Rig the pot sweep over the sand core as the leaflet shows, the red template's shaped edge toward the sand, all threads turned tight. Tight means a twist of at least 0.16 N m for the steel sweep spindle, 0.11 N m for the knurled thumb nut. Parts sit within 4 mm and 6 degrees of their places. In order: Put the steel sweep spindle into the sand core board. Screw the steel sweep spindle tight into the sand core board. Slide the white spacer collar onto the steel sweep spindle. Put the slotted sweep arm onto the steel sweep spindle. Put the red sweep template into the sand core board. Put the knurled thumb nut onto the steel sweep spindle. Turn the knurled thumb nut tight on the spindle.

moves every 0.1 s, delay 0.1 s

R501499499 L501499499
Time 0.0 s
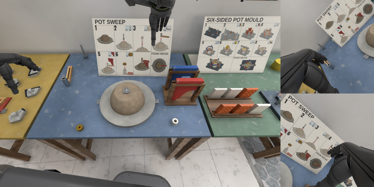C552 R513555360500600500512500599080t513490603i518589604m503590605r489590602l476588586e572506290 L410569320500600500488500401081t513510603i518411604m503410605r489410602l476412586e372556238

B502504498
B506515494
B511529489
B515540485
B517546484
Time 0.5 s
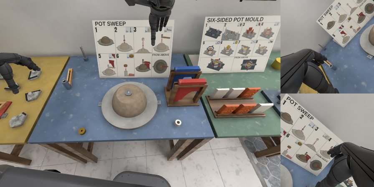C552 R513555360500600500512500599080t513490603i518589604m503590605r489590602l476588586e570506291 L410569320500600500488500401081t513510603i518411604m503410605r489410602l476412586e371556239

B517545484
B514538486
B510527490
B505512495
hold
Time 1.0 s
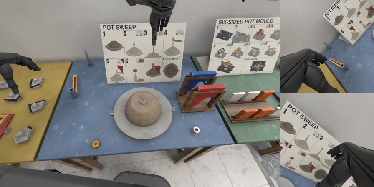C552 R514555359501600500512500599080t513490603i518589604m503590605r489590602l476588586e574506289 L411570319500600500488500401081t513510603i518411604m503410605r489410602l476412586e374556237

hold
hold
hold
hold
R500500499
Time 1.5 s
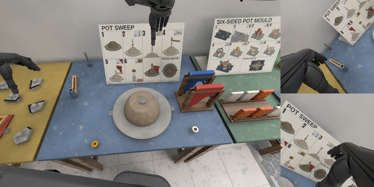C552 R513555360500600500512500599080t513490603i518589604m503590605r489590602l476588586e572506290 L410569320500600500488500401081t513510603i518411604m503410605r489410602l476412586e372556238

hold
hold
hold
hold
hold
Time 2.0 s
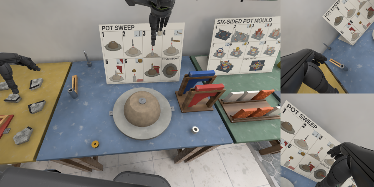C552 R513555360500600500512500599080t513490603i518589604m503590605r489590602l476588586e572506290 L410569320500600500488500401081t513510603i518411604m503410605r489410602l476412586e372556238

R501500498500500501500
R500500496498501505500
R497501492496503510500e505500498
R493501488493505517500e508498496
R489500483489507524500e512497494
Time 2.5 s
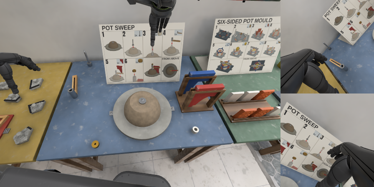C552 R512556358491600496515505599080t513490603i518589604m503590605r489590602l476588586e573506290 L410569320500600500488500401081t513510603i518411604m503410605r489410602l476412586e372556238

R485497479486510532500e517498492
R483492476483513539500e522498490
R481484475479518545500e525499488
R481473476475522552500e529499486
R482461479471527558500e532501483
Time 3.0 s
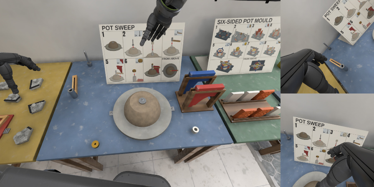C552 R503552349440578482522538590080t513490603i518589604m503590605r489590602l476588586e582505285 L410569320500600500488500401081t513510603i518411604m503410605r489410602l476412586e372556238

R488449484468532563500e534502481
R498438493463537567500e536504478
R512431503459541570500e538505476
R530429514454544573500e539507474
R550434523450547574500e539510472
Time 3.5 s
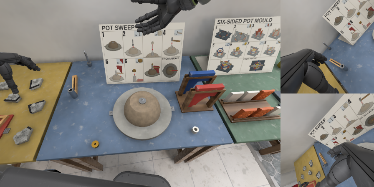C552 R500526347401494508498587550080t513490603i518589604m503590605r489590602l476588586e596505276 L410569320500600500488500401081t513510603i518411604m503410605r489410602l476412586e372556238

R569446530447549575500e539512470
R586463532443550576500e538515468
R598485529440550576500
R604510521438550575500
R601533508437549573500e531519467
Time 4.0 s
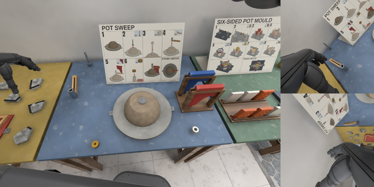C552 R530510361461453579433573510080t513490603i518589604m503590605r489590602l476588586e607509266 L410569320500600500488500401081t513510603i518411604m503410605r489410602l476412586e372556238

R593553493437547570500e529521468
R579567477437544567500e526522469
R562574462437542562500e523522470
R544574449439538557500e519521472
R527569439441534551500e517521474
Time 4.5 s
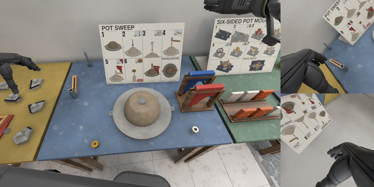C552 R566535356531535588405504532080t513490603i518589604m503590605r489590602l476588586e619517253 L410569320500600500488500401081t513510603i518411604m503410605r489410602l476412586e372556238

R513560434445530544500e514519477
R503550433449525538500e511517480
R497539437454521531500
R493529443461516526500
R492520452468512520500
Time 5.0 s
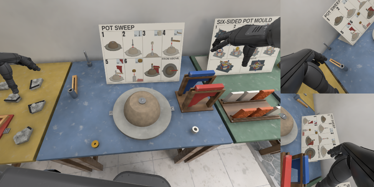C552 R569559330515594529428491569080t513490603i518589604m503590605r489590602l476588586e625525244 L410569320500600500488500401081t513510603i518411604m503410605r489410602l476412586e372556238

R493513462475509514500
R495507474483506509500
R497504485490503505500
hold
hold
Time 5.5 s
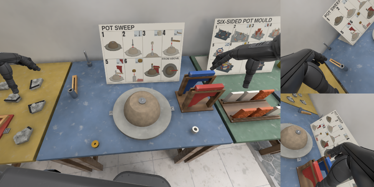C552 R566563316500600501436500577080t513490603i518589604m503590605r489590602l476588586e627530240 L410569320500600500488500401081t513510603i518411604m503410605r489410602l476412586e372556238

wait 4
R501499498
hold
hold
R500499499
hold
hold
hold
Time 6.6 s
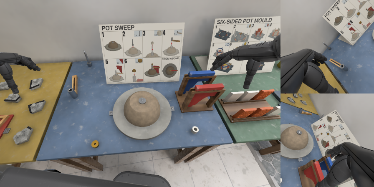C552 R567563316500600500436500577080t513490603i518589604m503590605r489590602l476588586e627530240 L410569320500600500488500401081t513510603i518411604m503410605r489410602l476412586e372556238

Rr500496501
Ri501500500m501500500r500476499l501487505
Ri502500500r501449481l504461502
Rm502500500r502451459l506447481
Rr503471459l504461462
Rl503484464
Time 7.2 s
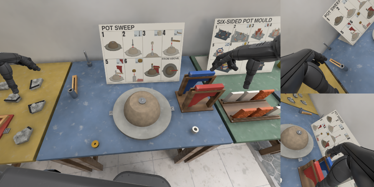C552 R566563316500600500436500577080t513490603i520589604m505590605r492534567l482533570e627530240 L410569320500600500488500401081t513510603i518411604m503410605r489410602l476412586e372556238

Rl501499483
Rr500500495l501501494
Rr500501497
Rr500501497 Lr500504501
Rl500500499 Li501500500m501500500r500524499l501513505
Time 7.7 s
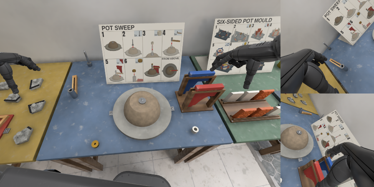C552 R566563316500600500436500577080t513489603i520589604m505590605r492534556l482533551e627530240 L410569320500600500488500401081t513510603i518411604m503410605r489411602l476412586e372556238

Li502500500r501551481l504539502
Lm502500500r502549459l506553481
Lr503528457l505539461
Ll502516465
Ll501501483
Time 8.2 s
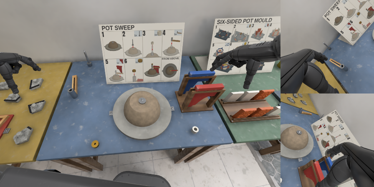C552 R566563316500600500436500577080t513489603i520589604m505590605r492534556l482533550e627530240 L410569320500600500488500401081t513510603i520411604m505410605r491466559l482468556e372556238

Lr500500497l500499494
L500497499t500496501i500507501m500504500r500500498
L500493499t500490501i500513501m500510500e499495500
L500490499t500489501i500514501m500512500e499492501
L500491499t500487500i500511500m500512500e499492500
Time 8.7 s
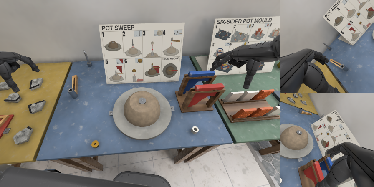C552 R566563316500600500436500577080t513489603i520589604m505590605r492534556l482533550e627530240 L410568320500600500488500401068t513502605i520423606m505419605r491466555l482467550e372555238

L501493499501500500500t500488500i500510500m500512500
Lt500494500i500504500m500507500
Lt500494500i500504500m500505500
L500499499i500501500m500501500
Lt500486499i500507499m500506499r500500498l501500498
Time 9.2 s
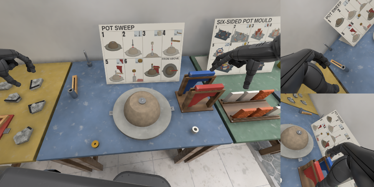C552 R566564316500600500436500577080t513489603i520589604m505590605r492534556l482533550e627530240 L410566320500600501488501401047t513491605i520432606m505431605r491466555l482467550e372554238

Lt500499500i500501500m500502500r500501500l501500500
Lr500500501
Lr500500501l500500501
hold
L500499498
hold
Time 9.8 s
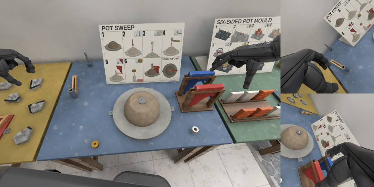C552 R566564316500600500436500577080t513489603i520589604m505590605r492534556l482533550e627530240 L410566320500600501488501401043t513489605i520434606m505433605r492466556l482467550e372554238

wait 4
L501500499500501499500
L502501500
L503502501500501498500e500505503
L505502502500501497500e500507505
L506503503500502496500e500509505
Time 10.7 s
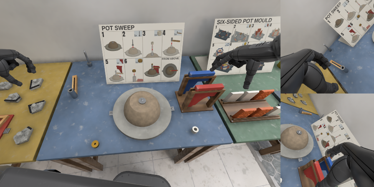C552 R567563316500600500436500577080t513489603i520589604m505590605r492534556l482533550e627530240 L411567320502600500487501401043t513489605i520434606m505433605r492466556l482467550e372555239

L508504503500503496500e501510508
L510505504500503495500e501510508
L512505505501504495500e502511511
L514504507501505494500e502511513
L516504508501506494500e502512514
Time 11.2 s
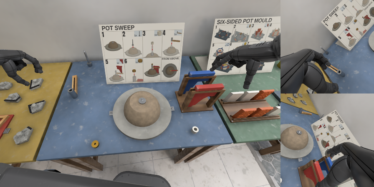C552 R566563316500600500436500577080t513489603i520589604m505590605r492534556l482533550e627530240 L415569323509600500482502402043t513489605i520434606m505433605r492466556l482467550e372559242

L519504509500506493500e502512516
L521504509500507494500e502511517
L523503510501507494500e503510520
L525502510501508494500e503509520
L526501511501509495500e504507523
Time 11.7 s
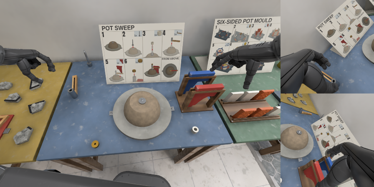C552 R566563316500600500436500577080t513489603i520589604m505590605r492534556l482533550e627530240 L424570327517599499473504404043t513489605i520434606m505433605r492466556l482467550e373563249

L527499511501510496500e504505524
L528498510501510497500e505503526
L529497510501510497500e504501525
L528497509501510498500e504498524
L527496509501509499500e505495525
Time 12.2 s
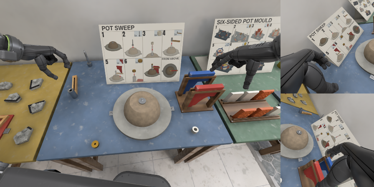C552 R566564316500600500436500577080t513489603i520589604m505590605r492534556l482533550e627530240 L434570331521598498462506408043t513489605i520434606m505433605r492466556l482467550e374564257

L525495508502509501500e506492525
L524494508502509502500e504490522
L521494507502508502500e505487521
L518494507501507503500e504484519
L515495506501506504500e502482514
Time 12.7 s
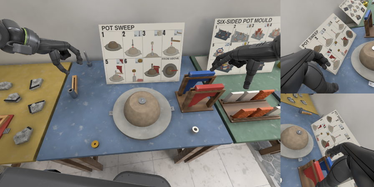C552 R566563316500600500436500577080t513489603i520589604m505590605r492534556l482533550e627530240 L444568334518598496450506414043t513489605i520434606m505433605r492466556l482467550e377559268

L511495506501505504500e502480512
L508495505502504505500e501480509
L505495505502503505500e501480508
L502495504502502505500e501481506
Re500499500 L499495504501501505500e501480503
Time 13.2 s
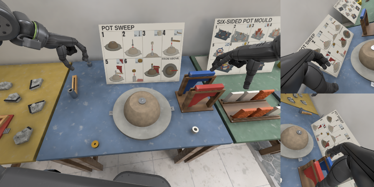C552 R566563316500600500436500577080t513489603i520589604m505590605r492534556l482533550e627530240 L447567337511599497445504417043t513489605i520434606m505433605r492466556l482467550e377553272

Re500499500 L496495504501500505500e500481501
L494495504501499504500e500482498
L492495503501498504500e500484497
L491496503501498504500e500484496
L491496503501498503500e499486495
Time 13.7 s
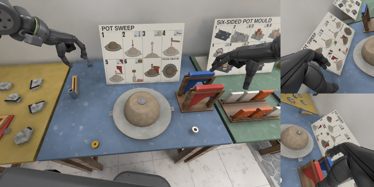C552 R566564316500600500436500577080t513489603i520589604m505590605r492534556l482533550e627530240 L445565339505600498445501416043t513489605i520434606m505433605r492466556l482467550e377545272

L491496503501498503500e499488495
L491496502501498503500e499489495
L491497501501498502500e499492495
L491497501500498502500e499493496
L492498500500498502500e499496497
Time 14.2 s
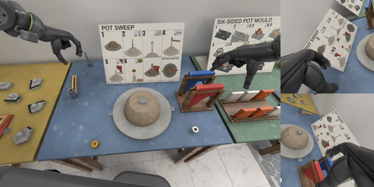C552 R566563316500600500436500577080t513489603i520589604m505590605r492534556l482533550e627530240 L442564340502600500447501415043t513489605i520434606m505433605r492466556l482467550e377541270

L493498500500498501500e500494497
L495498500
hold
L498499499
hold
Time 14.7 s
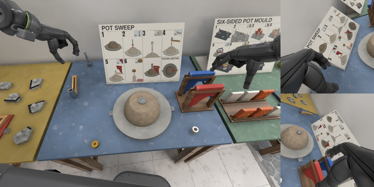C552 R566563316500600500436500577080t513489603i520589604m505590605r492534556l482533550e627530240 L439563341501600500449500414043t513489605i520434606m505433605r492466556l482467550e377539269

hold
hold
Rt500502500i500496501m500498500 L496504507501496499500
R500499498t500507501i500490501m500493500 L491509515501492498500
Rt500512501i500486501m500488500 L485516527500486495500
Rt500515501i500488500m500488500 L479522537500482493500
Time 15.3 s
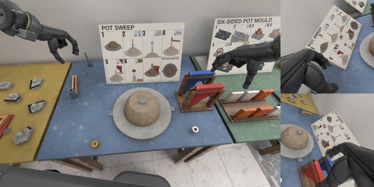C552 R566563316500600500436500577080t513492604i520584605m505587605r492534556l482533550e626530240 L438564343502600500452501412043t513489605i520434606m505433605r492466556l482467550e377539269

Rt500513500i500489500m500488500 L476526544501479491500
Rt500510500i500496500m500489500 L474528547502477491500
Ri500496500m500495500 L473528547502476491500
Rt500501500i501500500 L473529547502476491500
Rt500508499i500495499m500497499r500500499 L474528548502476491500
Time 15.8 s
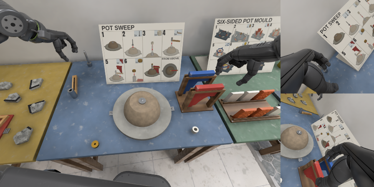C552 R566563316500600500436500577047t513510604i520570606m505569605r492534556l482533550e627530240 L430574359513599502478504403043t513489605i520433606m505433605r492466556l482467550e378540273

Rt500501500i500498500m500498500r501500500 L474529548501476491500e512500523
R500500499t500508499i500495499m500495499r500500499 L473529548501475491500e515499527
Rt500497500i500501500m500499500r500500501 L473529548502475491500e517499528
Ri500501500 L473529548502476491500
L474529547502476491500
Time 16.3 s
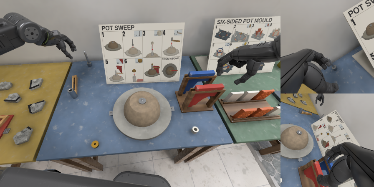C552 R566563316500600500436500577039t513514604i520566605m505566605r492534555l482533550e627530239 L419587381525596509515505401043t513489605i520433606m505433605r492466556l482467550e385541285

L476531547502476491500
L479534545502475491500
L486539542502475491500
L493544538502476491500
L501546531502482494500
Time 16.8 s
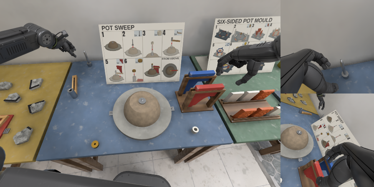C552 R566563315500600500436500577043t513511604i520567605m505567605r492534556l482533550e627530239 L411599398532593518543502410043t513489605i520433606m505433605r492466556l482467550e393545296

L507545524
L509537516501495499500
L508528510
L506517505
hold
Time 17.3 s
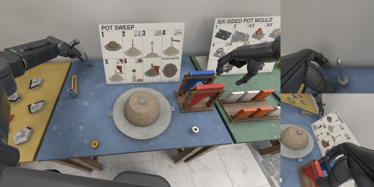C552 R566563315500600500436500577043t513511604i520567605m505567605r492534556l482533550e627530239 L413616408534591524557500418043t513489605i520433606m505433605r492466556l482467550e406556306

hold
hold
hold
L505509500t500496500i500503500m500503500
L510518502500500499500t500494500
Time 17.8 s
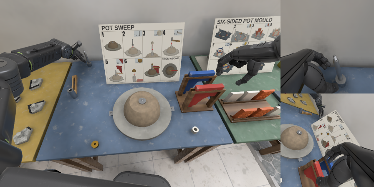C552 R566563315500600500436500577043t513511604i520567605m505567605r492534556l482533550e627530239 L413618409534591524557500418043t513489605i520434606m505433605r492466556l482467550e407556307

L512524503t501483497i500508498m500507498r500500498l500500498
L511524504t500497500i500502500m500502500r500499500l500500499
L508520504t500503500i500499500r500500501l501500500
L506515503m500498501r500500501l500500501
L504509501t500505500l500500501
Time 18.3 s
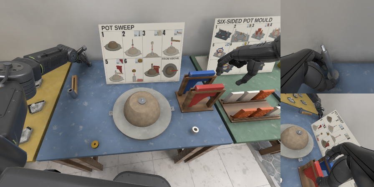C552 R566563315500600500436500577043t513511604i520567605m505567605r492534556l482533550e626530239 L417626410535591524557500418031t513481604i520438605m505437605r492466555l482467549e413562309

Lt500502500
hold
hold
hold
Lt500495500i500505500m500505500
hold
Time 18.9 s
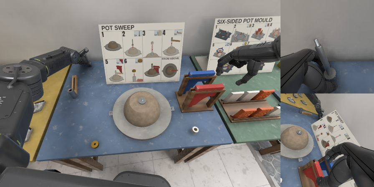C552 R566563315500600500436500577043t513511604i520567605m505567605r492534556l482533550e627530239 L418628411535591524557500418036t513485604i520437605m505437605r492466556l482467550e415564310

Lm500505500
Lt500499500i500504500m500505500
Lt500501500i500504500m500505500
Li500504500m500505500
Li500505500m500501500
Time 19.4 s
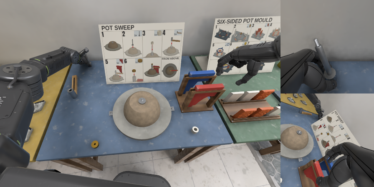C552 R566563315500600500436500577043t513511604i520567605m505567605r492534556l482533550e627530239 L418628411535591524557500418026t513483604i520444605m505445606r492466556l482467550e415564310

L501499498i500505500
Lt500495500i500501500m500503499
Lt501486497i499505498m500507497r500500498l501500498
Lt502477494i499509497m499511496
Lt502480494i499509497m499510496r500500497
L500493498t501484496i499507497m499508497l501500498
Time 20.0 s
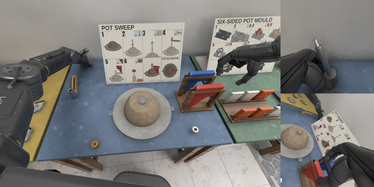C552 R566563315500600500436500577043t513511604i520567605m505567605r492534556l482533550e627530239 L418628411535591524557500418022t513481604i520446605m505446605r492466554l482467549e415564310

L500483498r500500498e494487499
L504471491501503500500r500500498l500500498e480473495
L511461479501508500500i499507498r500500498l500500498
L519461463500513500500t502482495i499509498r500500498
L526469449500517500500t502480494i498510497m500509496r500500498l500500498
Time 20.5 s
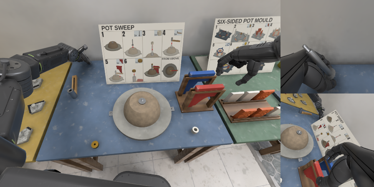C552 R566564315500600500436500577043t513511604i520567605m505567605r492534556l482533550e627530239 L420620408535591523553501415021t512480604i520446605m504448605r492466551l482467546e406554305

L532477440499520500500t503478493i498512496r500500498
L535482435499522499500i498514495r500499498l500499499
L536484434499523499500t503477493i498516495m500510497l500499499
L536485434500524499500
L537485434500524499500e474493466
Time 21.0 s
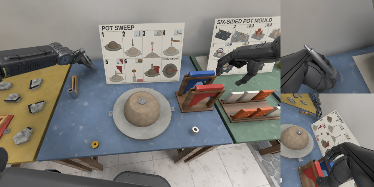C552 R566564315500600500436500577043t513511604i520567605m505567605r492534556l482533550e627530239 L431613387539591514532501405019t512479604i521445605m504449604r492466548l482466544e392548294

L539486435499524499500r500499499l500499499
L542486437499524500500
L546486441499524500500
L551486445499524500500
L555485450499523499500t505476492r499499499
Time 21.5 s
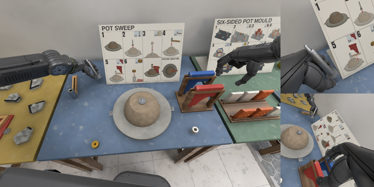C552 R566564316500600500436500577043t513511604i520567605m505567605r492534556l482533550e627530240 L448607360541591500498501400019t511479604i521446606m504450605r492465547l482465543e382546281

L559485455499523499500e506492509
L562485460500523499500e511490517
L565486462500524500500e519489526
L566486463500524500500e523489530
L566486464499523500500i496516494m501508496e527488533
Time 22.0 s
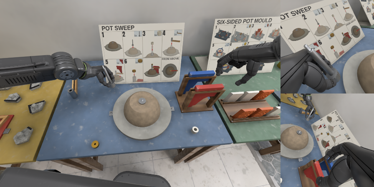C552 R566563316500600500436500577043t513511604i520567605m505567605r492534556l482533550e627530240 L471601343539591487467501406019t513479604i521446606m504450605r491464547l482465543e387543288

L565486464499523500500e530488534
L562488465500522500500e533489534
L557491468500520499500e535492532
L547496474500516499500e529494526
L533502481500511499500e525499520
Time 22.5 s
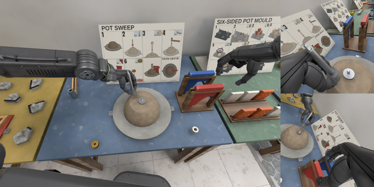C552 R566564316500600500436500577043t513511604i520567605m505567605r492534556l482533550e626530239 L494598331534591476443500418019t514480604i519446606m506450605r491464547l482465543e396539298

L520504487
L510504493500503499500
Lt501476492i499516494m499507496
L501500498
hold
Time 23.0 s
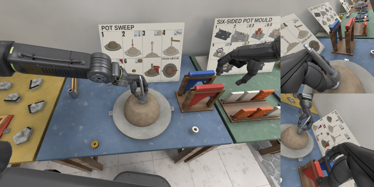C552 R566563315500600500436500577043t513511604i520567605m505567605r492534556l482533550e626530239 L502599326532591473435500424019t514480604i519446606m506450605r491464547l482465543e402539303

hold
L499497499506500505500
L498494500512500510500
L497492500517500513500
L497492501518500514500
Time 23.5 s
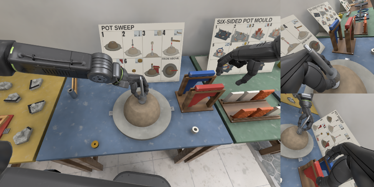C552 R566563315500600500436500577043t513511604i520567605m505567605r492534556l482533550e626530239 L502598326528593477435501424019t511479604i521446606m505450605r491464547l482465543e403538303

L498495500514500510500
L499499500t505476492i497516494m500508497
hold
hold
hold
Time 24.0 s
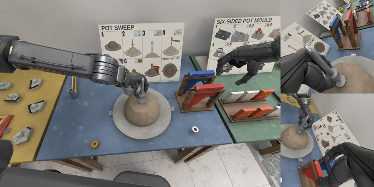C552 R566563315500600500436500577043t513511604i520567605m505567605r492534556l482533550e626530239 L501597327516599494434506425019t512479604i521446606m505450605r491464547l482465543e406536305

hold
L500500498
L500502498499500499500
L500504498498500498500
L500505498
L499506499
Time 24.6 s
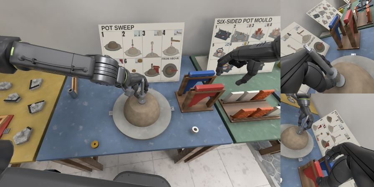C552 R566563315500600500436500577043t513511604i520567605m505567605r492534556l482533550e626530239 L501598327517598493434506425019t513479604i521446606m505450605r491464547l482465543e406537305

L499506499
L499507499
L500507499
L500507499
L500506499
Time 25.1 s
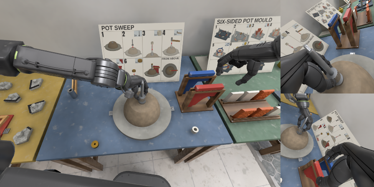C552 R566563315500600500436500577043t513511604i520567605m505567605r492534556l482533550e626530239 L502601327518598492434506425019t513479604i521446606m505450605r491464547l482465543e406539305

L499504499
hold
hold
L500501499500506500500t505476492i497517493m500507497e501495500
L500502499500514500500
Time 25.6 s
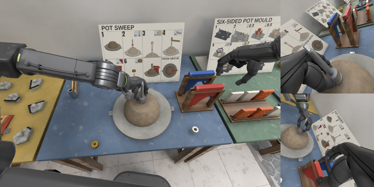C552 R566563315500600500436500577043t513511604i520567605m505567605r492534556l482533550e626530239 L502603327518598492433506426019t513479604i521446606m505450605r491464547l482465543e406540305

L501502499500521500500
L501501499500525500500
L502501499500526500500
L499499499500493500500e498505500
hold
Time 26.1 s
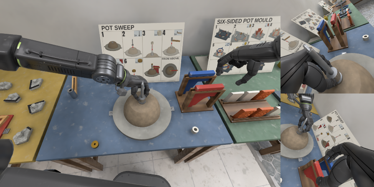C552 R566563315500600500436500577043t513511604i520567605m505567605r492534556l482533550e626530239 L502603327514598487416505446019t514479604i521446605m505450605r491464547l482465543e407535305

hold
hold
hold
hold
L500499499500508500500
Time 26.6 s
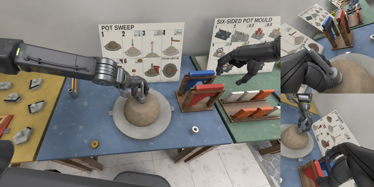C552 R566563315500600500436500577043t513511604i520567605m505567605r492534556l482533550e626530239 L502603327516598490425505434019t513479604i521446605m506450605r491464547l482465543e406537305

L501499499500515500500
L501499499500514500500
hold
hold
hold
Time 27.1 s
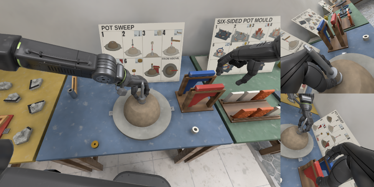C552 R566563315500600500436500577043t513511604i520567605m505567605r492534556l482533550e626530239 L502602327515598487417505444019t514479604i521446605m506450605r491464547l482465543e407535305

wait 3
Rt500495501i500507500m500503501
Rt500481499i500522496m500515499r499501512l500499504
Rt499469494i499534490m499526496r497520535l499505524
Rt499466487i498533487m498533490r495555538l495533538 Lt502476492i496518493m500506498
Rt500475486i498522488m498529488r498575517l492567519
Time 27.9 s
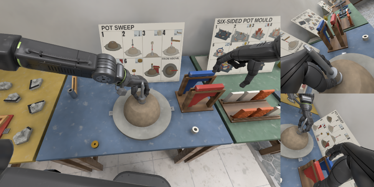C552 R566563315500600500436500577077t512494604i520588602m505581604r491535571l483531558e626530239 L502602327515598487417505445019t514479604i521446605m506450605r491464547l482465543e407535305

Rt499488491l492564498
Rt501495495m500509494r502527490l497537485 Lt503476492i498517494
Rt501498497r501508495l500512490
R498500499l501505494 L500500498t502482495i499513496m500504498
R493503503500498500500 Lt501494499i500504499m500502499
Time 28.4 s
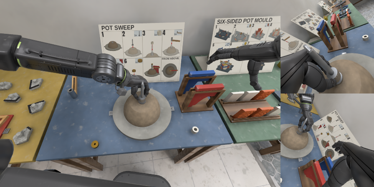C552 R566563315500600500436500577080t512469590i518610590m504610591r489610589l474601574e626530239 L502602327515598487417505445019t513479604i519446605m506450605r491464547l482465543e407535305

R484508508500497500500l500502497e496495517 Lt500501500i500499500m500499500
R471514516500494500500l500501500 Lt500501500m500499500
R459521523500491500500 L499498499t500501500i499498500m500498500
R451525528500489500500 L498491500t500502500i499498500m500497500
R445528531501488500500l500501499 L495481502t500505500i500495500m500492500r500501501l500500501e496485494
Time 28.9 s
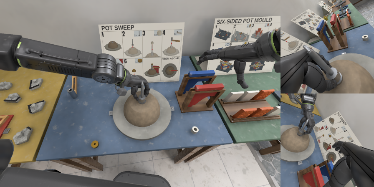C552 R559567320500600499432501573080t513469589i518610590m504611591r489611588l474605570e624526248 L502602327515598487417505445023t513482605i519443606m506449605r491464547l482465543e407535305

R443529531501488501500 L488466506501501500500t500509500i501490500m500484500l501502502
R442529532501487501500e462492561 L478457511501503500500t500506500m500487500r500500504l500501503
R442529532501487501500e458498560 L463463516502506501500t500503500r500501503
R441530532501487501500 L450475521503509501500r500501506l500501505
R441532531501488501500 L440491524503511502500t500499500l501501504
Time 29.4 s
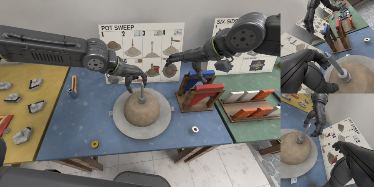C552 R535580335501600499420501559080t513469589i518610590m504611591r489611588l474605569e607522276 L494590331514598488415505448044t513489605i519433606m506433605r491465550l481466546e399530298

R441533527501488501500 L436502525503512502500r500500504
R444537514501488501500e457519542 L434508524503512503500
R449540499502489501500 L433510522504512503500r500500501l500500501
R461537483502492501500 L432511519504512503500
R472531473 L432511517504512503500e484514481
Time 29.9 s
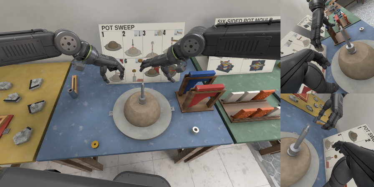C552 R516593342501600499412501547080t513469589i518610590m504611591r489611588l474605569e594527290 L471590340510599491408505460043t513488605i519433606m506433605r491466555l482468549e389538289

R482521471 L431511513504512503500e487511483
R488512475 L431511510504512504500e488509483
R493505483 L430511506504511504500e489508483
L430512504504511504500
L430514503504512504500
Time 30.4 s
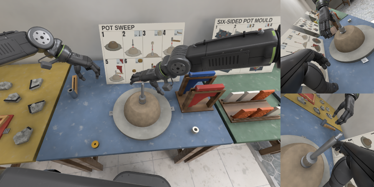C552 R507601333500600501410500543080t513469589i518610590m504611591r489611588l474605569e588525293 L441596347505600495403504477043t513488605i519433606m506433605r491466555l482468550e382544280

L433516502504512504500
L442521502503510503500
L454526501503508503500
L470527500
L484523499501503502500
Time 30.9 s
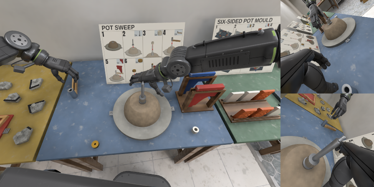C552 R507601333500600500410500543080t513469589i518610590m504611591r489611588l474605569e589525293 L417604348502600500400502491043t513488605i519433606m506433605r491466555l482468550e381547277

L494515499
hold
hold
hold
hold
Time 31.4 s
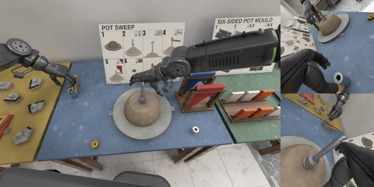C552 R507601332500600500410500543080t513469589i518610590m504611591r489611588l474605569e589525293 L414609348501600500400501493043t513488605i519433606m506433605r491466555l482468550e381548278

R499500496
R497500492
R495500487
R495499484
R499499485e496493499
R504499488e501494497
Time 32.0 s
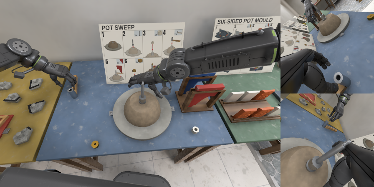C552 R505601330500600501410500543080t513469589i518610590m504611591r489611588l474605569e588524293 L414609348500600500400500493043t513488605i519433606m506433605r491466555l482468550e381548278

R507499489500499499500
R509499489
R510499488
R511499488
R511499488
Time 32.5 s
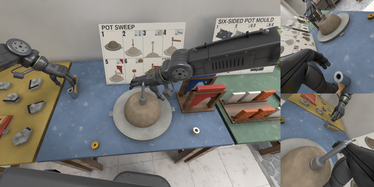C553 R507601326501600496410502544080t513469589i518610590m504611591r489611588l474605569e589523290 L414609347500600500400500493043t513488605i519433606m506433605r491466555l482468550e381548276

R511499487
R510498486
R510498486
R509498486
R507498487e509502495
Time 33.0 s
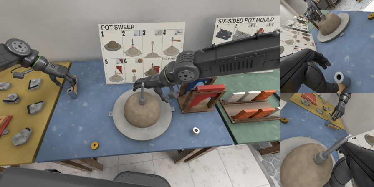C553 R511601324500600495411502545080t513469589i516610590m504611591r489611588l474605569e593522287 L414609347500600500400500493043t513488605i519433606m506433605r491466555l482468550e380548276

R507498487e513506494
R508498487e513508494
R508498487
R509498487i506501500
R508498487
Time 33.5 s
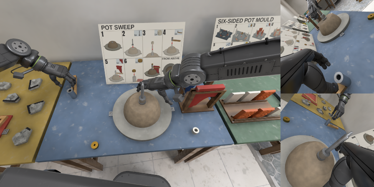C553 R515601322500600496411502546080t513469589i512610589m502611591r489611588l474605569e598524285 L414609347500600500400500493043t513488605i519433606m506433605r491466555l482468550e380548276

R508498487i508500501m501500500
R507498486i509500501
R507498488i510500501
R508499499i511500501
R503499513i511501500
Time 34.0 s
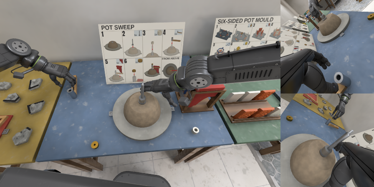C552 R518601319500600498411501545080t513469589i514609590m503611591r489611588l474605569e601525283 L414609348500600500400500493043t513488605i519433606m506433605r491466555l482468550e380548277

R484500526i512500500e482505517
R465500530e464503528
R459500525e460501528
R464500516i497501500e467500521
R476499501501500501500i493501500
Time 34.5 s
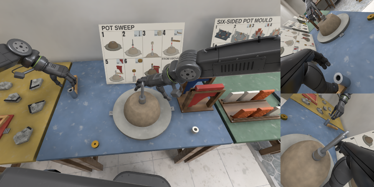C552 R510602329501600499410501543080t513469589i526610590m503611591r489611588l474605569e591526292 L414609348500600500400500493043t513488605i519433606m506433605r491466555l482468550e381548278

R486499490i493500500
R496499487
R502499489
R506500489
R508499489
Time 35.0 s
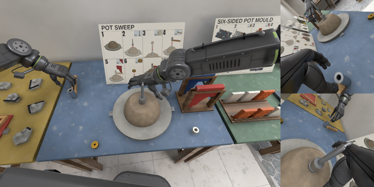C553 R505601327500600497410501544080t513469589i518610590m503611591r489611588l474605569e589524291 L414609348500600500400500493043t513488605i519433606m506433605r491466555l482468550e380548276

R510499488
R512499487
R512499487
R511498486
R510498486
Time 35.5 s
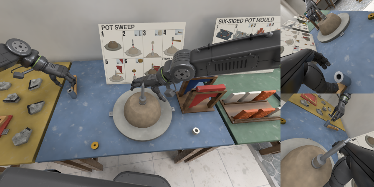C553 R509601325500600494411502545080t513469589i518610590m503611591r489611588l474605569e592524288 L414609347500600500400500493043t513488605i519433606m506433605r491466555l482468550e380548275

R510498485
R509498486
R507498487
R507498487e504496495
R508498487
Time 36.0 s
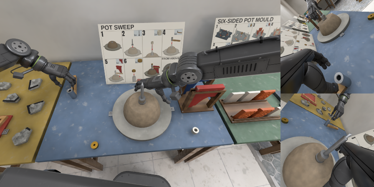C553 R512601323499600495411501546080t513469589i513610589m503611591r489611588l474605569e595524286 L414609347500600500400500493043t513488605i519433606m506433605r491466555l482468550e380548276

R508498486
R508498486
R508498487i507500501
R507498486i508500501
R507498486i510500501
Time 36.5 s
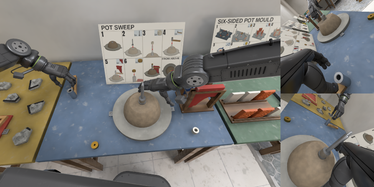C553 R516601321500600497411501546080t513469589i511610589m502611591r489611588l474605569e598523285 L414609347500600500400500493043t513488605i519433606m506433605r491466555l482468550e380548276

R507498488i511500501e511507494
R508499499i512500501e510513497
R504499514i512501500e504515503
R485500526i512500500e482511518
R466500530i509501499
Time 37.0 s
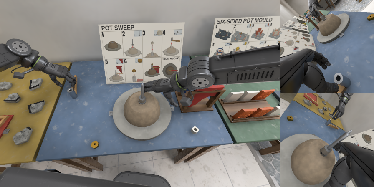C552 R519601321500600499411500545080t513469589i517609591m503611591r489611588l474605569e601526284 L414609348500600500400500493043t513488605i519433606m506433605r491466555l482468550e380548278

R465500523i505501499
R477500513i497501499
Ri493500500
Ri493500500
hold
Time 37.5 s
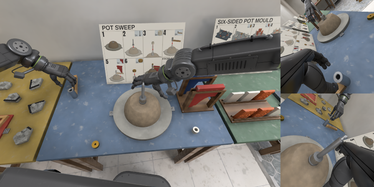C552 R510601329500600499410501543080t513469589i522610590m503611591r489611588l474605569e593527291 L414609348501600500400501493043t513488605i519433606m506433605r491466555l482468550e381548278

Ri498500500
hold
hold
R494500501
R488500502
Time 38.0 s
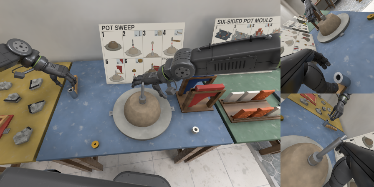C552 R509601330500600500410500543080t513469589i518610590m503611591r489611588l474605569e592527292 L414609348500600500400500493043t513488605i519433606m506433605r491466555l482468550e381548278

R486500496
R489499490
R496499487
R503499489
R507500490
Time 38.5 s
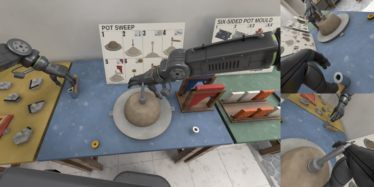C552 R505601329500600499410500543080t513469589i518610590m503611591r489611588l474605569e590527293 L414609348500600500400500493043t513488605i519433606m506433605r491466555l482468550e381548278

R509499489e506496495
R510499489
R511499488
R512499487
R511499486
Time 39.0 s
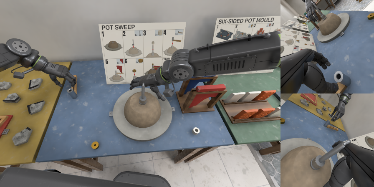C553 R508601326500600495410502544080t513469589i518610590m503611591r489611588l474605569e592526289 L414609347500600500400500493043t513488605i519433606m506433605r491466555l482468550e381548276

R510499486
R510498485
R509498485
R507498487
R507498487
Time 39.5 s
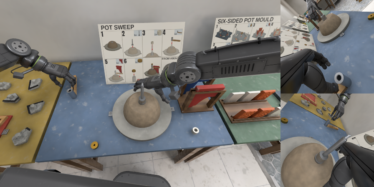C553 R511601323499600495411501545080t513469589i515610589m503611591r489611588l474605569e595526288 L414609347500600500400500493043t513488605i519433606m506433605r491466555l482468550e380548276

R508498487
R508498487
R508498487i506500501
R508498487i508500501
R508498486i510500501
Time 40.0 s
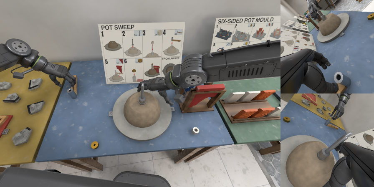C553 R515601321500600496411501546080t513469589i512610589m502611591r489611588l474605569e598526285 L414609347500600500400500493043t513488605i519433606m506433605r491466555l482468550e380548276

R508499486i511500501
R508499488e506498494
R508498499i512499501
R504499513
R484499526i511500500
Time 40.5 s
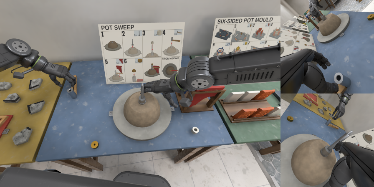C552 R518601321500600498411500545080t513469589i517609590m503611591r489611588l474605569e601526284 L414608348500600500400500493043t513488605i519433606m506433605r491466555l482468550e380548278

R465499530e464503528
R458500525
R464500515i495501499
R476500501i493501499
R487499491i493501500
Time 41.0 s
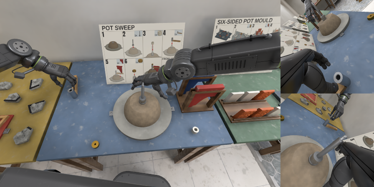C552 R508602330501600499410501543080t513469589i523610590m503611591r489611588l474605569e590526293 L414609348501600500400501493043t513488605i519433606m506433605r491466555l482468550e381548278

R496499488
R503499490
R506500491
R509500490
R511500489
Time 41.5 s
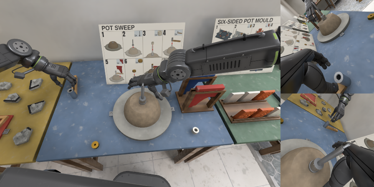C553 R506601327500600498410501544080t513469589i518611590m503611591r489611588l474605569e590525291 L414609348501600500400500493043t513488605i519433606m506433605r491466555l482468550e381548277

R513500489
R514500487
R515502487e509498493
R515503487
R514504487
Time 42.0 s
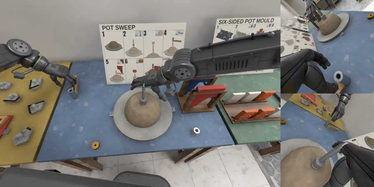C553 R509600325501600495411503545080t513469589i518611590m503611591r489611588l474605569e593524288 L415609347501600500400501493043t513488605i519433606m506433605r491466555l482468550e381548276

R513504494
R509500503i500499500
R498499512
R490500516
R490500513i501500499
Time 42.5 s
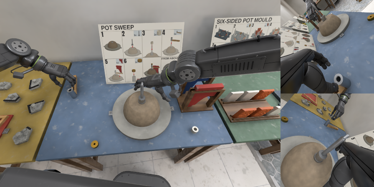C552 R512601327500600498410501544080t513469589i517610590m503611591r489611588l474605569e594525290 L414608348500600500400500493043t513488605i519433606m506433605r491466555l482468550e380548278

R494500507
hold
Ri500501500
hold
hold
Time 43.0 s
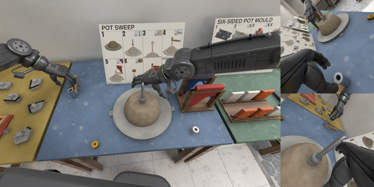C552 R509601330500600500410500543080t513469589i518610589m503611591r489611588l474605569e592526291 L414609348500600500400500493043t513488605i519433606m506433605r491466555l482468550e381548278

hold
Rt500502502i500497503m500499501r500499501
Rt500507507i501491508m501494505r500479508l500494507
Rt502514511i502485511m501487510r500443503l503469519
Rt500517512i502484511m502485511r501431480l506438507
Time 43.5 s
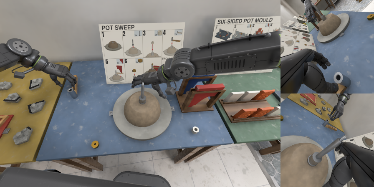C552 R509601330500600500410500543080t513471591i518607593m504609592r489606591l474604571e592526291 L414609348500600500400500493043t513488605i519433606m506433605r491466555l482468550e381548278

Rt500514508i501488507m501485509r503448460l507436478
Ri500492504m501490505l505461463
hold
Rl501499490
R501500499500499500500t499503501i500494501m500496500r500500498l501500496
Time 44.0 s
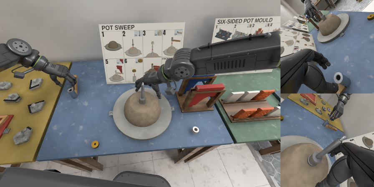C552 R509601330500600500410500543080t513489603i520590604m505590605r492534557l482533552e592526292 L414609348500600500400500493043t513488605i519433606m506433605r491466555l482468550e381548278

R499500499497496500500t499508501i500489501m500491500
R497501499493491501500t500513501i500486500m500487500l500500499
R495501499490488502500t500514500i500488500m500487500
R494501499488486503500t500511500i500488500m500487500
R494501498487485503500t500512500i500494500m500488500
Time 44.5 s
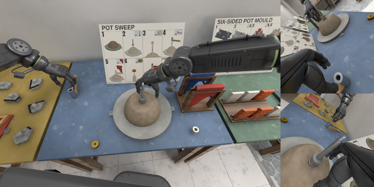C552 R508602330500600494407502536061t513502605i520574605m505577605r492534555l482533550e592531293 L414609348500600500400500493043t513488605i519433606m506433605r491466555l482468550e381548278

R494501498487485503500t500508500i500495500m500495500
R494502497488485503500t500506500i500496500m500495500
R494502497488485503500t500505500m500498500
R494502496487485503500t501517497i499491499m500492498r500500498l500500498e481520511
R495502496487485503500t500501500i500499500m500499500r499500500l501500500
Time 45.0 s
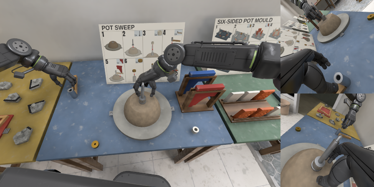C552 R505602329500597477401503516039t513514604i520565605m505565605r492534555l482533550e589543297 L414609348500600500400500493043t513488605i519433606m506433605r491466555l482468550e381548278

R495503495487485503500r500500501
R496503494488485503500r500500501l500500501
R496504492491489502500
R496505491494492501500
Rt500499500
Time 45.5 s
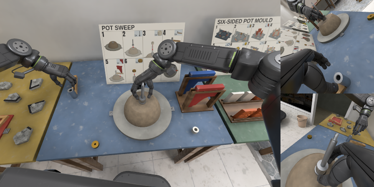C552 R503604327503592460400500495036t512515604i520564605m505564605r492534556l482533550e580551301 L414609348500600500400500493043t513488605i519433606m506433605r491466555l482468550e381548278

R499502495
hold
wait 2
Rt500503500i500497500m500498500
Rt500505500i500495500m500496500
Rt500505500m500496500
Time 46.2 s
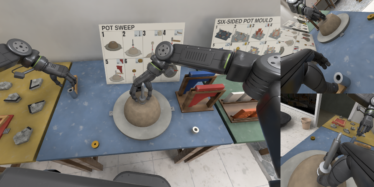C552 R503605325504591458400500492034t512516604i520562605m505563605r492534556l482533550e580551301 L414609348500600500400500493043t513488605i519433606m506433605r491466555l482468550e381548278

Rt500505500i500495500m500496500
Rt500499500i500495500m500496500
Ri500495500m500496500
Ri500495500m500496500
Ri500495500m500496500
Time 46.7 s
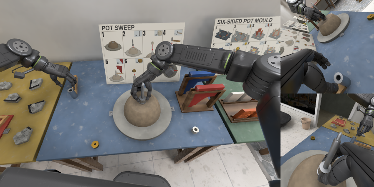C552 R503605325504591458400500492026t512518605i520556605m505557605r492534556l482533550e580551301 L414609348500600500400500493043t513488605i519433606m506433605r491466555l482468550e381548278

Ri500501500m500495500
Rt501507499i499497499m500498499
Rt502520495i498491497m500493497r500500498l500500498
Rt502524493i498487496m499490495l501500498
R501499499500501500500r500500497
R501499499500506500500m499489495l501501498
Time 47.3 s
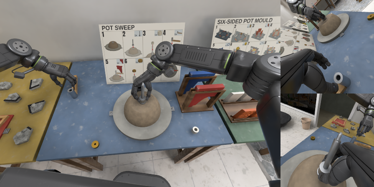C552 R503605325504591458400500492021t512520604i520553605m505555605r492534554l482533549e580551301 L414609348500600500400500493043t513488605i519433606m506433605r491466555l482468550e381548278

R502499499500511500500i499487496r500500498l501500498
R502499499500515500500t502522493m500489496r500500498l500500498
R502499500500517500500t503524492m500488495r500500498l500500498
R502499499500518500500t504526491i497487495m500487495r500500498l500500498e516492494
R502499499500518501500t505527491i496486495m499486494r500500498
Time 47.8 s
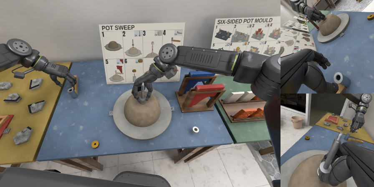C552 R503605325497591458400501508020t511521604i521552606m505555605r492533551l482533546e584550299 L414609348500600500400500493043t513488605i519433606m506433605r491466555l482468550e381548278

R502499499500518501500t506530489i496484494m499484493r500500498l500501498
R502499500500518501500t507530488i497484493r500501498
R502500500500519500500
R502500500500518500500t509530488l500501499
R501499500500513500500
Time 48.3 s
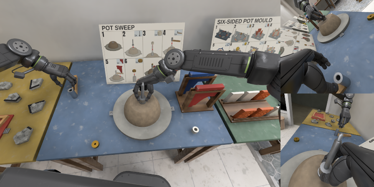C552 R503605325487591460405500532020t509521604i520552605m505555605r492534548l482534543e590547297 L414609348500600500400500493043t513488605i519433606m506433605r491466555l482468550e381548278

R501499500i497484493m499483492r500501499
hold
hold
Rt511530488r499501500
hold
R501500500500502500500
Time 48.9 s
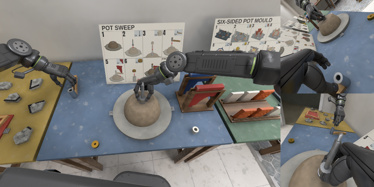C552 R503605325484591461408500540019t508521604i520552605m503555605r492535547l482535543e592545296 L414609348500600500400500493043t513488605i519433606m506433605r491466555l482468550e381548278

R501500500500508500500e502490498
R502500500500514500500
R502499500500519501500t512530488i497483493
R502500500500520500500
R502499499500515500500
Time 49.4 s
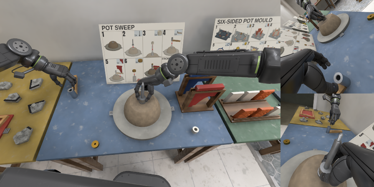C552 R503605325479591463413501550019t509521604i521552605m503555605r491536547l482535543e593541295 L414609348500600500400500493043t513488605i519433606m506433605r491466555l482468550e381548278

R501499499
hold
Rt513530488i495482492
hold
hold
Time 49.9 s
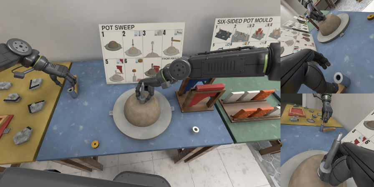C552 R503604325475591466420501560019t509522604i520552606m503555605r491536547l482535543e593536294 L414609348500600500400500493043t513488605i519433606m506433605r491466555l482468550e381548278

R501500500500508500500
R502500500500515500500t514531487i500482492
R501500499500520500500
R501500498500521500500
R501499498500516501500
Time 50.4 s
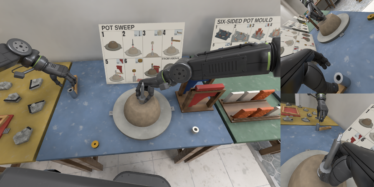C552 R502605325471591470430501571019t510521604i521551605m503554605r491536547l482535543e587524293 L414609348500600500400500493043t513488605i519433606m506433605r491466555l482468550e380548278

hold
R503498499500504500500
Rt500527489
Rt494520492i496486494m501484493
Rt490512495i497487495
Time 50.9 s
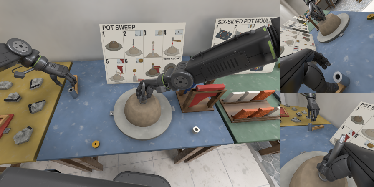C552 R502604325467591474438500578000t527539598i520547603m503552604r491536547l482535543e581516293 L414609348501600500400501493043t513488605i519433606m506433605r491466555l482468550e382548278

R502500499500500500500t490510496i497486494m502484493
hold
R503500499
hold
hold
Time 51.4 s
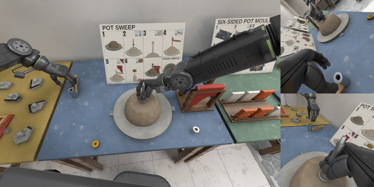C552 R502604325466591474438499578000t525541598i518546604m508552605r491536547l482535543e580515293 L415609349501600500400501493043t513488605i519433606m506433605r491466555l482468550e382548278

Rt493510496m496484492
Rt496507497i500489495m497487494
R507501500t498503499i500496499m500495498
R508501501t500499500i500501500m503500500
R508500500i499502500m501501500
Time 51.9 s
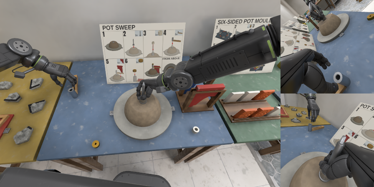C552 R502604326466591474438499578000t526540598i519547605m507553605r491536547l482535543e581515293 L415609349501600500400501493043t513488605i519433606m506433605r491466555l482468550e382548278

Rt498497500i499501499m501501499
Rt497497501i499500499m501501499
Rt495490504i499504499m500503499r500500501l500500501
R504501500500500499500t489476507i500512500m499509500l500499503
Rt486466507i501517500m499511500r500498505
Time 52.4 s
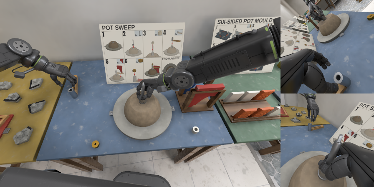C552 R503604326467591474438500578009t528536598i518556605m508560605r491536548l482535544e582516292 L414609349500600500400501493043t513488605i519433606m506433605r491466555l482468550e381548278

Rt482462505i501512500m499507500r500499503l501499504
Rt481462502i501505500m499503500l500500503
Rt481474498i501500500m498500500r500499503
Rt497503500
Rt504513502l500500501
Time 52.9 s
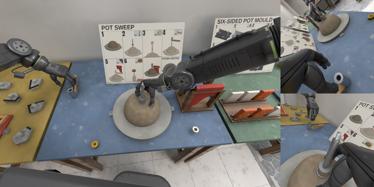C552 R503604326467591474438500578057t506497602i520567605m506567605r491533553l481534548e581515292 L414609348500600500400500493043t513488605i519433606m506433605r491466555l482468550e381548278

Rt506514502r500500502
hold
Rl501500501
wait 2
Rl500499500
R501498499
R503491501
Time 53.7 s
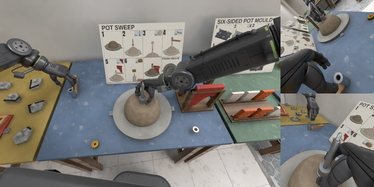C552 R503604326467591474438500578043t512511604i520567605m505567605r491533555l482534549e581515292 L414609348500600500400500493043t513488605i519433606m506433605r491466555l482468550e381548278

R507481504l501500501
R514465507
R522452509
R532446505500501500500
R542448497e548504464
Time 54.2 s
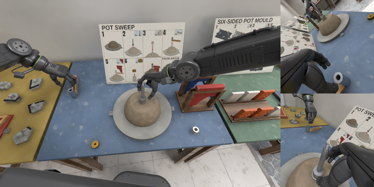C552 R506596328468591474438500578043t512511604i520567605m505567605r491533555l482533550e591518288 L414609348501600500400501493043t513488605i519433606m506433605r491466555l482468550e381548278

R552460487500501500500e550505457
R560473479500501501500e552511450
R565485473e552518445
R568493470499501500500e551529441
R569498470499501500500e546537439
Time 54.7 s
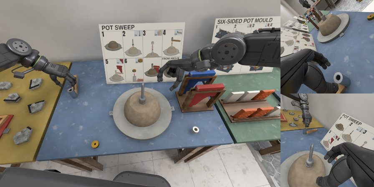C552 R529580323466591475440499580043t512511604i520567605m505567605r491533555l482533550e616523266 L414609348501600500400501493043t513488605i519433606m506433605r491466555l482468550e381548278

R569503470499502500500
R567511470
R563521472
R554536475499501499500
R545550480499501499500
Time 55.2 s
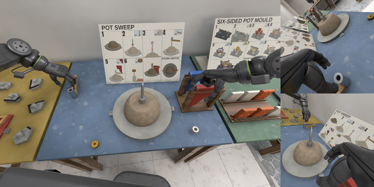C552 R553582313465591476442499581043t512511604i520567605m505567605r491533555l482533550e627537245 L414608348501600500400501493043t513488605i519433606m506433605r491466555l482468550e381548278

R534561484499501499500
R524566486499501499500
R515563487500501499500
R507556488e500514499 Le500500501
R501543490
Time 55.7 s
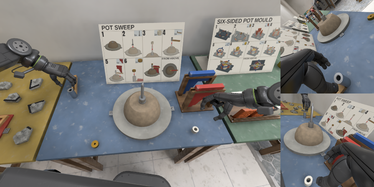C552 R567607306465591476443500582043t512511604i520567605m505567605r491533555l482533550e629548235 L414608349500600500400500493043t513488605i519433606m506433605r491466555l482468550e381548278

R497531492500501499500
R497518495
hold
hold
hold
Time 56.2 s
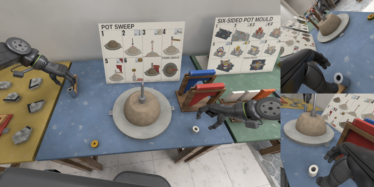C552 R566617304466591476444501583043t512511604i520567605m505567605r491533555l482533550e629549236 L414608349500600500400500493043t513488605i519433606m506433605r491466555l482468550e381548278

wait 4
R499499500
hold
hold
R500500499
hold
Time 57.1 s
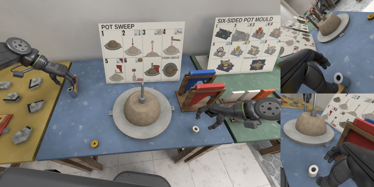C552 R566617304466591476444501583043t512511604i520567605m505567605r491533555l482533550e629549236 L414608349500600500400500493043t513488605i519433606m506433605r491466555l482468550e381548278

hold
R493509496501500501500t500501500m500499500
R486518494t501510499i500496500m500495499r500500499l500500499
R484524492t500502500i500498500m500498500r500501500l500499500
R486524492500499501500t501508499i500496500m500496499l500500499
R491520493t500498500i500499500m500500501l500500501
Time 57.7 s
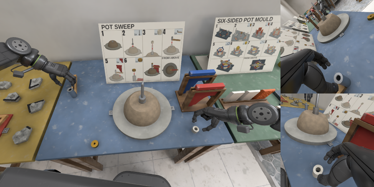C552 R562622302465591476444500583035t513516604i520565605m505564605r491534555l482533550e629550239 L414608349500600500400500493043t513488605i519433606m506433605r491466555l482468550e381548278

R494515495e498507505
R496509496
Rr500499500
hold
hold
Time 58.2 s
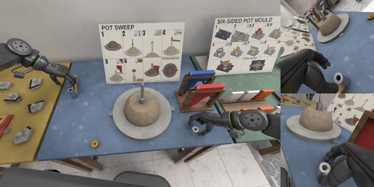C552 R560628301465590476443500582036t513515604i520564605m505564606r492534556l482533551e629553241 L414608349500600500400500493043t513488605i519433606m506433605r491466555l482468550e381548279

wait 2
Rt500504500i500496500m500494499
hold
Rt500504500i500496500m500494499
Rt500503500i500496500m500495500
Rt500503500i500496500
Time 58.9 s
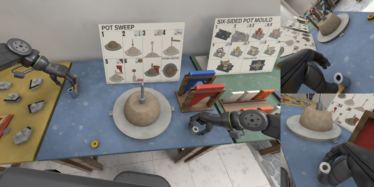C552 R560628301465590476443499582027t513519604i520560605m505558605r492533556l482533551e629553241 L414609349500600500400500493043t513488605i519433606m506433605r491466555l482468550e381548279

Rt500503500i500496500m500496500
Rt500499500i500496500m500501500
Ri500496500m500501500
Ri500496500
Rt500501500i500501500
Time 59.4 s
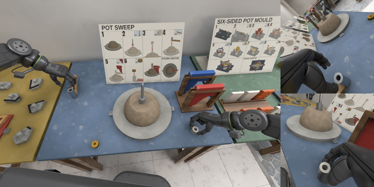C552 R560628301465590476443499582024t513519604i520554605m505556605r492533556l482533551e629553241 L414609349500600500400500493043t513488605i519433606m506433605r491466555l482468550e381548279

Rt500507499i500499499m500497499r500500499l500500499
Rt500508499i500498499r500500497l501500498
R500495500m500497499
R500486500t501507499i499496499m500496499l501500498
R499471500t501508499i499495499r500500498l500500498
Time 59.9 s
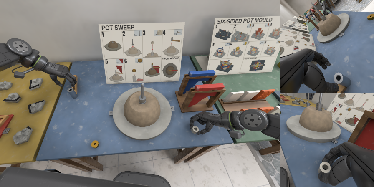C552 R560627301465590476443500582021t513521604i520554605m505555605r492533553l482533548e629553241 L414609349500600500400500493043t513488605i519433606m506433605r491466555l482468550e381548279

R497454500t501509498m500495499r500500498
R495441501t501510498i499495499r500500498l500500498
R492433502t501511497i499494498m499495498r500500498
R489430503t501513496i499493498m499494497r500500498l501501498
R488428504500500500500r500501498
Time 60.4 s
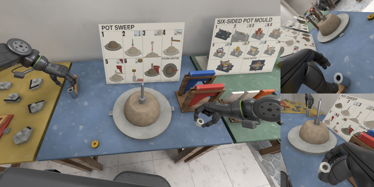C552 R558605302465591477443499582020t513521604i520553605m505554605r492533550l482533546e630549235 L414608349500600500400500493043t513488605i519433606m506433605r491466555l482468550e381548279

R486428504t501515496i499492498m500493498r500501498l500501498
R483429506
R475434508e494476527
R465441513
R454454519r500501499l500501499
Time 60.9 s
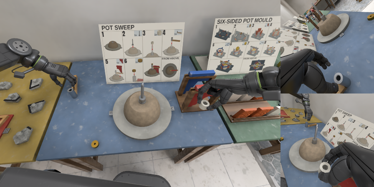C552 R550578306465591477443499582019t513522604i520553605m505554605r492534548l482534544e628542242 L414608349500600500400500493043t513488605i519433606m506433605r491466555l482468550e381548279

R444469523500500500500
R437482526
R434491527e463469566
R432496527m500492497r499501500e458472564
R432499527e453474560
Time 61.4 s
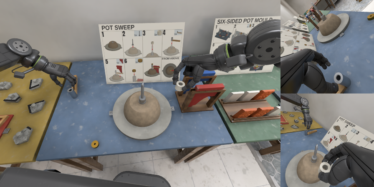C552 R526569316466591476443501582019t513522604i520553605m505554605r492535547l482535543e617529266 L414609348500600500400500493043t513488605i519433606m506433605r491466555l482468550e381548278

R436501525e451480554
R443503523e453485546
R455506518
R471511512
R484512506
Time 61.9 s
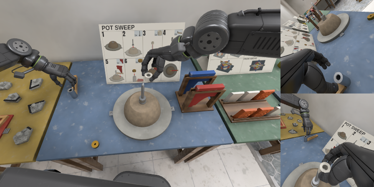C552 R506571325466591476443501582019t513521604i520553605m505554605r491536547l482535543e603524282 L414609348500600500400500493043t513488605i519433606m506433605r491466555l482468550e381548278

hold
R498504500500501500500
R500501499500501500500
hold
hold
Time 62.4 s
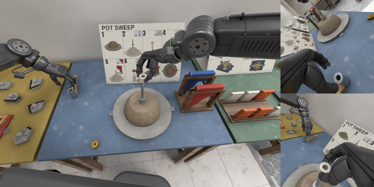C552 R503573326466591476444500583019t513521604i520553605m505554605r491536547l482535543e599524285 L414609348500600500400500493043t513488605i519433606m506433605r491466555l482468550e381548278

hold
hold
hold
R502500498
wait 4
R500502498502500500500 L502508498t500499500i501501500m500501500
R500505498504500499500 L502517498500499501500t500492499i500504499m500504499r500500499l501500499
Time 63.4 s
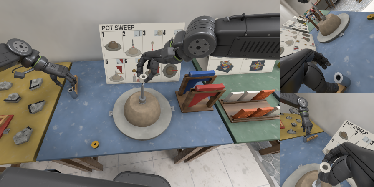C552 R503574326465591476444500583019t513521604i520553605m505554605r491536547l482535543e600524285 L414609348500600500400500493043t513488605i519433606m506433605r491466555l482468550e381548278

R500509498 L502523498t500498500i500502500m500502500r500501500l501500500
R500511498 L501524498t500494499i500503499m500503499
R500514498 L501521499t501487498i500507499m499507499r500500498l500499499
R501517498 L501517498t500498500i500502500m500501500r500499500l500499500
R501520499 Lt500505501i500499501r500500501
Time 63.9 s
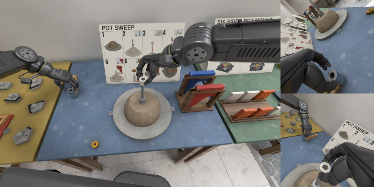C552 R503578326466592479444498583019t513521604i520553605m505554605r491536547l482535543e599525286 L414618348500600500400500492026t513478603i520439605m505439604r491466554l482467549e382550280

R501524499e497508505 Lt499509501i500497501l500500501
R501528499 L501501499
R501531498 Lt500502500
R501531498
R501530498 Lt500499500
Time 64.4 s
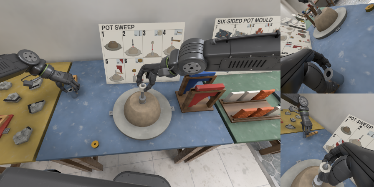C552 R503588326466592479444498583019t513521604i520553605m505554605r491536547l482535543e598529288 L414619348500600500400500492037t512486604i520437606m506436605r492467556l482467550e382551280

R500526499
R500522499
R500516499
R501512499501500500500
hold
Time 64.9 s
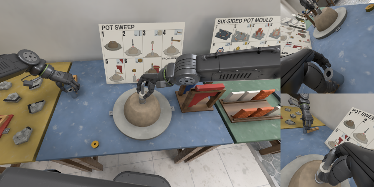C552 R503597326466592479444498583019t513521604i520553605m505554605r491536547l482535543e598534290 L414619348500600500400500492036t513485604i520437606m506436605r492467556l482467550e382551280

hold
hold
hold
hold
Rt501510498i499498500m500495498
Rt500497502i500509502m500505501r501496509l502497503
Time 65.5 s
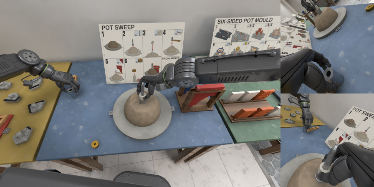C552 R503599326466592480444497583019t513521604i520553605m505554605r491536547l482535543e598535290 L414619348500600500400500492036t513485604i520437606m506436605r492467556l482467550e382551280

Rt500482502i499524502m500516502r500501534l503494520
Rt500474500i499530500m499529501r497533554l500509541
Rt500473497i498525497m498525500r495555544l494542543
Ri498514496r496551520l492555524
Rm499510498r502529501l495540503
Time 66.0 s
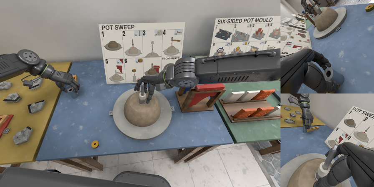C552 R503599326466592480444497583076t513495605i518585606m504582607r488572604l480555591e598535290 L414619348500600500400500492036t513485604i520437606m506436605r492467556l482467550e382551280

Rr502511498l498520494
Rl500508496
Rl500505497
Rl500503498
hold
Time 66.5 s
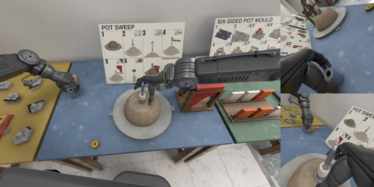C552 R503599326466592480444497583080t513490603i517586605m504589605r489590602l477586587e598535290 L414619348500600500400500492036t513485604i520437606m506436605r492467556l482467550e382551280

Rl500501500
Rl500499501
Rl500500501
hold
Rt500508501i500499500m500497500r500497500l500499501 Lt500497500i500504500m500502500
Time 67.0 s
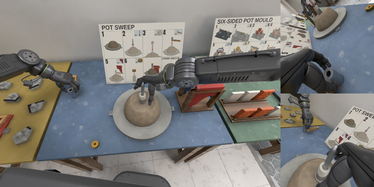C552 R503599326466592480444497583080t513490603i517586605m504589605r489590602l477586587e598535290 L414619348500600500400500492036t513485604i520437606m506436605r492467556l482467550e382551280

Rt500514501i500494500m500491500r500492500l500495502 Lt500495500i500506500m500505500
Rt500516501i500491500m500488500r500488500l500491504 Li500506500
Rt500514500m500488500r500489500l500493503 Lt500496500i500506499m500505500
Rt500507500i500492499m500488500r500488500l500494503 Lt500496500i500506500m500504500
Rt500502500i501500500m500496500r500494500l500494502 Lt500501500i500502500m500504500
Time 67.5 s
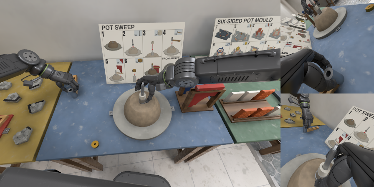C552 R503599326466592480444497583055t513508604i517576606m504576605r489577602l477578590e598535290 L414619348500600500400500492025t513480605i520443605m506442605r492467556l482467550e382551280

Rt500511500i500496500m500498500r500494500l500494501 Li500501500m500505500
Rt500503500i500498500m500498500r500498500l500497500 Lt500497499i500503499m499500500
Rm500495500r500496500l500497500 Lt501484497i499508498m499503499r500499499l500500499
Ri500496500 Lt502474492i498513496m499508496r500500497l500500498
Rt500502500i500499500m499500500 Lt503472490i498515495m500511495l501500498
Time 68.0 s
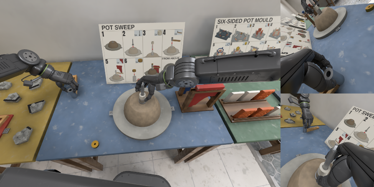C552 R503599326466592480444497583045t513513604i517571605m504569605r489569602l477571592e598535290 L414619348500600500400500492022t512479604i520445606m505445605r492466555l482467550e382551280

Rt501514498i500493499m500498499 Lt503473490i498517495m500512495r500500498l501500498
R501498499t500499500i500498500m500499500 L501497499t503473490i497517494m500512495r500500498l501499498
R504492500 L501488499m500513495r500500498
R508483502t499492501e503485494 L503478498t504472489i497517494r500500498l500500498
R515469505500501500500 L509466497501494500500t504471488r500500498l500500498
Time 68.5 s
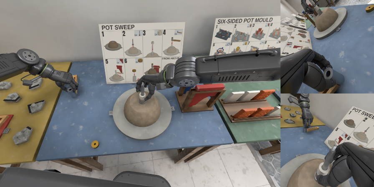C552 R504597326466592480444497583042t513513604i517567605m503567605r489568602l477570592e599534289 L414617348500600500400500492020t512478604i520446606m505445605r492466551l482466546e382550279

R524458507500502498500 L517460494501488501500t504470488i497518493m499513494r500500498
R536454508501506495500 L527460492501482501500r500500498l500500498
R547458506502511492500 L534465490501478501500
R557468504503514489500e527479464 L540470489501475501500
R564477502504516488500e527484462 L543473489501474501500t505470487r500499499l500499499
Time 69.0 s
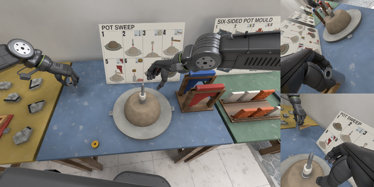C552 R516583329470594484450499587043t512511605i517568606m503567605r489568602l477570592e604526282 L423604346498600501404498472020t512478604i520445606m505445605r492467549l482466544e378548273

R568484501504516487500e527490461 L544474488501474500500
R569487501504516487500e526495461 L544475488501474500500
R569488500503516487500e524499462 L544475488501474500500
R569489500503517487500e521502464 L544476488501473501500t504470488r500499499
R569491500503517487500e519505466 L544476488502473501500
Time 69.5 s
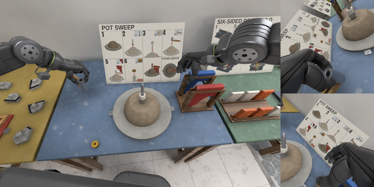C552 R543576331484598494470501595043t512511605i517568606m503567605r489568602l477570592e615522266 L439595342496600500420497440020t512478604i520445606m505445605r492466548l482465543e377546270

R567495500503516487500e517507469 L544476488502473501500
R559504500503514488500 L544476488502474500500
R548512500502511490500 L544475489501474500500
R531518500e509516491 L543476489501474500500
R517518500501504496500e506516498 L543476489501473501500e531470540
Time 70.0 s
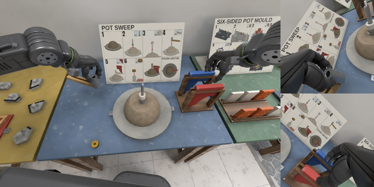C552 R566577331498600499489501599043t512511605i517568606m503567605r489568602l477570592e622526254 L457585337494600500446497416020t512478604i520445606m505445605r492465547l482465543e381541278

R507513499 L543476488501473501500e539461541
L543476488501473501500e548452539
L543476488501474502500e555443534
L543476487501474502500e562438527
L543476488502474502500e568436518
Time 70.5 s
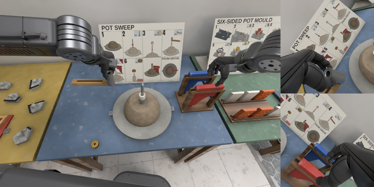C552 R569581331500600500492500600043t512511605i517568606m503567605r489568602l477570592e623530253 L474576333492600498480497402020t512478604i520445606m505445605r492465547l482465543e396525293

R500500499 L542476488502473502500e573437509
L542476488501473502500e576440500
L542476488501473502500e577445491
L542478488501474501500e578451484
L541481489501476501500e575459480
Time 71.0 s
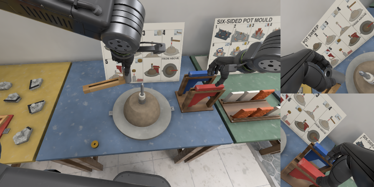C552 R569581331500600500492500600043t512511605i517568606m503567605r489568602l477570592e623530253 L491567328491599496517498401020t512478604i520445606m505445605r492465547l482465543e424500296

L534489490501481501500e562472482
L525496492501487501500e546484487
L513501495501493500500e527493493
hold
hold
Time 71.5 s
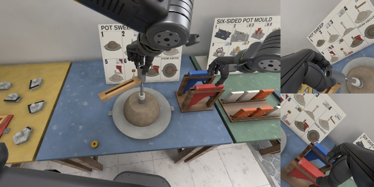C552 R569581331500600500492500600043t512511605i517568606m503567605r489568602l477570592e623530253 L502564325490599495538500407020t512478604i520445606m505445605r492465547l482465543e446489290

hold
hold
L500499499
hold
L499499499
R498499499 L498499499
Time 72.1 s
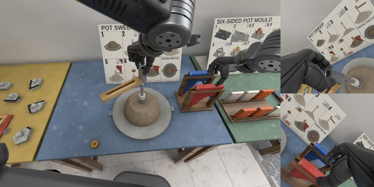C552 R569581331500600500492500600043t512511605i517568606m503567605r489568602l477570592e623530253 L502564325491599496538500408020t512478604i520445606m505445605r492465547l482465543e448488290

R497499500 L497499499
hold
L497499499
hold
hold
hold
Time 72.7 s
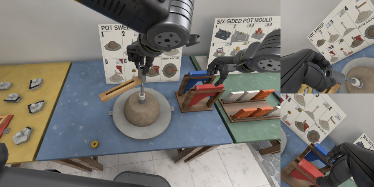C552 R569581331500600500492500600043t512511605i517568606m503567605r489568602l477570592e623529253 L502564325491599496538500408020t512478604i520445606m505445605r492465547l482465543e447488290

R498508499t500505500i500495500m500496500r500495500l500497500 L500501499501499501500e506499498
R497517498m500495500l500496500 L500504499502499502500e511497496
R497524498t500505500i500495500m500495500r500495500 L500506499e513495494
R498525498t500504500m500499500l500496500 L500507499e512496494
R498522498t501514497i500493498m500497499 L499508499e509498497
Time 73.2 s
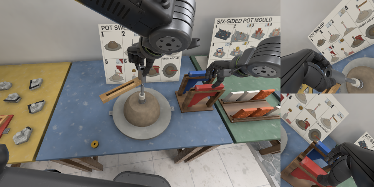C552 R568588331500600500492500600033t513517605i517562606m504562605r489562602l477565592e623531255 L502566325489599497539502408020t512478604i520445606m505445605r492465547l482465543e450487288

R498516499t500503500i500497500m500499500 L499510499e507501501
R498510499t500498500i500501500 L499512499e506503504
Rt500494501 L499514499e506504505
R499502499 L499516499
L499518499t503471488i498519493m500514493r499499500
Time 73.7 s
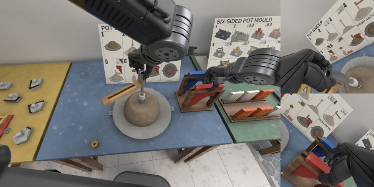C552 R568592331500600500492500600030t513518604i517561605m504561605r489562602l477563592e623533256 L502570326489599497539502408020t512478604i520445606m505445605r492465547l482465543e453488288

L499521499
L498522499
L498523499
L499522499
L499520499t506470488i495518493
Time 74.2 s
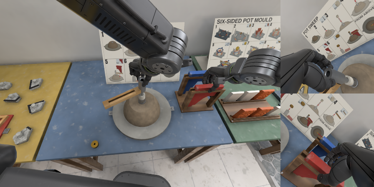C552 R568592331500600500492500600031t513517605i517561605m504561605r489562602l477563592e623533256 L502579326489599497539502408020t511478604i522447606m506445605r491464547l482465543e456490292

L499516499e504510510
L498513499
L499509499
hold
L499502499
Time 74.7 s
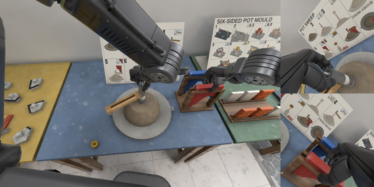C552 R568592331500600500492500600031t513517605i517561605m504561605r489562602l477563592e623533255 L502585325489599497539502408020t512478604i522446606m505446605r491464547l482465543e458494295

hold
hold
Rt500503500i500498500m500498500r500497500l500498500 Lt504477492i496514495m499511495
Rt500506500i500495500m500495500r500495500l500496500 Lt501492499i498505499m500504499
Rr500495500 Lt500501500i501500500m500499500
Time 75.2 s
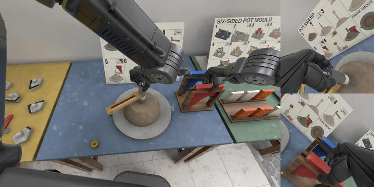C552 R568592331500600500492500600027t513520605i517559605m504559605r489559602l476562592e623533256 L502585326489599497539502408021t512479605i520446606m505446605r491464547l482465543e458494295

Rt500505500i500495500m500495500r500494500l500496500 Lt500501500i501499500
Rt500504500i500495500m500495500r500494500l500495500 Lt500501500i501498500m500498500
Rt500499500i500495500m500495500r500494500l500494500 L499500499t500501500i500498500m500498500
Ri500495500m500495500r500494500l501494500 Lt501504500i500493500m500494500r500501501l500500501
Ri500495500m499500500r500500499l501494500 Lt501508500i499489500m500489500r500501504l501502502
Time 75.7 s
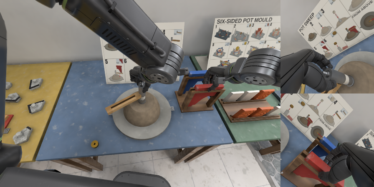C552 R568592331500600500492500600018t513522605i517553605m504553605r489552603l476555592e623533256 L502585326489599497539502408026t512482605i522443606m505443605r491464547l482465543e458494295

Rt500502500i500498500m499500500r500499499l500494500 Lm500491500r500501503l500501504
Rt500511498i500497499m500498499r500498499 Lt500504500r500501505l500501503
Rt501519494i500493497m501495498r500498500 Li499498500r500501504
Rt502523492i500490496m501494498r500498499 Lr500501504l500500501
R499498499r501496499 L499498499r500500502l501500501
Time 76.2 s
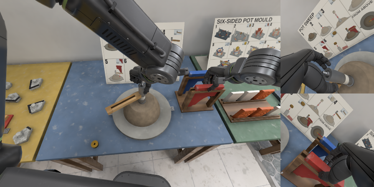C552 R568592331500600500492500600015t513523604i518551605m503551605r489551602l476548592e623533256 L502585325489599497539502408044t512489605i520433606m505433605r491466553l481467547e458494295

R499489499i499488496m500493498l500499500 L500489499l501500501
R499477499 L500479501r500500501l501500501
R499459499500501500500 L495467505500504499500l500500501
R499444499 L489461509500510499500l500500501
R498433499e496477493 L480466514499516499500l500500501
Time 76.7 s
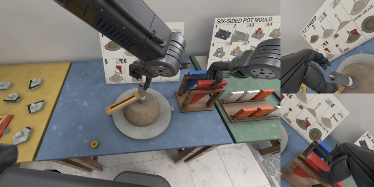C552 R568582331500600500492500600015t513524604i517551605m503551606r490551603l476547592e622530254 L501577327489599497535501406044t512489605i520433606m505433605r491466556l482467549e452491293

R497427499e494474495 L473475518499521500500l500500501
R495426501497497499500e489470501 L469486521499524500500
R489430500495495498500e485468508 L466493522499526499500
R475447488492492497500e483469511 L465497520499526499500l501500501e436521502
R460467473491491496500e481468509 L463499518499526499500e430533505
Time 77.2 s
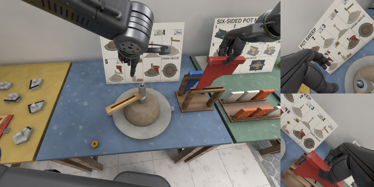C552 R565555331501600496488504599014t514524604i517551606m503551605r490550602l476547592e619519254 L490571335489599499504499400044t512489605i520433606m505433605r491466556l482467550e430493292

R449485461490490496500e479467506 L461500514499526499500e428540501
R444495454490491496500e478468507 L459500510499526499500e429544496
R442501452490491496500e475468510 L458500504499526499500e432545488
R441503453490491496500e469464510 L458500498500526499500e437544480
R438505460490491496500e460462516 L459500491500526499500e441546475
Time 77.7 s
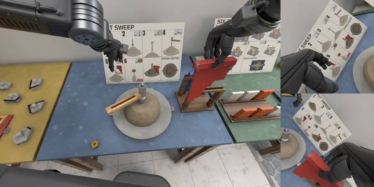C552 R547551316508599485477517596014t514524604i517551606m503551605r490550602l476547592e612509256 L477571339491600500471498404044t512489605i520433606m505433605r491466556l482467550e407506291

R434505469490491497500t499521493r500497499e452464524 L461500485499526500500e447546471
R431505484490491497500e444470534 L463500480499526500500
R428506499490492498500e437479542 L465500477499526500500
R429506514491492498500e433488547 L467499475499526499500
R430506524492492498500e431498548 L468499473498526499500
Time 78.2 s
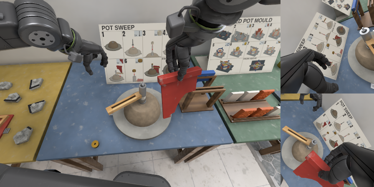C552 R518553309516595472467532589014t514524605i517551606m503551605r490549602l476547592e588494270 L460571333492600503437498423044t512489605i520433606m505433605r491466556l482467550e383527276

R432506530492492498500e430506546 L469501472498526499500
R432507533493493498500 L471503471498526500500
R433508534493493498500 L474506469498527500500
R435509533493493498500 L477510467498527500500
R440510530494493499500e434538535 L483514466498527500500
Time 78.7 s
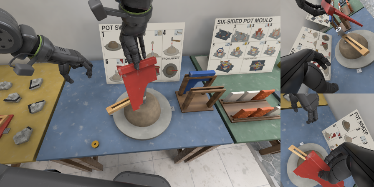C552 R491555322523590463459543580014t514524605i517551606m503551605r490549602l476547592e560499287 L449573321494600504413497450044t512489605i520433606m505433605r491466556l482467550e375542262

R448511526495494499500 L488518466498526500500
R462513519496496499500t498520493 L495522467498526500500
R476514512 L500526468498526500500
R487511506500499500500 L505528469498527500500
L509529471498527499500
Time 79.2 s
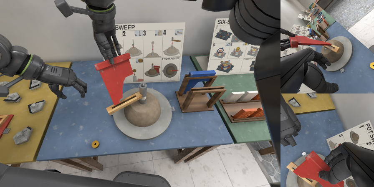C552 R477559329527587459456549575014t513524604i517551606m503551605r490550602l476547592e543510294 L446582309496600504401497484044t512489605i520433606m505433605r491466556l482467550e373551255

R499503501 L511530472498526499500
L511530473498526499500
L511530474498526499500
L511530474498526500500
L511530474498526500500
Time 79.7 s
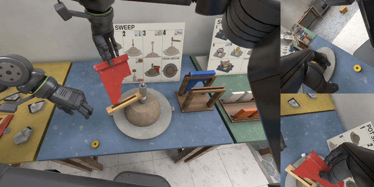C552 R476560330527588460455548576014t513524604i517551606m503551605r490550602l476547592e542510295 L449593299498600503401498517044t512489605i520433606m505433605r491466556l482467550e373551255

L511531474499526499500
L510532475499526499500e505495521
Re498503501 L510533477499526499500e507497525
L509534480499525499500
L508535483498523499500
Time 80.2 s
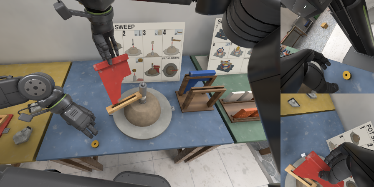C552 R476560330527588460455548576014t513524604i517551606m503551605r490550602l476547592e542510295 L453606290499600501414499551044t512489605i520433606m505433605r491466556l482467550e375548262

L506532488499516499500
Re499501501 L503527492e506507515
L502517495
hold
hold
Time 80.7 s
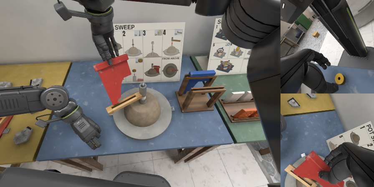C552 R476560330527588460455548576014t513524604i517551606m503551605r490550602l476547592e542511295 L455617286501600500424501565044t512489605i520433606m505433605r491466556l482467550e378549271

hold
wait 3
R501499498t497520493m501494497r500496498
R502499497 L502500499
R503499497
hold
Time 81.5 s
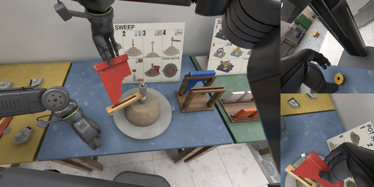C552 R476560330527588460455548576014t513524604i517551606m504551605r489550602l476547592e542511295 L455618286501600500424501565044t512489605i520433606m505433605r491466556l482467550e378550271

L502499498
hold
hold
hold
R501502499498496502500e500502501
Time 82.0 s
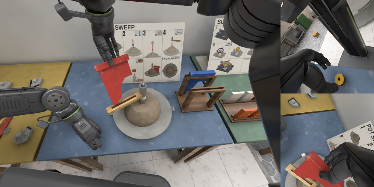C552 R476560330527588460455548576014t513524605i517551606m504551605r489550602l476547592e543510295 L455618286501600500424501565044t512489605i520433606m505433605r491466556l482467550e378550271

R500505499497493503500
R500506499497493503500
R500506498
R500504499
R501503499
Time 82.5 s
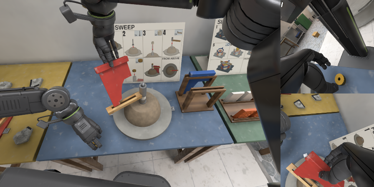C552 R476562329527587459449549571014t513524605i517551606m504551605r489550602l476547592e543512296 L455618286501600500424501565044t512489605i520433606m505433605r491466556l482467550e378550271

R501502501500502501500
R501501503500504501500
R501500503
R501499501500502500500
R501499500
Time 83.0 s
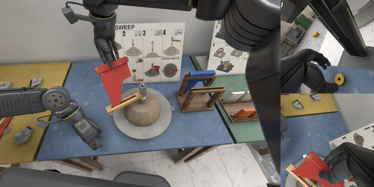C552 R476563331525587458451549572014t513524605i517551606m504551605r489550602l476547592e543513296 L455618286501600500424501565044t512489605i520433606m505433605r491466556l482467550e378550271

hold
hold
hold
R506496495506503503500t499520494i500487495 L500509500500500501500t500499500i500501500m500501500
R510492490511506505500e527486495 L500518500t501493499i500504499m500504499r500500499l500500499
R514489485516507508500e536478490 L500524499t500498500i500503500m500503500r501500500l500501500
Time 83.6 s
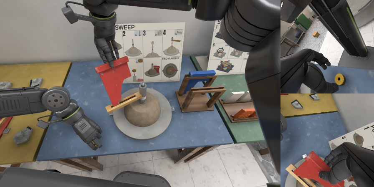C552 R476563330523589460452546575015t513523605i517551605m504550605r489550602l476547592e547511295 L455619286500600500424500565043t512488605i520433606m505433605r491466556l482467550e378550272

R514489482518507509500e538476486 L501524499t500495499i500503499m500503499
R514490480519507510500t499521493i500489496m499494497e536477484 L500521499t501489498i499507499m500506499r500500498l500500499
R513492478519507509500e532478482 L500516499t500499500i500501500m500501500r499500500l500499500e503508505
R512495478519507509500 L500510499t500503501m500499501e502507502
R510498479518507508500 Lt499507501r500500501l500500501
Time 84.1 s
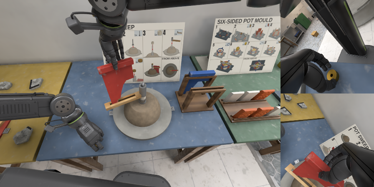C552 R481560325509598483456520588015t513523605i519550605m503550605r489550602l476547592e560501289 L455628286500600500424500565030t513481604i520439605m505439605r492466555l482467549e379553275

R508502482515506507500t500521493m501495498 L501502499t500503500
R507505485511504505500 Lt500501500i500499500
R505507485507496503500
R505508484504487502500
R506510483501481500500
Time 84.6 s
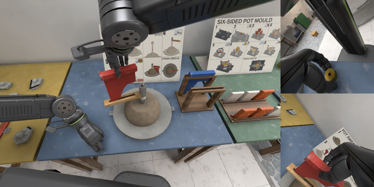C552 R483561319501600500459500591015t513523605i519550605m503550605r489550602l476547592e566496284 L455629286500600500424500565036t513485604i520436606m505437605r492466555l482467550e380553275

R507511482500478500500e521510504
R508512482500477500500
R509512482500476500500
R510513483500476500500
R512514484500476500500
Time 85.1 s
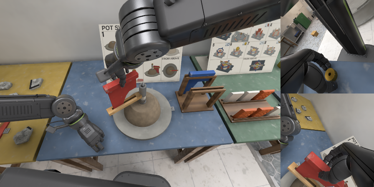C552 R485565313501600501436499577015t513523605i519550605m503550605r489549602l476547592e572500285 L455629286500600500424500565036t513485604i520436606m505437605r492466555l482467550e379553275

R513514485500476500500
R514514485500476500500
R515515486499476500500
R516515487499476500500e524523503
R517515489500476500500e524524502
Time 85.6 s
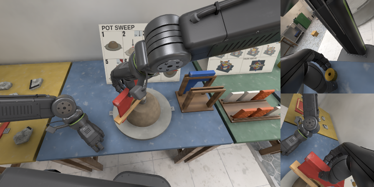C552 R490571307501600502414500551015t513523605i519550605m503550605r489549602l476547592e582508287 L455629286500600500424500565036t513485604i520436606m505437605r492466555l482467550e379553275

R518516491500476500500e523526502
R518516492500476500500
R519516493500476500500
R519516495500476500500
R519517496500476500500
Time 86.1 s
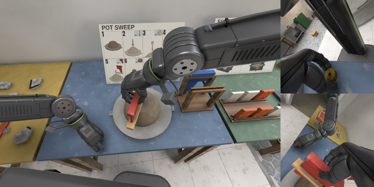C552 R497578303500600502401500517015t513523605i519550605m503550605r489549602l476547592e593521289 L455629286500600500424500565036t513485604i520436606m505437605r492466555l482467550e379553275

R519517497499476500500
R519517498500477500500t501522493r501496499
R514519499500483500500e508524502
R508521500e503517503
R503519500e501511503
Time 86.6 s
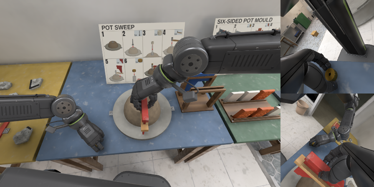C552 R504586303500600501401500488015t513523605i519550605m503550605r490549602l476547592e598533289 L455629286500600500424500565036t513485604i520436606m505437605r492466555l482467550e379553275

R501516500e499508503
hold
hold
hold
hold
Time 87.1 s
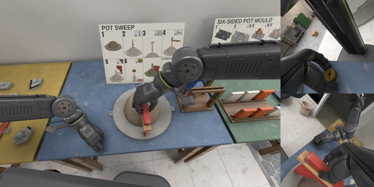C552 R504591303500600501401500486015t513523605i519550605m503550605r490549602l476547592e598535290 L455629286500600500424500565036t513485604i520436606m505437605r492466555l482467550e379553275

hold
R501500497499500500500t500511497i499494498m500498499r500498499
R501500496t499500500i500499500m500499500r500499500
R503500495t500499500i500501500m500501500r500501500l500501500
R504500494499500500500t500499500i500502500m500502500r500502500l500502500
R505500494t501499500i500503500m500503500r500503500l500503500
R506499493t501498500i500503500m500503500r500503500l500504500
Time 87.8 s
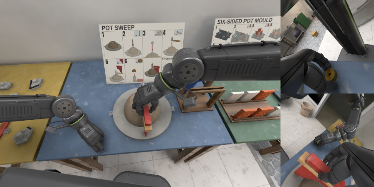C552 R505591302500600500401500486020t513520605i519553606m503552605r489552602l477549592e599535289 L455629286500600500424500565036t513485604i520436606m505437605r492466555l482467550e379553275

R511499494t500494499i500509500m500509500r500510500l499511500
R518499494t500490499i500513500m500513500r500513500l500517500
R525500495t500486499i499517500m500517500r500516500l500520500
R530500496t500484500i499517500m500518500r500518500l499519498
R534500499t500486500i499516500m500516500r500517500l501514497e524504477
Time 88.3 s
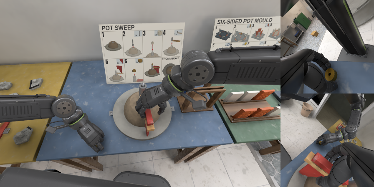C552 R512591300500600500401500486053t513506604i518572606m503572605r489571603l476573592e605537284 L455629286500600500424500565036t513485604i520436606m505437605r492466555l482467550e379553275

R536499503
R537499508l501505498
R536500512
R535500516
R533500520
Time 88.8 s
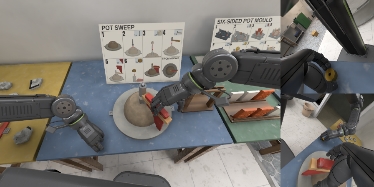C552 R526591304499600500401499486072t513497604i518582606m503582605r489582602l477582589e614539275 L455629286500600500424500565036t513485604i520436606m505437605r492466555l482467550e379553275

R531499523
R527500525
R522500526
R517499525
R512499522e496500506
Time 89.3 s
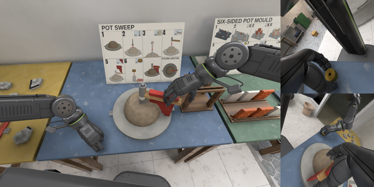C552 R536591313499600500401499486072t513497604i518582606m503582605r489582602l477582589e616542272 L455629286500600500424500565036t513485604i520436606m505437605r492466555l482467550e379553275

R508500518e495497506
R505500513e496497505
R503500508e497499504
R501499504
hold
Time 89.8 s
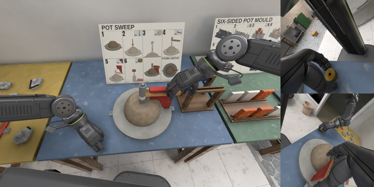C552 R539591319500600500401500486072t513497604i518582606m503582605r489582602l477582589e615541274 L455629286500600500424500565036t513485604i520436606m505437605r492466555l482467550e379553275

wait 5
R500499500
hold
hold
R500500499
hold
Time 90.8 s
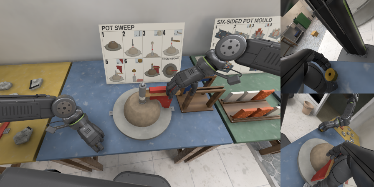C552 R539591320500600500401500486072t513497604i518582606m503582605r489582602l477582589e614542275 L455629286500600500424500565036t513485604i520436606m505437605r492466555l482467550e379553275

hold
Rl500501500 Lt500495500i500506500m500505500
hold
Lt500495500i500506500m500505500
Lt500496500i500506500m500506500
Lt500496500i500506500m500505500
Lt500501500i500501500m500506500
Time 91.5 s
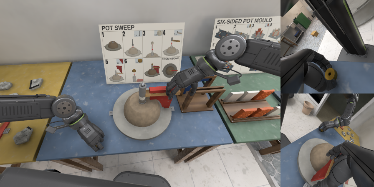C552 R539591320500600500401500486072t513497604i518582606m503582605r489582602l477581589e614542275 L455629286500600500424500565024t513480605i520443606m505444606r492466555l482467550e379553275

Lt500495499i499503499m500502499
Lt501488497i499505498m500503498r500500498l501500498
Lt501484496i499507498m500504497
Lr500500497
R500495498 L500494499i499508498m500506498l501500498
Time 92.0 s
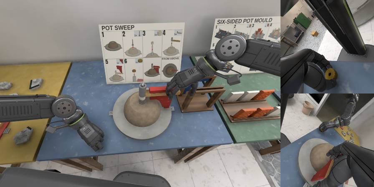C552 R539591320500600500401500486072t513497604i518582606m503582605r489582602l477581589e614542275 L455629286500600500424500565022t513479604i520445605m505445605r492466554l482467549e379553275

R501487495 L500484499r500500498
R503477493500502500500 L501474503500497500500t502486497r500500498l500500498
R508469490500507500500 L501466508500491500500m499507498r500500498l500500498
R512467490500512500500 L502465514500484500500t502484496i498509498r500500498
R516469492500518500500 L502468520500479500500r500500498l500500498
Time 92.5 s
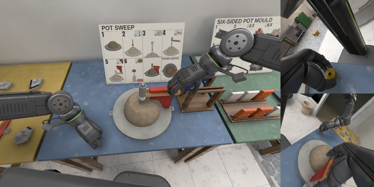C552 R540584318500600500401500490072t513497604i518582606m503582605r489582602l477581589e617539271 L455621288500600500421500561022t513479604i520445606m505445605r492467551l482467546e377551271

R518474494500522500500 L502473525500476500500r500500498
R520478496500525500500 L502478529500474500500
R522481497500525500500e513493471 L502481531500474500500
R523483497500525500500e512494471 L502482532500474500500
R524484498500525500500 L503482532501474500500i499509497r500499499l500499499
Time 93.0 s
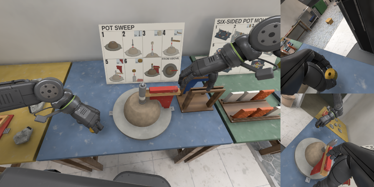C552 R547574316500600500402500521072t513497604i518582606m503582605r489582602l477581589e622536259 L456611299500600500405500531022t513479604i520445606m505445605r492467549l482467544e376550268

R524485498500525500500 L503482533501473500500
R525485498500526500500 L503482532501473500500
R525485498500526500500 L502482532500473500500
R525485498500526500500 L503482532501474500500r499499499l500499500
R525485498500525500500 L503482531501474500500
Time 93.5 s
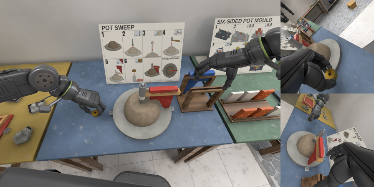C552 R556569316500600500414500551072t513497604i518582606m503582605r489582602l477581589e626536250 L457605311499600499400499498021t513479604i520445606m505445605r492466548l482466543e376549269

R523486499500524500500 L506481530501474500500
R521488498500521500500 L509480529501474500500e507489514
R515490499500516500500 L513479527501473500500t501484495r500499500
R509494499 L517478524501473499500
L521477519501473499500
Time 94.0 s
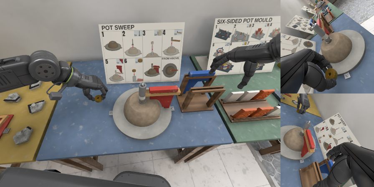C552 R565563315499600500435500576072t513497604i518582606m503582605r489582602l477581589e628537243 L460597324499600499409499460021t513479604i520445606m505445605r491465547l482465543e379544275

L525477514501474499500
L528478509501474500500
L530479504501474500500
L532480500501473500500
L533481498501473499500
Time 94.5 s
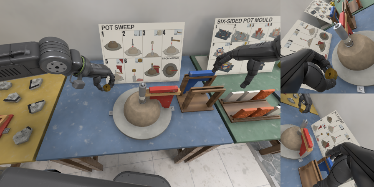C552 R566563315500600500436500577072t513497604i518582606m503582605r489582602l477581589e628537242 L470588329499600500429499430021t512479604i520445606m505445605r491464547l482465543e386538285

L533482496501473499500
L533482495501473499500
L533482495501473499500e543469533
L534482495500473499500e549459529
L533482495500474500500e555451523
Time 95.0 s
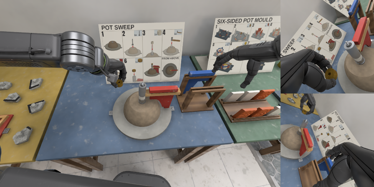C552 R566563315500600500436500577072t513497604i518582606m503582605r489582602l477581589e628537242 L482582328499600500456500410021t512479604i520445606m505445605r491464547l482465543e397531296

L533483494500474500500t501485496e560447516
L533483494501474500500e564445509
L533484495501473500500e567446502
L530489495501476500500e563454497
L525495496501482500500e552468496
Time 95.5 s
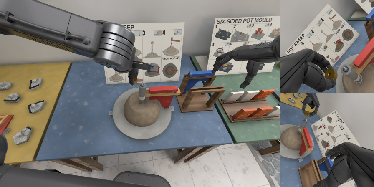C552 R566563315500600500436500577072t513497604i518582606m503582605r489582602l477581589e627537242 L497575326500600500494500400021t512479604i520445606m505445605r491464547l482465543e425507302

L517500497501489500500e536482497
R499499499 Le520492499
hold
hold
hold
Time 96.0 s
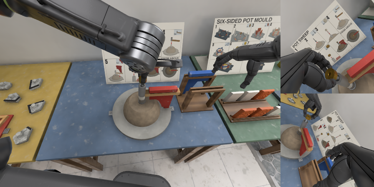C552 R566563315500600500436500577072t513497604i518582606m503582605r489582602l477581589e627537242 L502575326499600500507501400021t512479604i520445606m505445605r491464547l482465543e434502301

hold
R499499499
hold
R498499499 L497500500
R497499499
hold
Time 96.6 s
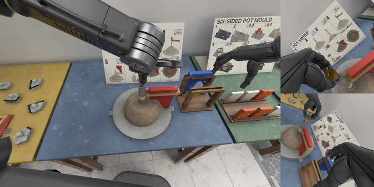C552 R566563315499600500436500577072t513497604i518582606m503582605r489582602l477581589e627537242 L502575326499600501507501400021t512479604i520445606m505445605r491464547l482465543e434502301

R498499499
L499499499500499500500
hold
hold
hold
L498501498501500499500e500498498
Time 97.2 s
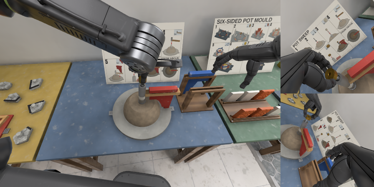C552 R566563315499600500436500577072t513497604i518582606m503582605r489582602l477581589e627537242 L502575326499600500508500400021t512479604i520445606m505445605r491464547l482465543e434502301

L498503498502500498500e501496497
L498504498e502496497
L498505498
R499499499 L499505498
L499506499
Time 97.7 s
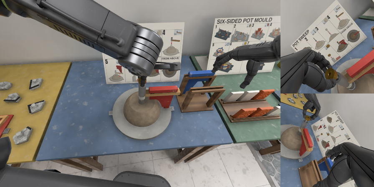C552 R566563315499600500436500577072t513497604i518582606m503582605r489582602l477581589e627537242 L502576325501600502508502400021t512479604i520445606m505445605r491464547l482465543e434501301

L499506499
L498505499
L498504499
L499503499
L499502499
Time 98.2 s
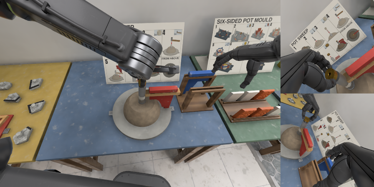C552 R566563315499600500436500577072t513497604i518582606m503582605r489582602l477581589e627537242 L502579325501600502508502400021t512479604i520445606m505445605r491464547l482465543e435502302

L499501499500503500500
L499501499500520500500
L499501499500538501500e464511498
L498501499500553501500
L498501499501557501500e450519493
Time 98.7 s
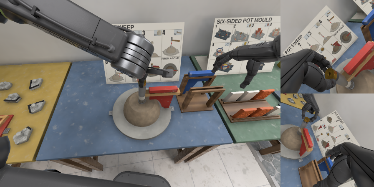C552 R566563315499600500436500577072t513497604i518582606m503582605r489582602l477581589e627537242 L502579326501600502484502401021t512479604i520445605m505445605r491464547l482465543e430503302

L498500499501544500500
hold
hold
Lt499485497m501507497
hold
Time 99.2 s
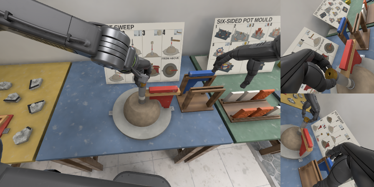C552 R566563315499600500436500577072t513497604i518582606m503582605r489582602l477581589e627537242 L502579326501600502442502418021t513479604i520444606m505445605r491464547l482465543e417508300

hold
Lt500489497i499507498m500506498
L499501499t500496499i500502499m499502499
Lt500501500i500499500m499500500
Lt500501500i500499500m500499500
Lt500502500i500498500m500498500
Lt500502500i500498500m500498500
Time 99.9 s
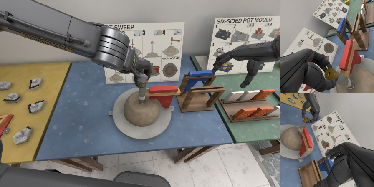C552 R566563315500600500436500577072t513497604i518582606m503582605r489582602l477581589e627537242 L502579325501600502442502419025t512480605i520442606m505443606r491464547l482465543e417508300

Lt501505500i499494500m500493500r500500501l500500501
Lt501509500i499490500m500490500r500501504l500501503
Lt501507500i500492500r500501503
Lt500504500r500501505l501502503
Lr500501504l501501503
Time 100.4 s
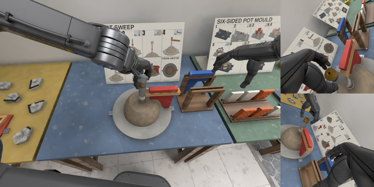C552 R566563315500600500436500577072t513497604i518582606m503582605r489582602l477581589e627537242 L502579325501600502442502419044t513489605i520433606m505433606r492466551l482466546e417508300

Lr500501504l501501503
L498500498500499500500r500500502
L491500494499493500500
L487501489498485501500r500500501l500500501
L496501485498479501500
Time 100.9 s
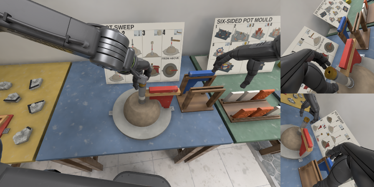C552 R566563315499600500436500577072t513497604i518582606m503582605r489582602l477581589e627537242 L500579324501600501447501415044t513489605i520432606m505432606r492466555l482467549e417508299

L509500484499476501500
L517500484500475500500i499503500
L519500484500475500500i499505500e548484506
L516500484500475500500m501506499e546484503
L511499484500475500500i500501500m501509499e545481497
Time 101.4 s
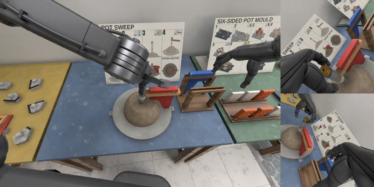C552 R566563315500600500436500577072t513497604i518582606m503582605r489582602l477581589e627537242 L505580319500600500479500402048t512489605i520433606m505424606r492466556l482467550e431502301

L505500485500475500500m500512499e541478490
L499500487500476500500i500499500m499514498e536476485
L490500491500483500500m498514498e522478482
L482499494m497511498e505485485
L474500496m496508499
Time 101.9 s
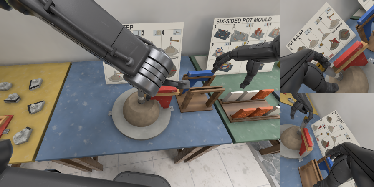C552 R565563315499600500436499577072t513497604i518582606m503582605r489582602l477581589e626537243 L505580315500600501504501400041t512489605i520433606m508439604r492466556l482467550e441494296

L470501499499497500500m496501500
L472502504m498496501
L477502510m499495501
L485501515i500492500m500493502
L495500518i501492500m501494501
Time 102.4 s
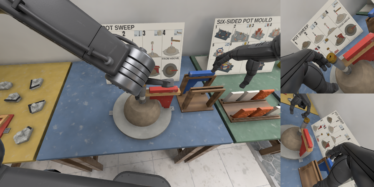C552 R566563316500600500436500577072t513497604i518582606m503582605r489582602l477581589e627537243 L497580316500600500507500400040t513489605i519436605m504437604r492466556l482467550e436494295

L505500515i501496500
L514500509i500501500
L522500504e524500505
L527499501
L526499496i501505500
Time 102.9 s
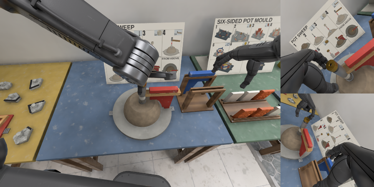C552 R566563315500600500436500577072t513497604i518582606m503582605r489582602l477581589e628537242 L502580321500600500508500400047t513489605i519427605m505432605r492466556l482467550e440495296

L522499492i501507500
L515499487i501506500m501505500
L509500484i500502500m501509500
L501500483i500499500m500512499
L494500484m499514499
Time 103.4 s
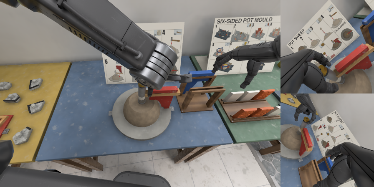C552 R566563315499600500436500577072t513497604i518582606m503582605r489582602l477581589e627537242 L508580318500600500507500400047t512489605i520434605m508425606r492466556l482467550e445494296

L485500487m497514498
L479499492500499500500i500499500m497511498
L473500495
L470501498e479498495
L472502504m498496502
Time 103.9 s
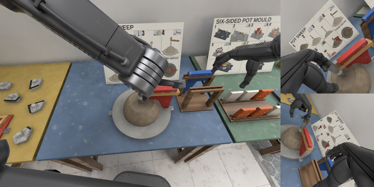C552 R565563315499600500436500577072t513497604i518582606m503582605r489582602l477581589e627537243 L502579315500600500506500400038t512489605i521436605m506441603r492466556l482467550e441494296

L476502509i499494501m499495502
L484502515i499492501m500493501
L494501518i500491501
L505500515i500494500
L515499509i500500499
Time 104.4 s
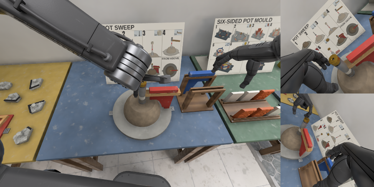C552 R566563315500600500436500577072t513497604i518582606m503582605r489582602l477581589e627537242 L496580319500600500507500400045t513489605i520430606m505433605r492466556l482467550e434494295

L522499504i500502499
L526499500i501503500
L525499496i502505500e526499503
L521499492i501507500e522498500
L515499487i500506500
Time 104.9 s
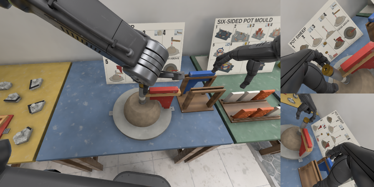C552 R566563315500600500436500577072t513497604i518582606m503582605r489582602l477581589e628537242 L505580320499600500508500400048t512489605i520432605m504425606r492466556l482467550e443495296

L509499484i500501500m501509500
L501500483i500499500m501513499
L493500484m500515499
L485500487m498515498
L479500492m498511498
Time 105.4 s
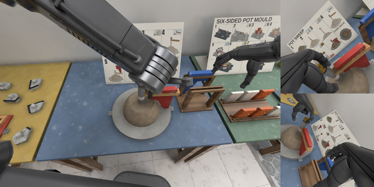C552 R565563315499600500436500577072t513497604i518582606m503582605r489582602l477581589e626537242 L507580316500600500506500400043t512489605i520433605m509435605r492466556l482467550e444494296

L473500495m497506499
L472501498m498499500
L473501504m498496501
L476501509i499494501m499494501
L483501515i499492501m500494502e485503499
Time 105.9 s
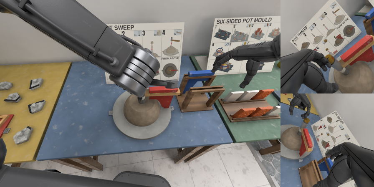C552 R565563316499600500436500577072t513497604i518582606m503582605r489582602l477581589e627537243 L499579315500600500507500400038t512489605i520439605m505439604r492466556l482467550e438494295

L493501519i499491501m500495501
L504500520i500494500
L512499518i500500499
L515499515i501502500
L516500513
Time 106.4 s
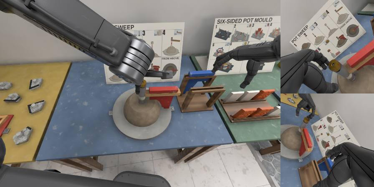C552 R566563315499600500436500577072t513497604i518582606m503582605r489582602l477581589e627537242 L498580322500600500507500400045t513489605i519431605m505433605r492466556l482467550e435495296

L511501508
L506500504i500501500
hold
hold
hold
L494498492
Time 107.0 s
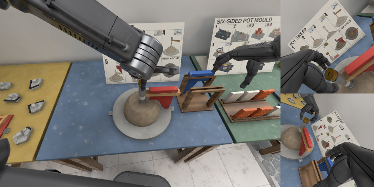C552 R566563315500600500436500577072t513497604i518582606m503582605r489582602l477581589e627537242 L502580325500600500507500400044t512489605i520432606m505433605r492466556l482467550e439496298

L490498486
L495497485
L504498489
L513499494
L517500495e519498501
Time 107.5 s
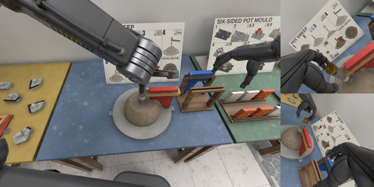C552 R566563315500600500436500577072t513497604i518582606m503582605r489582602l477581589e628537242 L502579322500600500508500400047t512489605i520428606m504431605r492466556l482467550e440495296

L518500493i500506500m501501500
L516499492
L513499497i500502500m502508500
L508500504i500499500m501511499
L495500511m500511499
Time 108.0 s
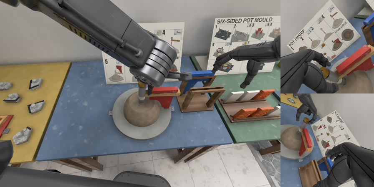C552 R566563315499600500436500577072t513497604i518582606m503582605r489582602l477581589e627537242 L508579321500600500507500400044t512489605i520434606m506431606r492466556l482467550e445495297

L481500514m499507499
L471500509m499503499
L469500501
L478499492m500500499
L491499489m500497501e496496495
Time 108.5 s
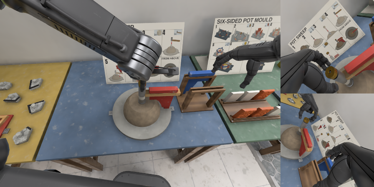C552 R566563315500600500436500577072t513497604i518582606m503582605r489582602l477581589e628537242 L500579323500600500507500400042t512489605i520433606m505437604r492466556l482467550e437496297

L504499490m500496501
L513500493
L517500496m500498500
L518500496i500505500
L517499493500500499500
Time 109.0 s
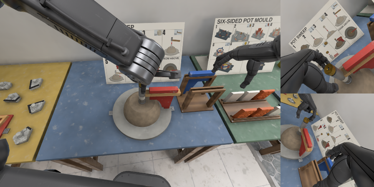C552 R566563315500600500436500577072t513497604i518582606m503582605r489582602l477581589e628537242 L503579321500600500508500400047t512489605i520430606m505428605r492466556l482467550e441495296

L516499491i500505500m501505500
L514499496
L508500504500500500500i500500499m500511499
L495500511i500498500m500511499
L482500514i500498500m499508499
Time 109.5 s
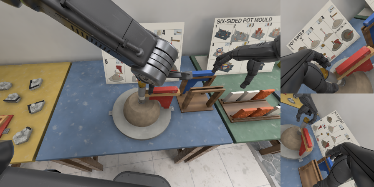C552 R566563315499600500436500577072t513497604i518582606m503582605r489582602l477581589e627537242 L508579321500600500508500400044t512489605i520434605m506432605r492466556l482467550e445495297

L472500509e474500497
L469500501m499503499e473498494
L478499493m500501499
L491499489m500497500
L504499491m500495501
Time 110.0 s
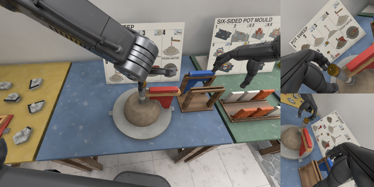C552 R566563315500600500436500577072t513497604i518582606m503582605r489582602l477581589e628537242 L500579323500600500508500400042t512489605i520432605m505437604r492466556l482467550e437495296

L512500493
L517500496
L518500495i500504500
L518500493i500505500
L516499491i500505500
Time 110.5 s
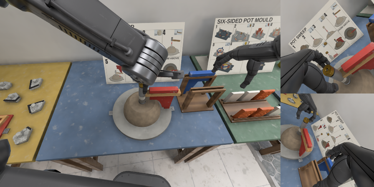C552 R566563315500600500436500577072t513497604i518582606m503582605r489582602l477581589e628537242 L504579321500600500508500400048t512489605i520430605m504427606r492466556l482467550e441495296

L514499497m502508499
L509499504i500500499m501511499
L496499511i500499500m501512498
L482500514i500498500m500508499e483502501
L471500509m500504499e474500497
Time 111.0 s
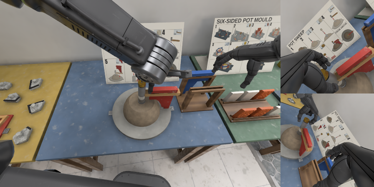C552 R565563315499600500436500577072t513497604i518582606m503582605r489582602l477581589e627537242 L507579322500600500508500400043t512489605i520433605m506435605r492466556l482467550e444495298

L468500501e473498494
L478499492m499500500
L491499489m499496501
L504499490
L512500494m500496501
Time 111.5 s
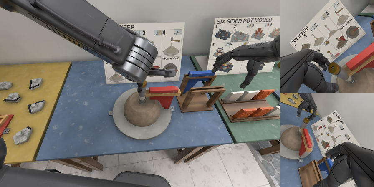C552 R566563315500600500436500577072t513497604i518582606m503582605r489582602l477581589e628537242 L499579322500600500508500400043t512489605i520431605m505435605r492466556l482467550e437495296

L517500496m500498500
L519500495i500505500
L518500493
L516499492i500505500m501504500
L514499497i500504500m502508499
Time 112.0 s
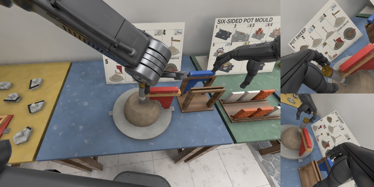C552 R566563315500600500436500577072t513497604i518582606m503582605r489582602l477581589e628537242 L506579320500600500508500400048t512489605i520433605m504424606r492466556l482467550e444495296

L508499504i501500500m501511499
L493500511i500499500m500512499
L478500515i500498500m500508499e479503501
L476501513e479502500
Lm499503499
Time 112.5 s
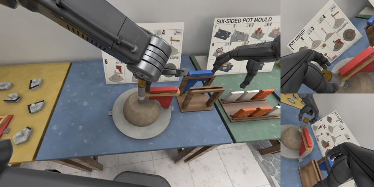C552 R565563315499600500436500577072t513497604i518582606m503582605r489582602l477581589e627537242 L504579324500600500508500400042t512489605i520433605m506436605r492466556l482467550e442496298

Lm499498500
Lm500496501
L500499500m500495501
hold
Lt500497500i500503500m500503500
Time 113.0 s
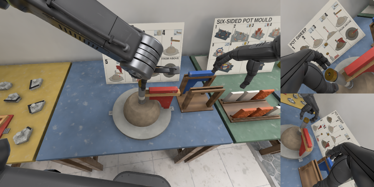C552 R566563315499600500436500577072t513497604i518582606m503582605r489582602l477581589e627537242 L502580325500600500508500400044t512489605i520433605m505433605r492466556l482467550e439496297

Lt500495500i500505500m500505500
Lt500495500i500505500m500505500
Lt500495500i500505500m500505500
Lt500495500i500505500m500505500
Lt500495500i500505500m500505500
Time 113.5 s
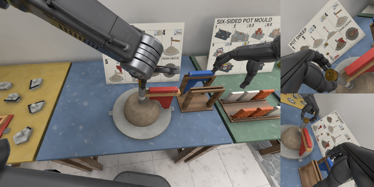C552 R566563315499600500436500577072t513497604i518582606m503582605r489582602l477581589e627537242 L502580325500600500508500400030t513482605i520440605m505440605r492466556l482467550e439496297

Lt500495500i500505500m500505500
Lt500495500i500505500m500505500
Lt500500499i500505500m500501500
Lt500493498i499503499m500503498
Lt501482495i499507498m499508497r500500498l500499498
Lt502474491i498511496m499512495l501500498
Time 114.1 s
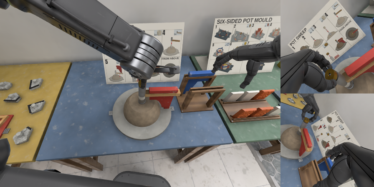C552 R566563315499600500436500577072t513497604i518582606m503582605r489582602l477581589e627537242 L502580325500600500508500400022t513479604i520445605m505444605r492466555l482467550e439496297

L499499499500501500500r500500497l501500498
L498499499500506500500t503475491i498512496m500512495l501500498
L498499499500512500500r500500498
L498499499500517500500t503475491r500500498l500500498
L499499499500520499500t502474490i498513496m500512495r500500498l500500498
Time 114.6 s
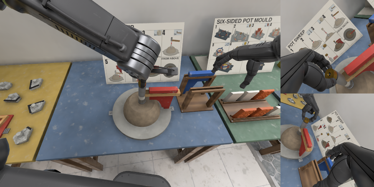C552 R566563315499600500436500577072t513497604i518582606m503582605r489582602l477581589e627537242 L502580325500600500500500400021t514478604i520445605m505445605r492466552l483467547e438496297

L499499499500521500500t500473490m500512495r500500498
L499499499500521500500r500500498l500499498e480506499
L499499499501521500500t499473489i499514495m500513495r500500498
L499499499500521499500r500499498
L499499499500521499500
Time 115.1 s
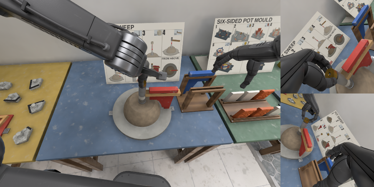C552 R566563315499600500436500577072t513497604i518582606m503582605r489582602l477581589e627537242 L502580325500600500472500404020t515478604i520444605m505445605r492467549l482466544e430498297

L499499499500521500500
L499499499500499500500
Lt496473489r500499499l500499499
hold
hold
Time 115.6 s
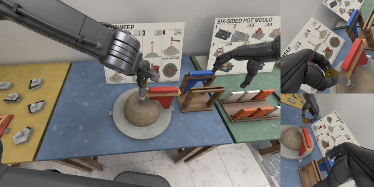C552 R566563315500600500436500577072t513497604i518582606m503582605r489582602l477581589e627537242 L502580325500600500463500407020t516477604i520444605m505445605r492465548l482465543e426500298

hold
L499500499500506500500
L499500499500512500500t496473489r499499499e491503499
L499499499500518500500
L499499499500520500500
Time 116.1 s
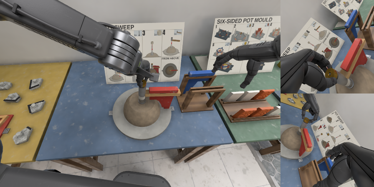C552 R566563315499600500436500577072t513497604i518582606m503582605r489582602l477581589e627537242 L502580325500600500458500409020t515477604i520444605m505445605r492464547l482465543e425501298

L499499499500521500500
L499499499500520499500
L499499499500515499500t494473489
hold
hold
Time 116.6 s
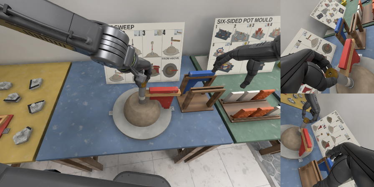C552 R566563315500600500436500577072t513497604i518582606m503582605r489582602l477581589e628537242 L502580325500600500437500422020t516477604i520444605m505446605r491464547l482465543e419504297

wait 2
Lt492473489
Lt496480493i498511496m500509496
Lt497493498i499504499m500503499
Lt500501500i500499500m500499500
Lt500501500
Lt500502500i500498500m500498500
Lt499502500i500498500m500498500
Lt499505500i500495500m500493500r500501501l500500501
Lt498507500i500493500m501489500
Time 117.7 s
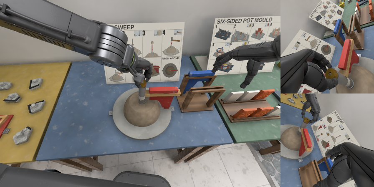C552 R566563315500600500436500577072t513497604i518582606m503582605r489582602l477581589e627537242 L502579325500600500436500423026t516480604i520441605m504443605r491464547l482465543e419504297

Lt497506500i500495500m501492500r500500504l500502504
Lm501497500r500501503l500501503
Lt498501500r500501506l501501505
hold
Lr500500504l501501502
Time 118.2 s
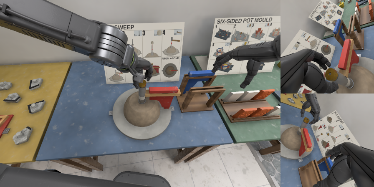C552 R566563315500600500436500577072t513497604i518582606m503582605r489582602l477581589e627537242 L502579325500600500436500423040t513487604i520435605m505434606r491466551l482466547e419504297

Ll500500501
Ll500500501
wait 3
L500492499t500502500i500498500m500498500e502494496
L502484499500499500500e503490493
L513476499500496500500e515484494
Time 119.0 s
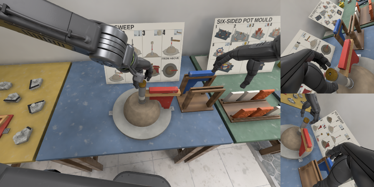C552 R566563315500600500436500577072t513497604i518582606m503582605r489582602l477581589e627537242 L502578325500600500436500423042t513488605i520434605m505434606r491466555l482467550e419502296

L526475500500492500500e530482498
L542488502500486500500e552484506
L553505503500482500500e570490513
L557521503501479500500e576505521
L554531503501479500500e570524529
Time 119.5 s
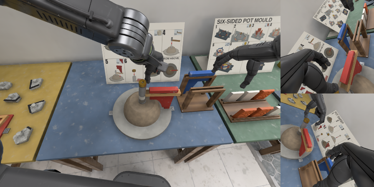C552 R566563315500600500436500577072t513497604i518582606m503582605r489582602l477581589e628537243 L513573326500600499446499416044t513489604i520433605m505433606r491466555l482467550e432497297

L543536502501482499500e556535530
L530537501501486499500e542535525
L516532499501491499500e527529518
L507525499e514523513
L502515501e503519511
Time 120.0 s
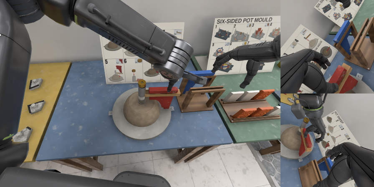C552 R565563315500600500436500577072t513497604i518582606m503582605r489582602l477581589e627537242 L530587327499600500468499405044t513489604i520433605m505433606r491466555l482467550e455509307

L499507503e498516509
L498503504
L498500504
L498500504
L498499503
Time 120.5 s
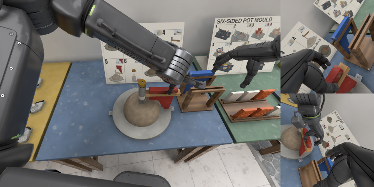C552 R566563315500600500436500577072t513497604i518582606m503582605r489582602l477581589e627537242 L530590329499600500468500405044t513489604i520433605m505433606r491466555l482467550e454513310

L498499503
L498499503
hold
hold
hold
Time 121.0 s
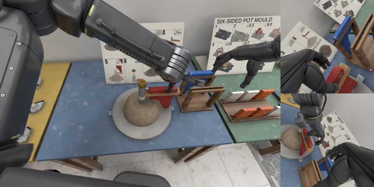C552 R566563315499600500436500577072t513497604i518582606m503582605r489582602l477581589e627537242 L530590330500600500468500405044t513489604i520433605m505433606r491466555l482467550e454513310

hold
L499492497t500505500i500494500m500495500
L498483495t500511500i500489500m500489500
L492470492t500512500i500488500m500488500
L482460492
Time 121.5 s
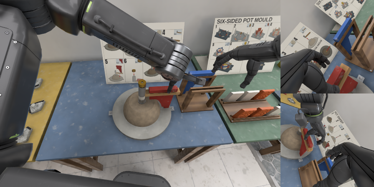C552 R565563315499600500436500577072t513497604i518582606m503582605r489582602l477581589e627537242 L529586329500600500469500405063t513498605i520423606m505423606r491466555l482467550e452511309

L467458494e462478485
L454461498e450481484
L445467502e441486482
L440471505e437493481
L438474506e435498478
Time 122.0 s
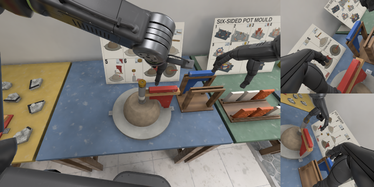C552 R566563315499600500436500577072t513497604i518582606m503582605r489582602l477581589e627537242 L513571329500600501468501405070t513502604i520420605m505420606r491466555l482467550e432504303

L437474506e436503476
L438475506e438507473
L439476506e442511472
L445479505e450513473
L453482505e459512476
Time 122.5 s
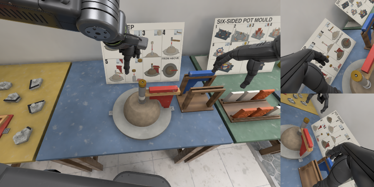C552 R566563315499600500436500577072t513497604i518582606m503582605r489582602l477581589e627537242 L491562332500600501468501405070t513502604i520420605m505420606r491466555l482467550e412505294

L464487503
L474490502
L485494501
hold
hold
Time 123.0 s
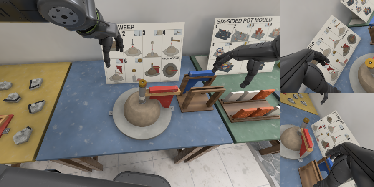C552 R566563315500600500436500577072t513497604i518582606m503582605r489582602l477581589e628537242 L479558334500600500468500405070t513502604i520420605m505420606r491466555l482467550e400509287

hold
hold
hold
hold
hold
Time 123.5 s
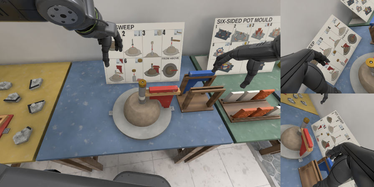C552 R566563315500600500436500577072t513497604i518582606m503582605r489582602l477581589e627537242 L479558334500600500468500405070t513502604i520420605m505420606r491466555l482467550e399509287

hold
hold
hold
hold
hold
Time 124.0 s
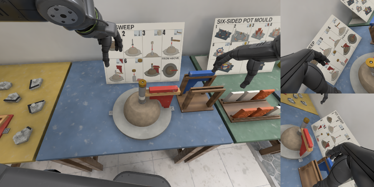C552 R566563315500600500436500577072t513497604i518582606m503582605r489582602l477581589e627537242 L479558334500600500468500405070t513502604i520420605m505420606r491466555l482467550e399509287

done
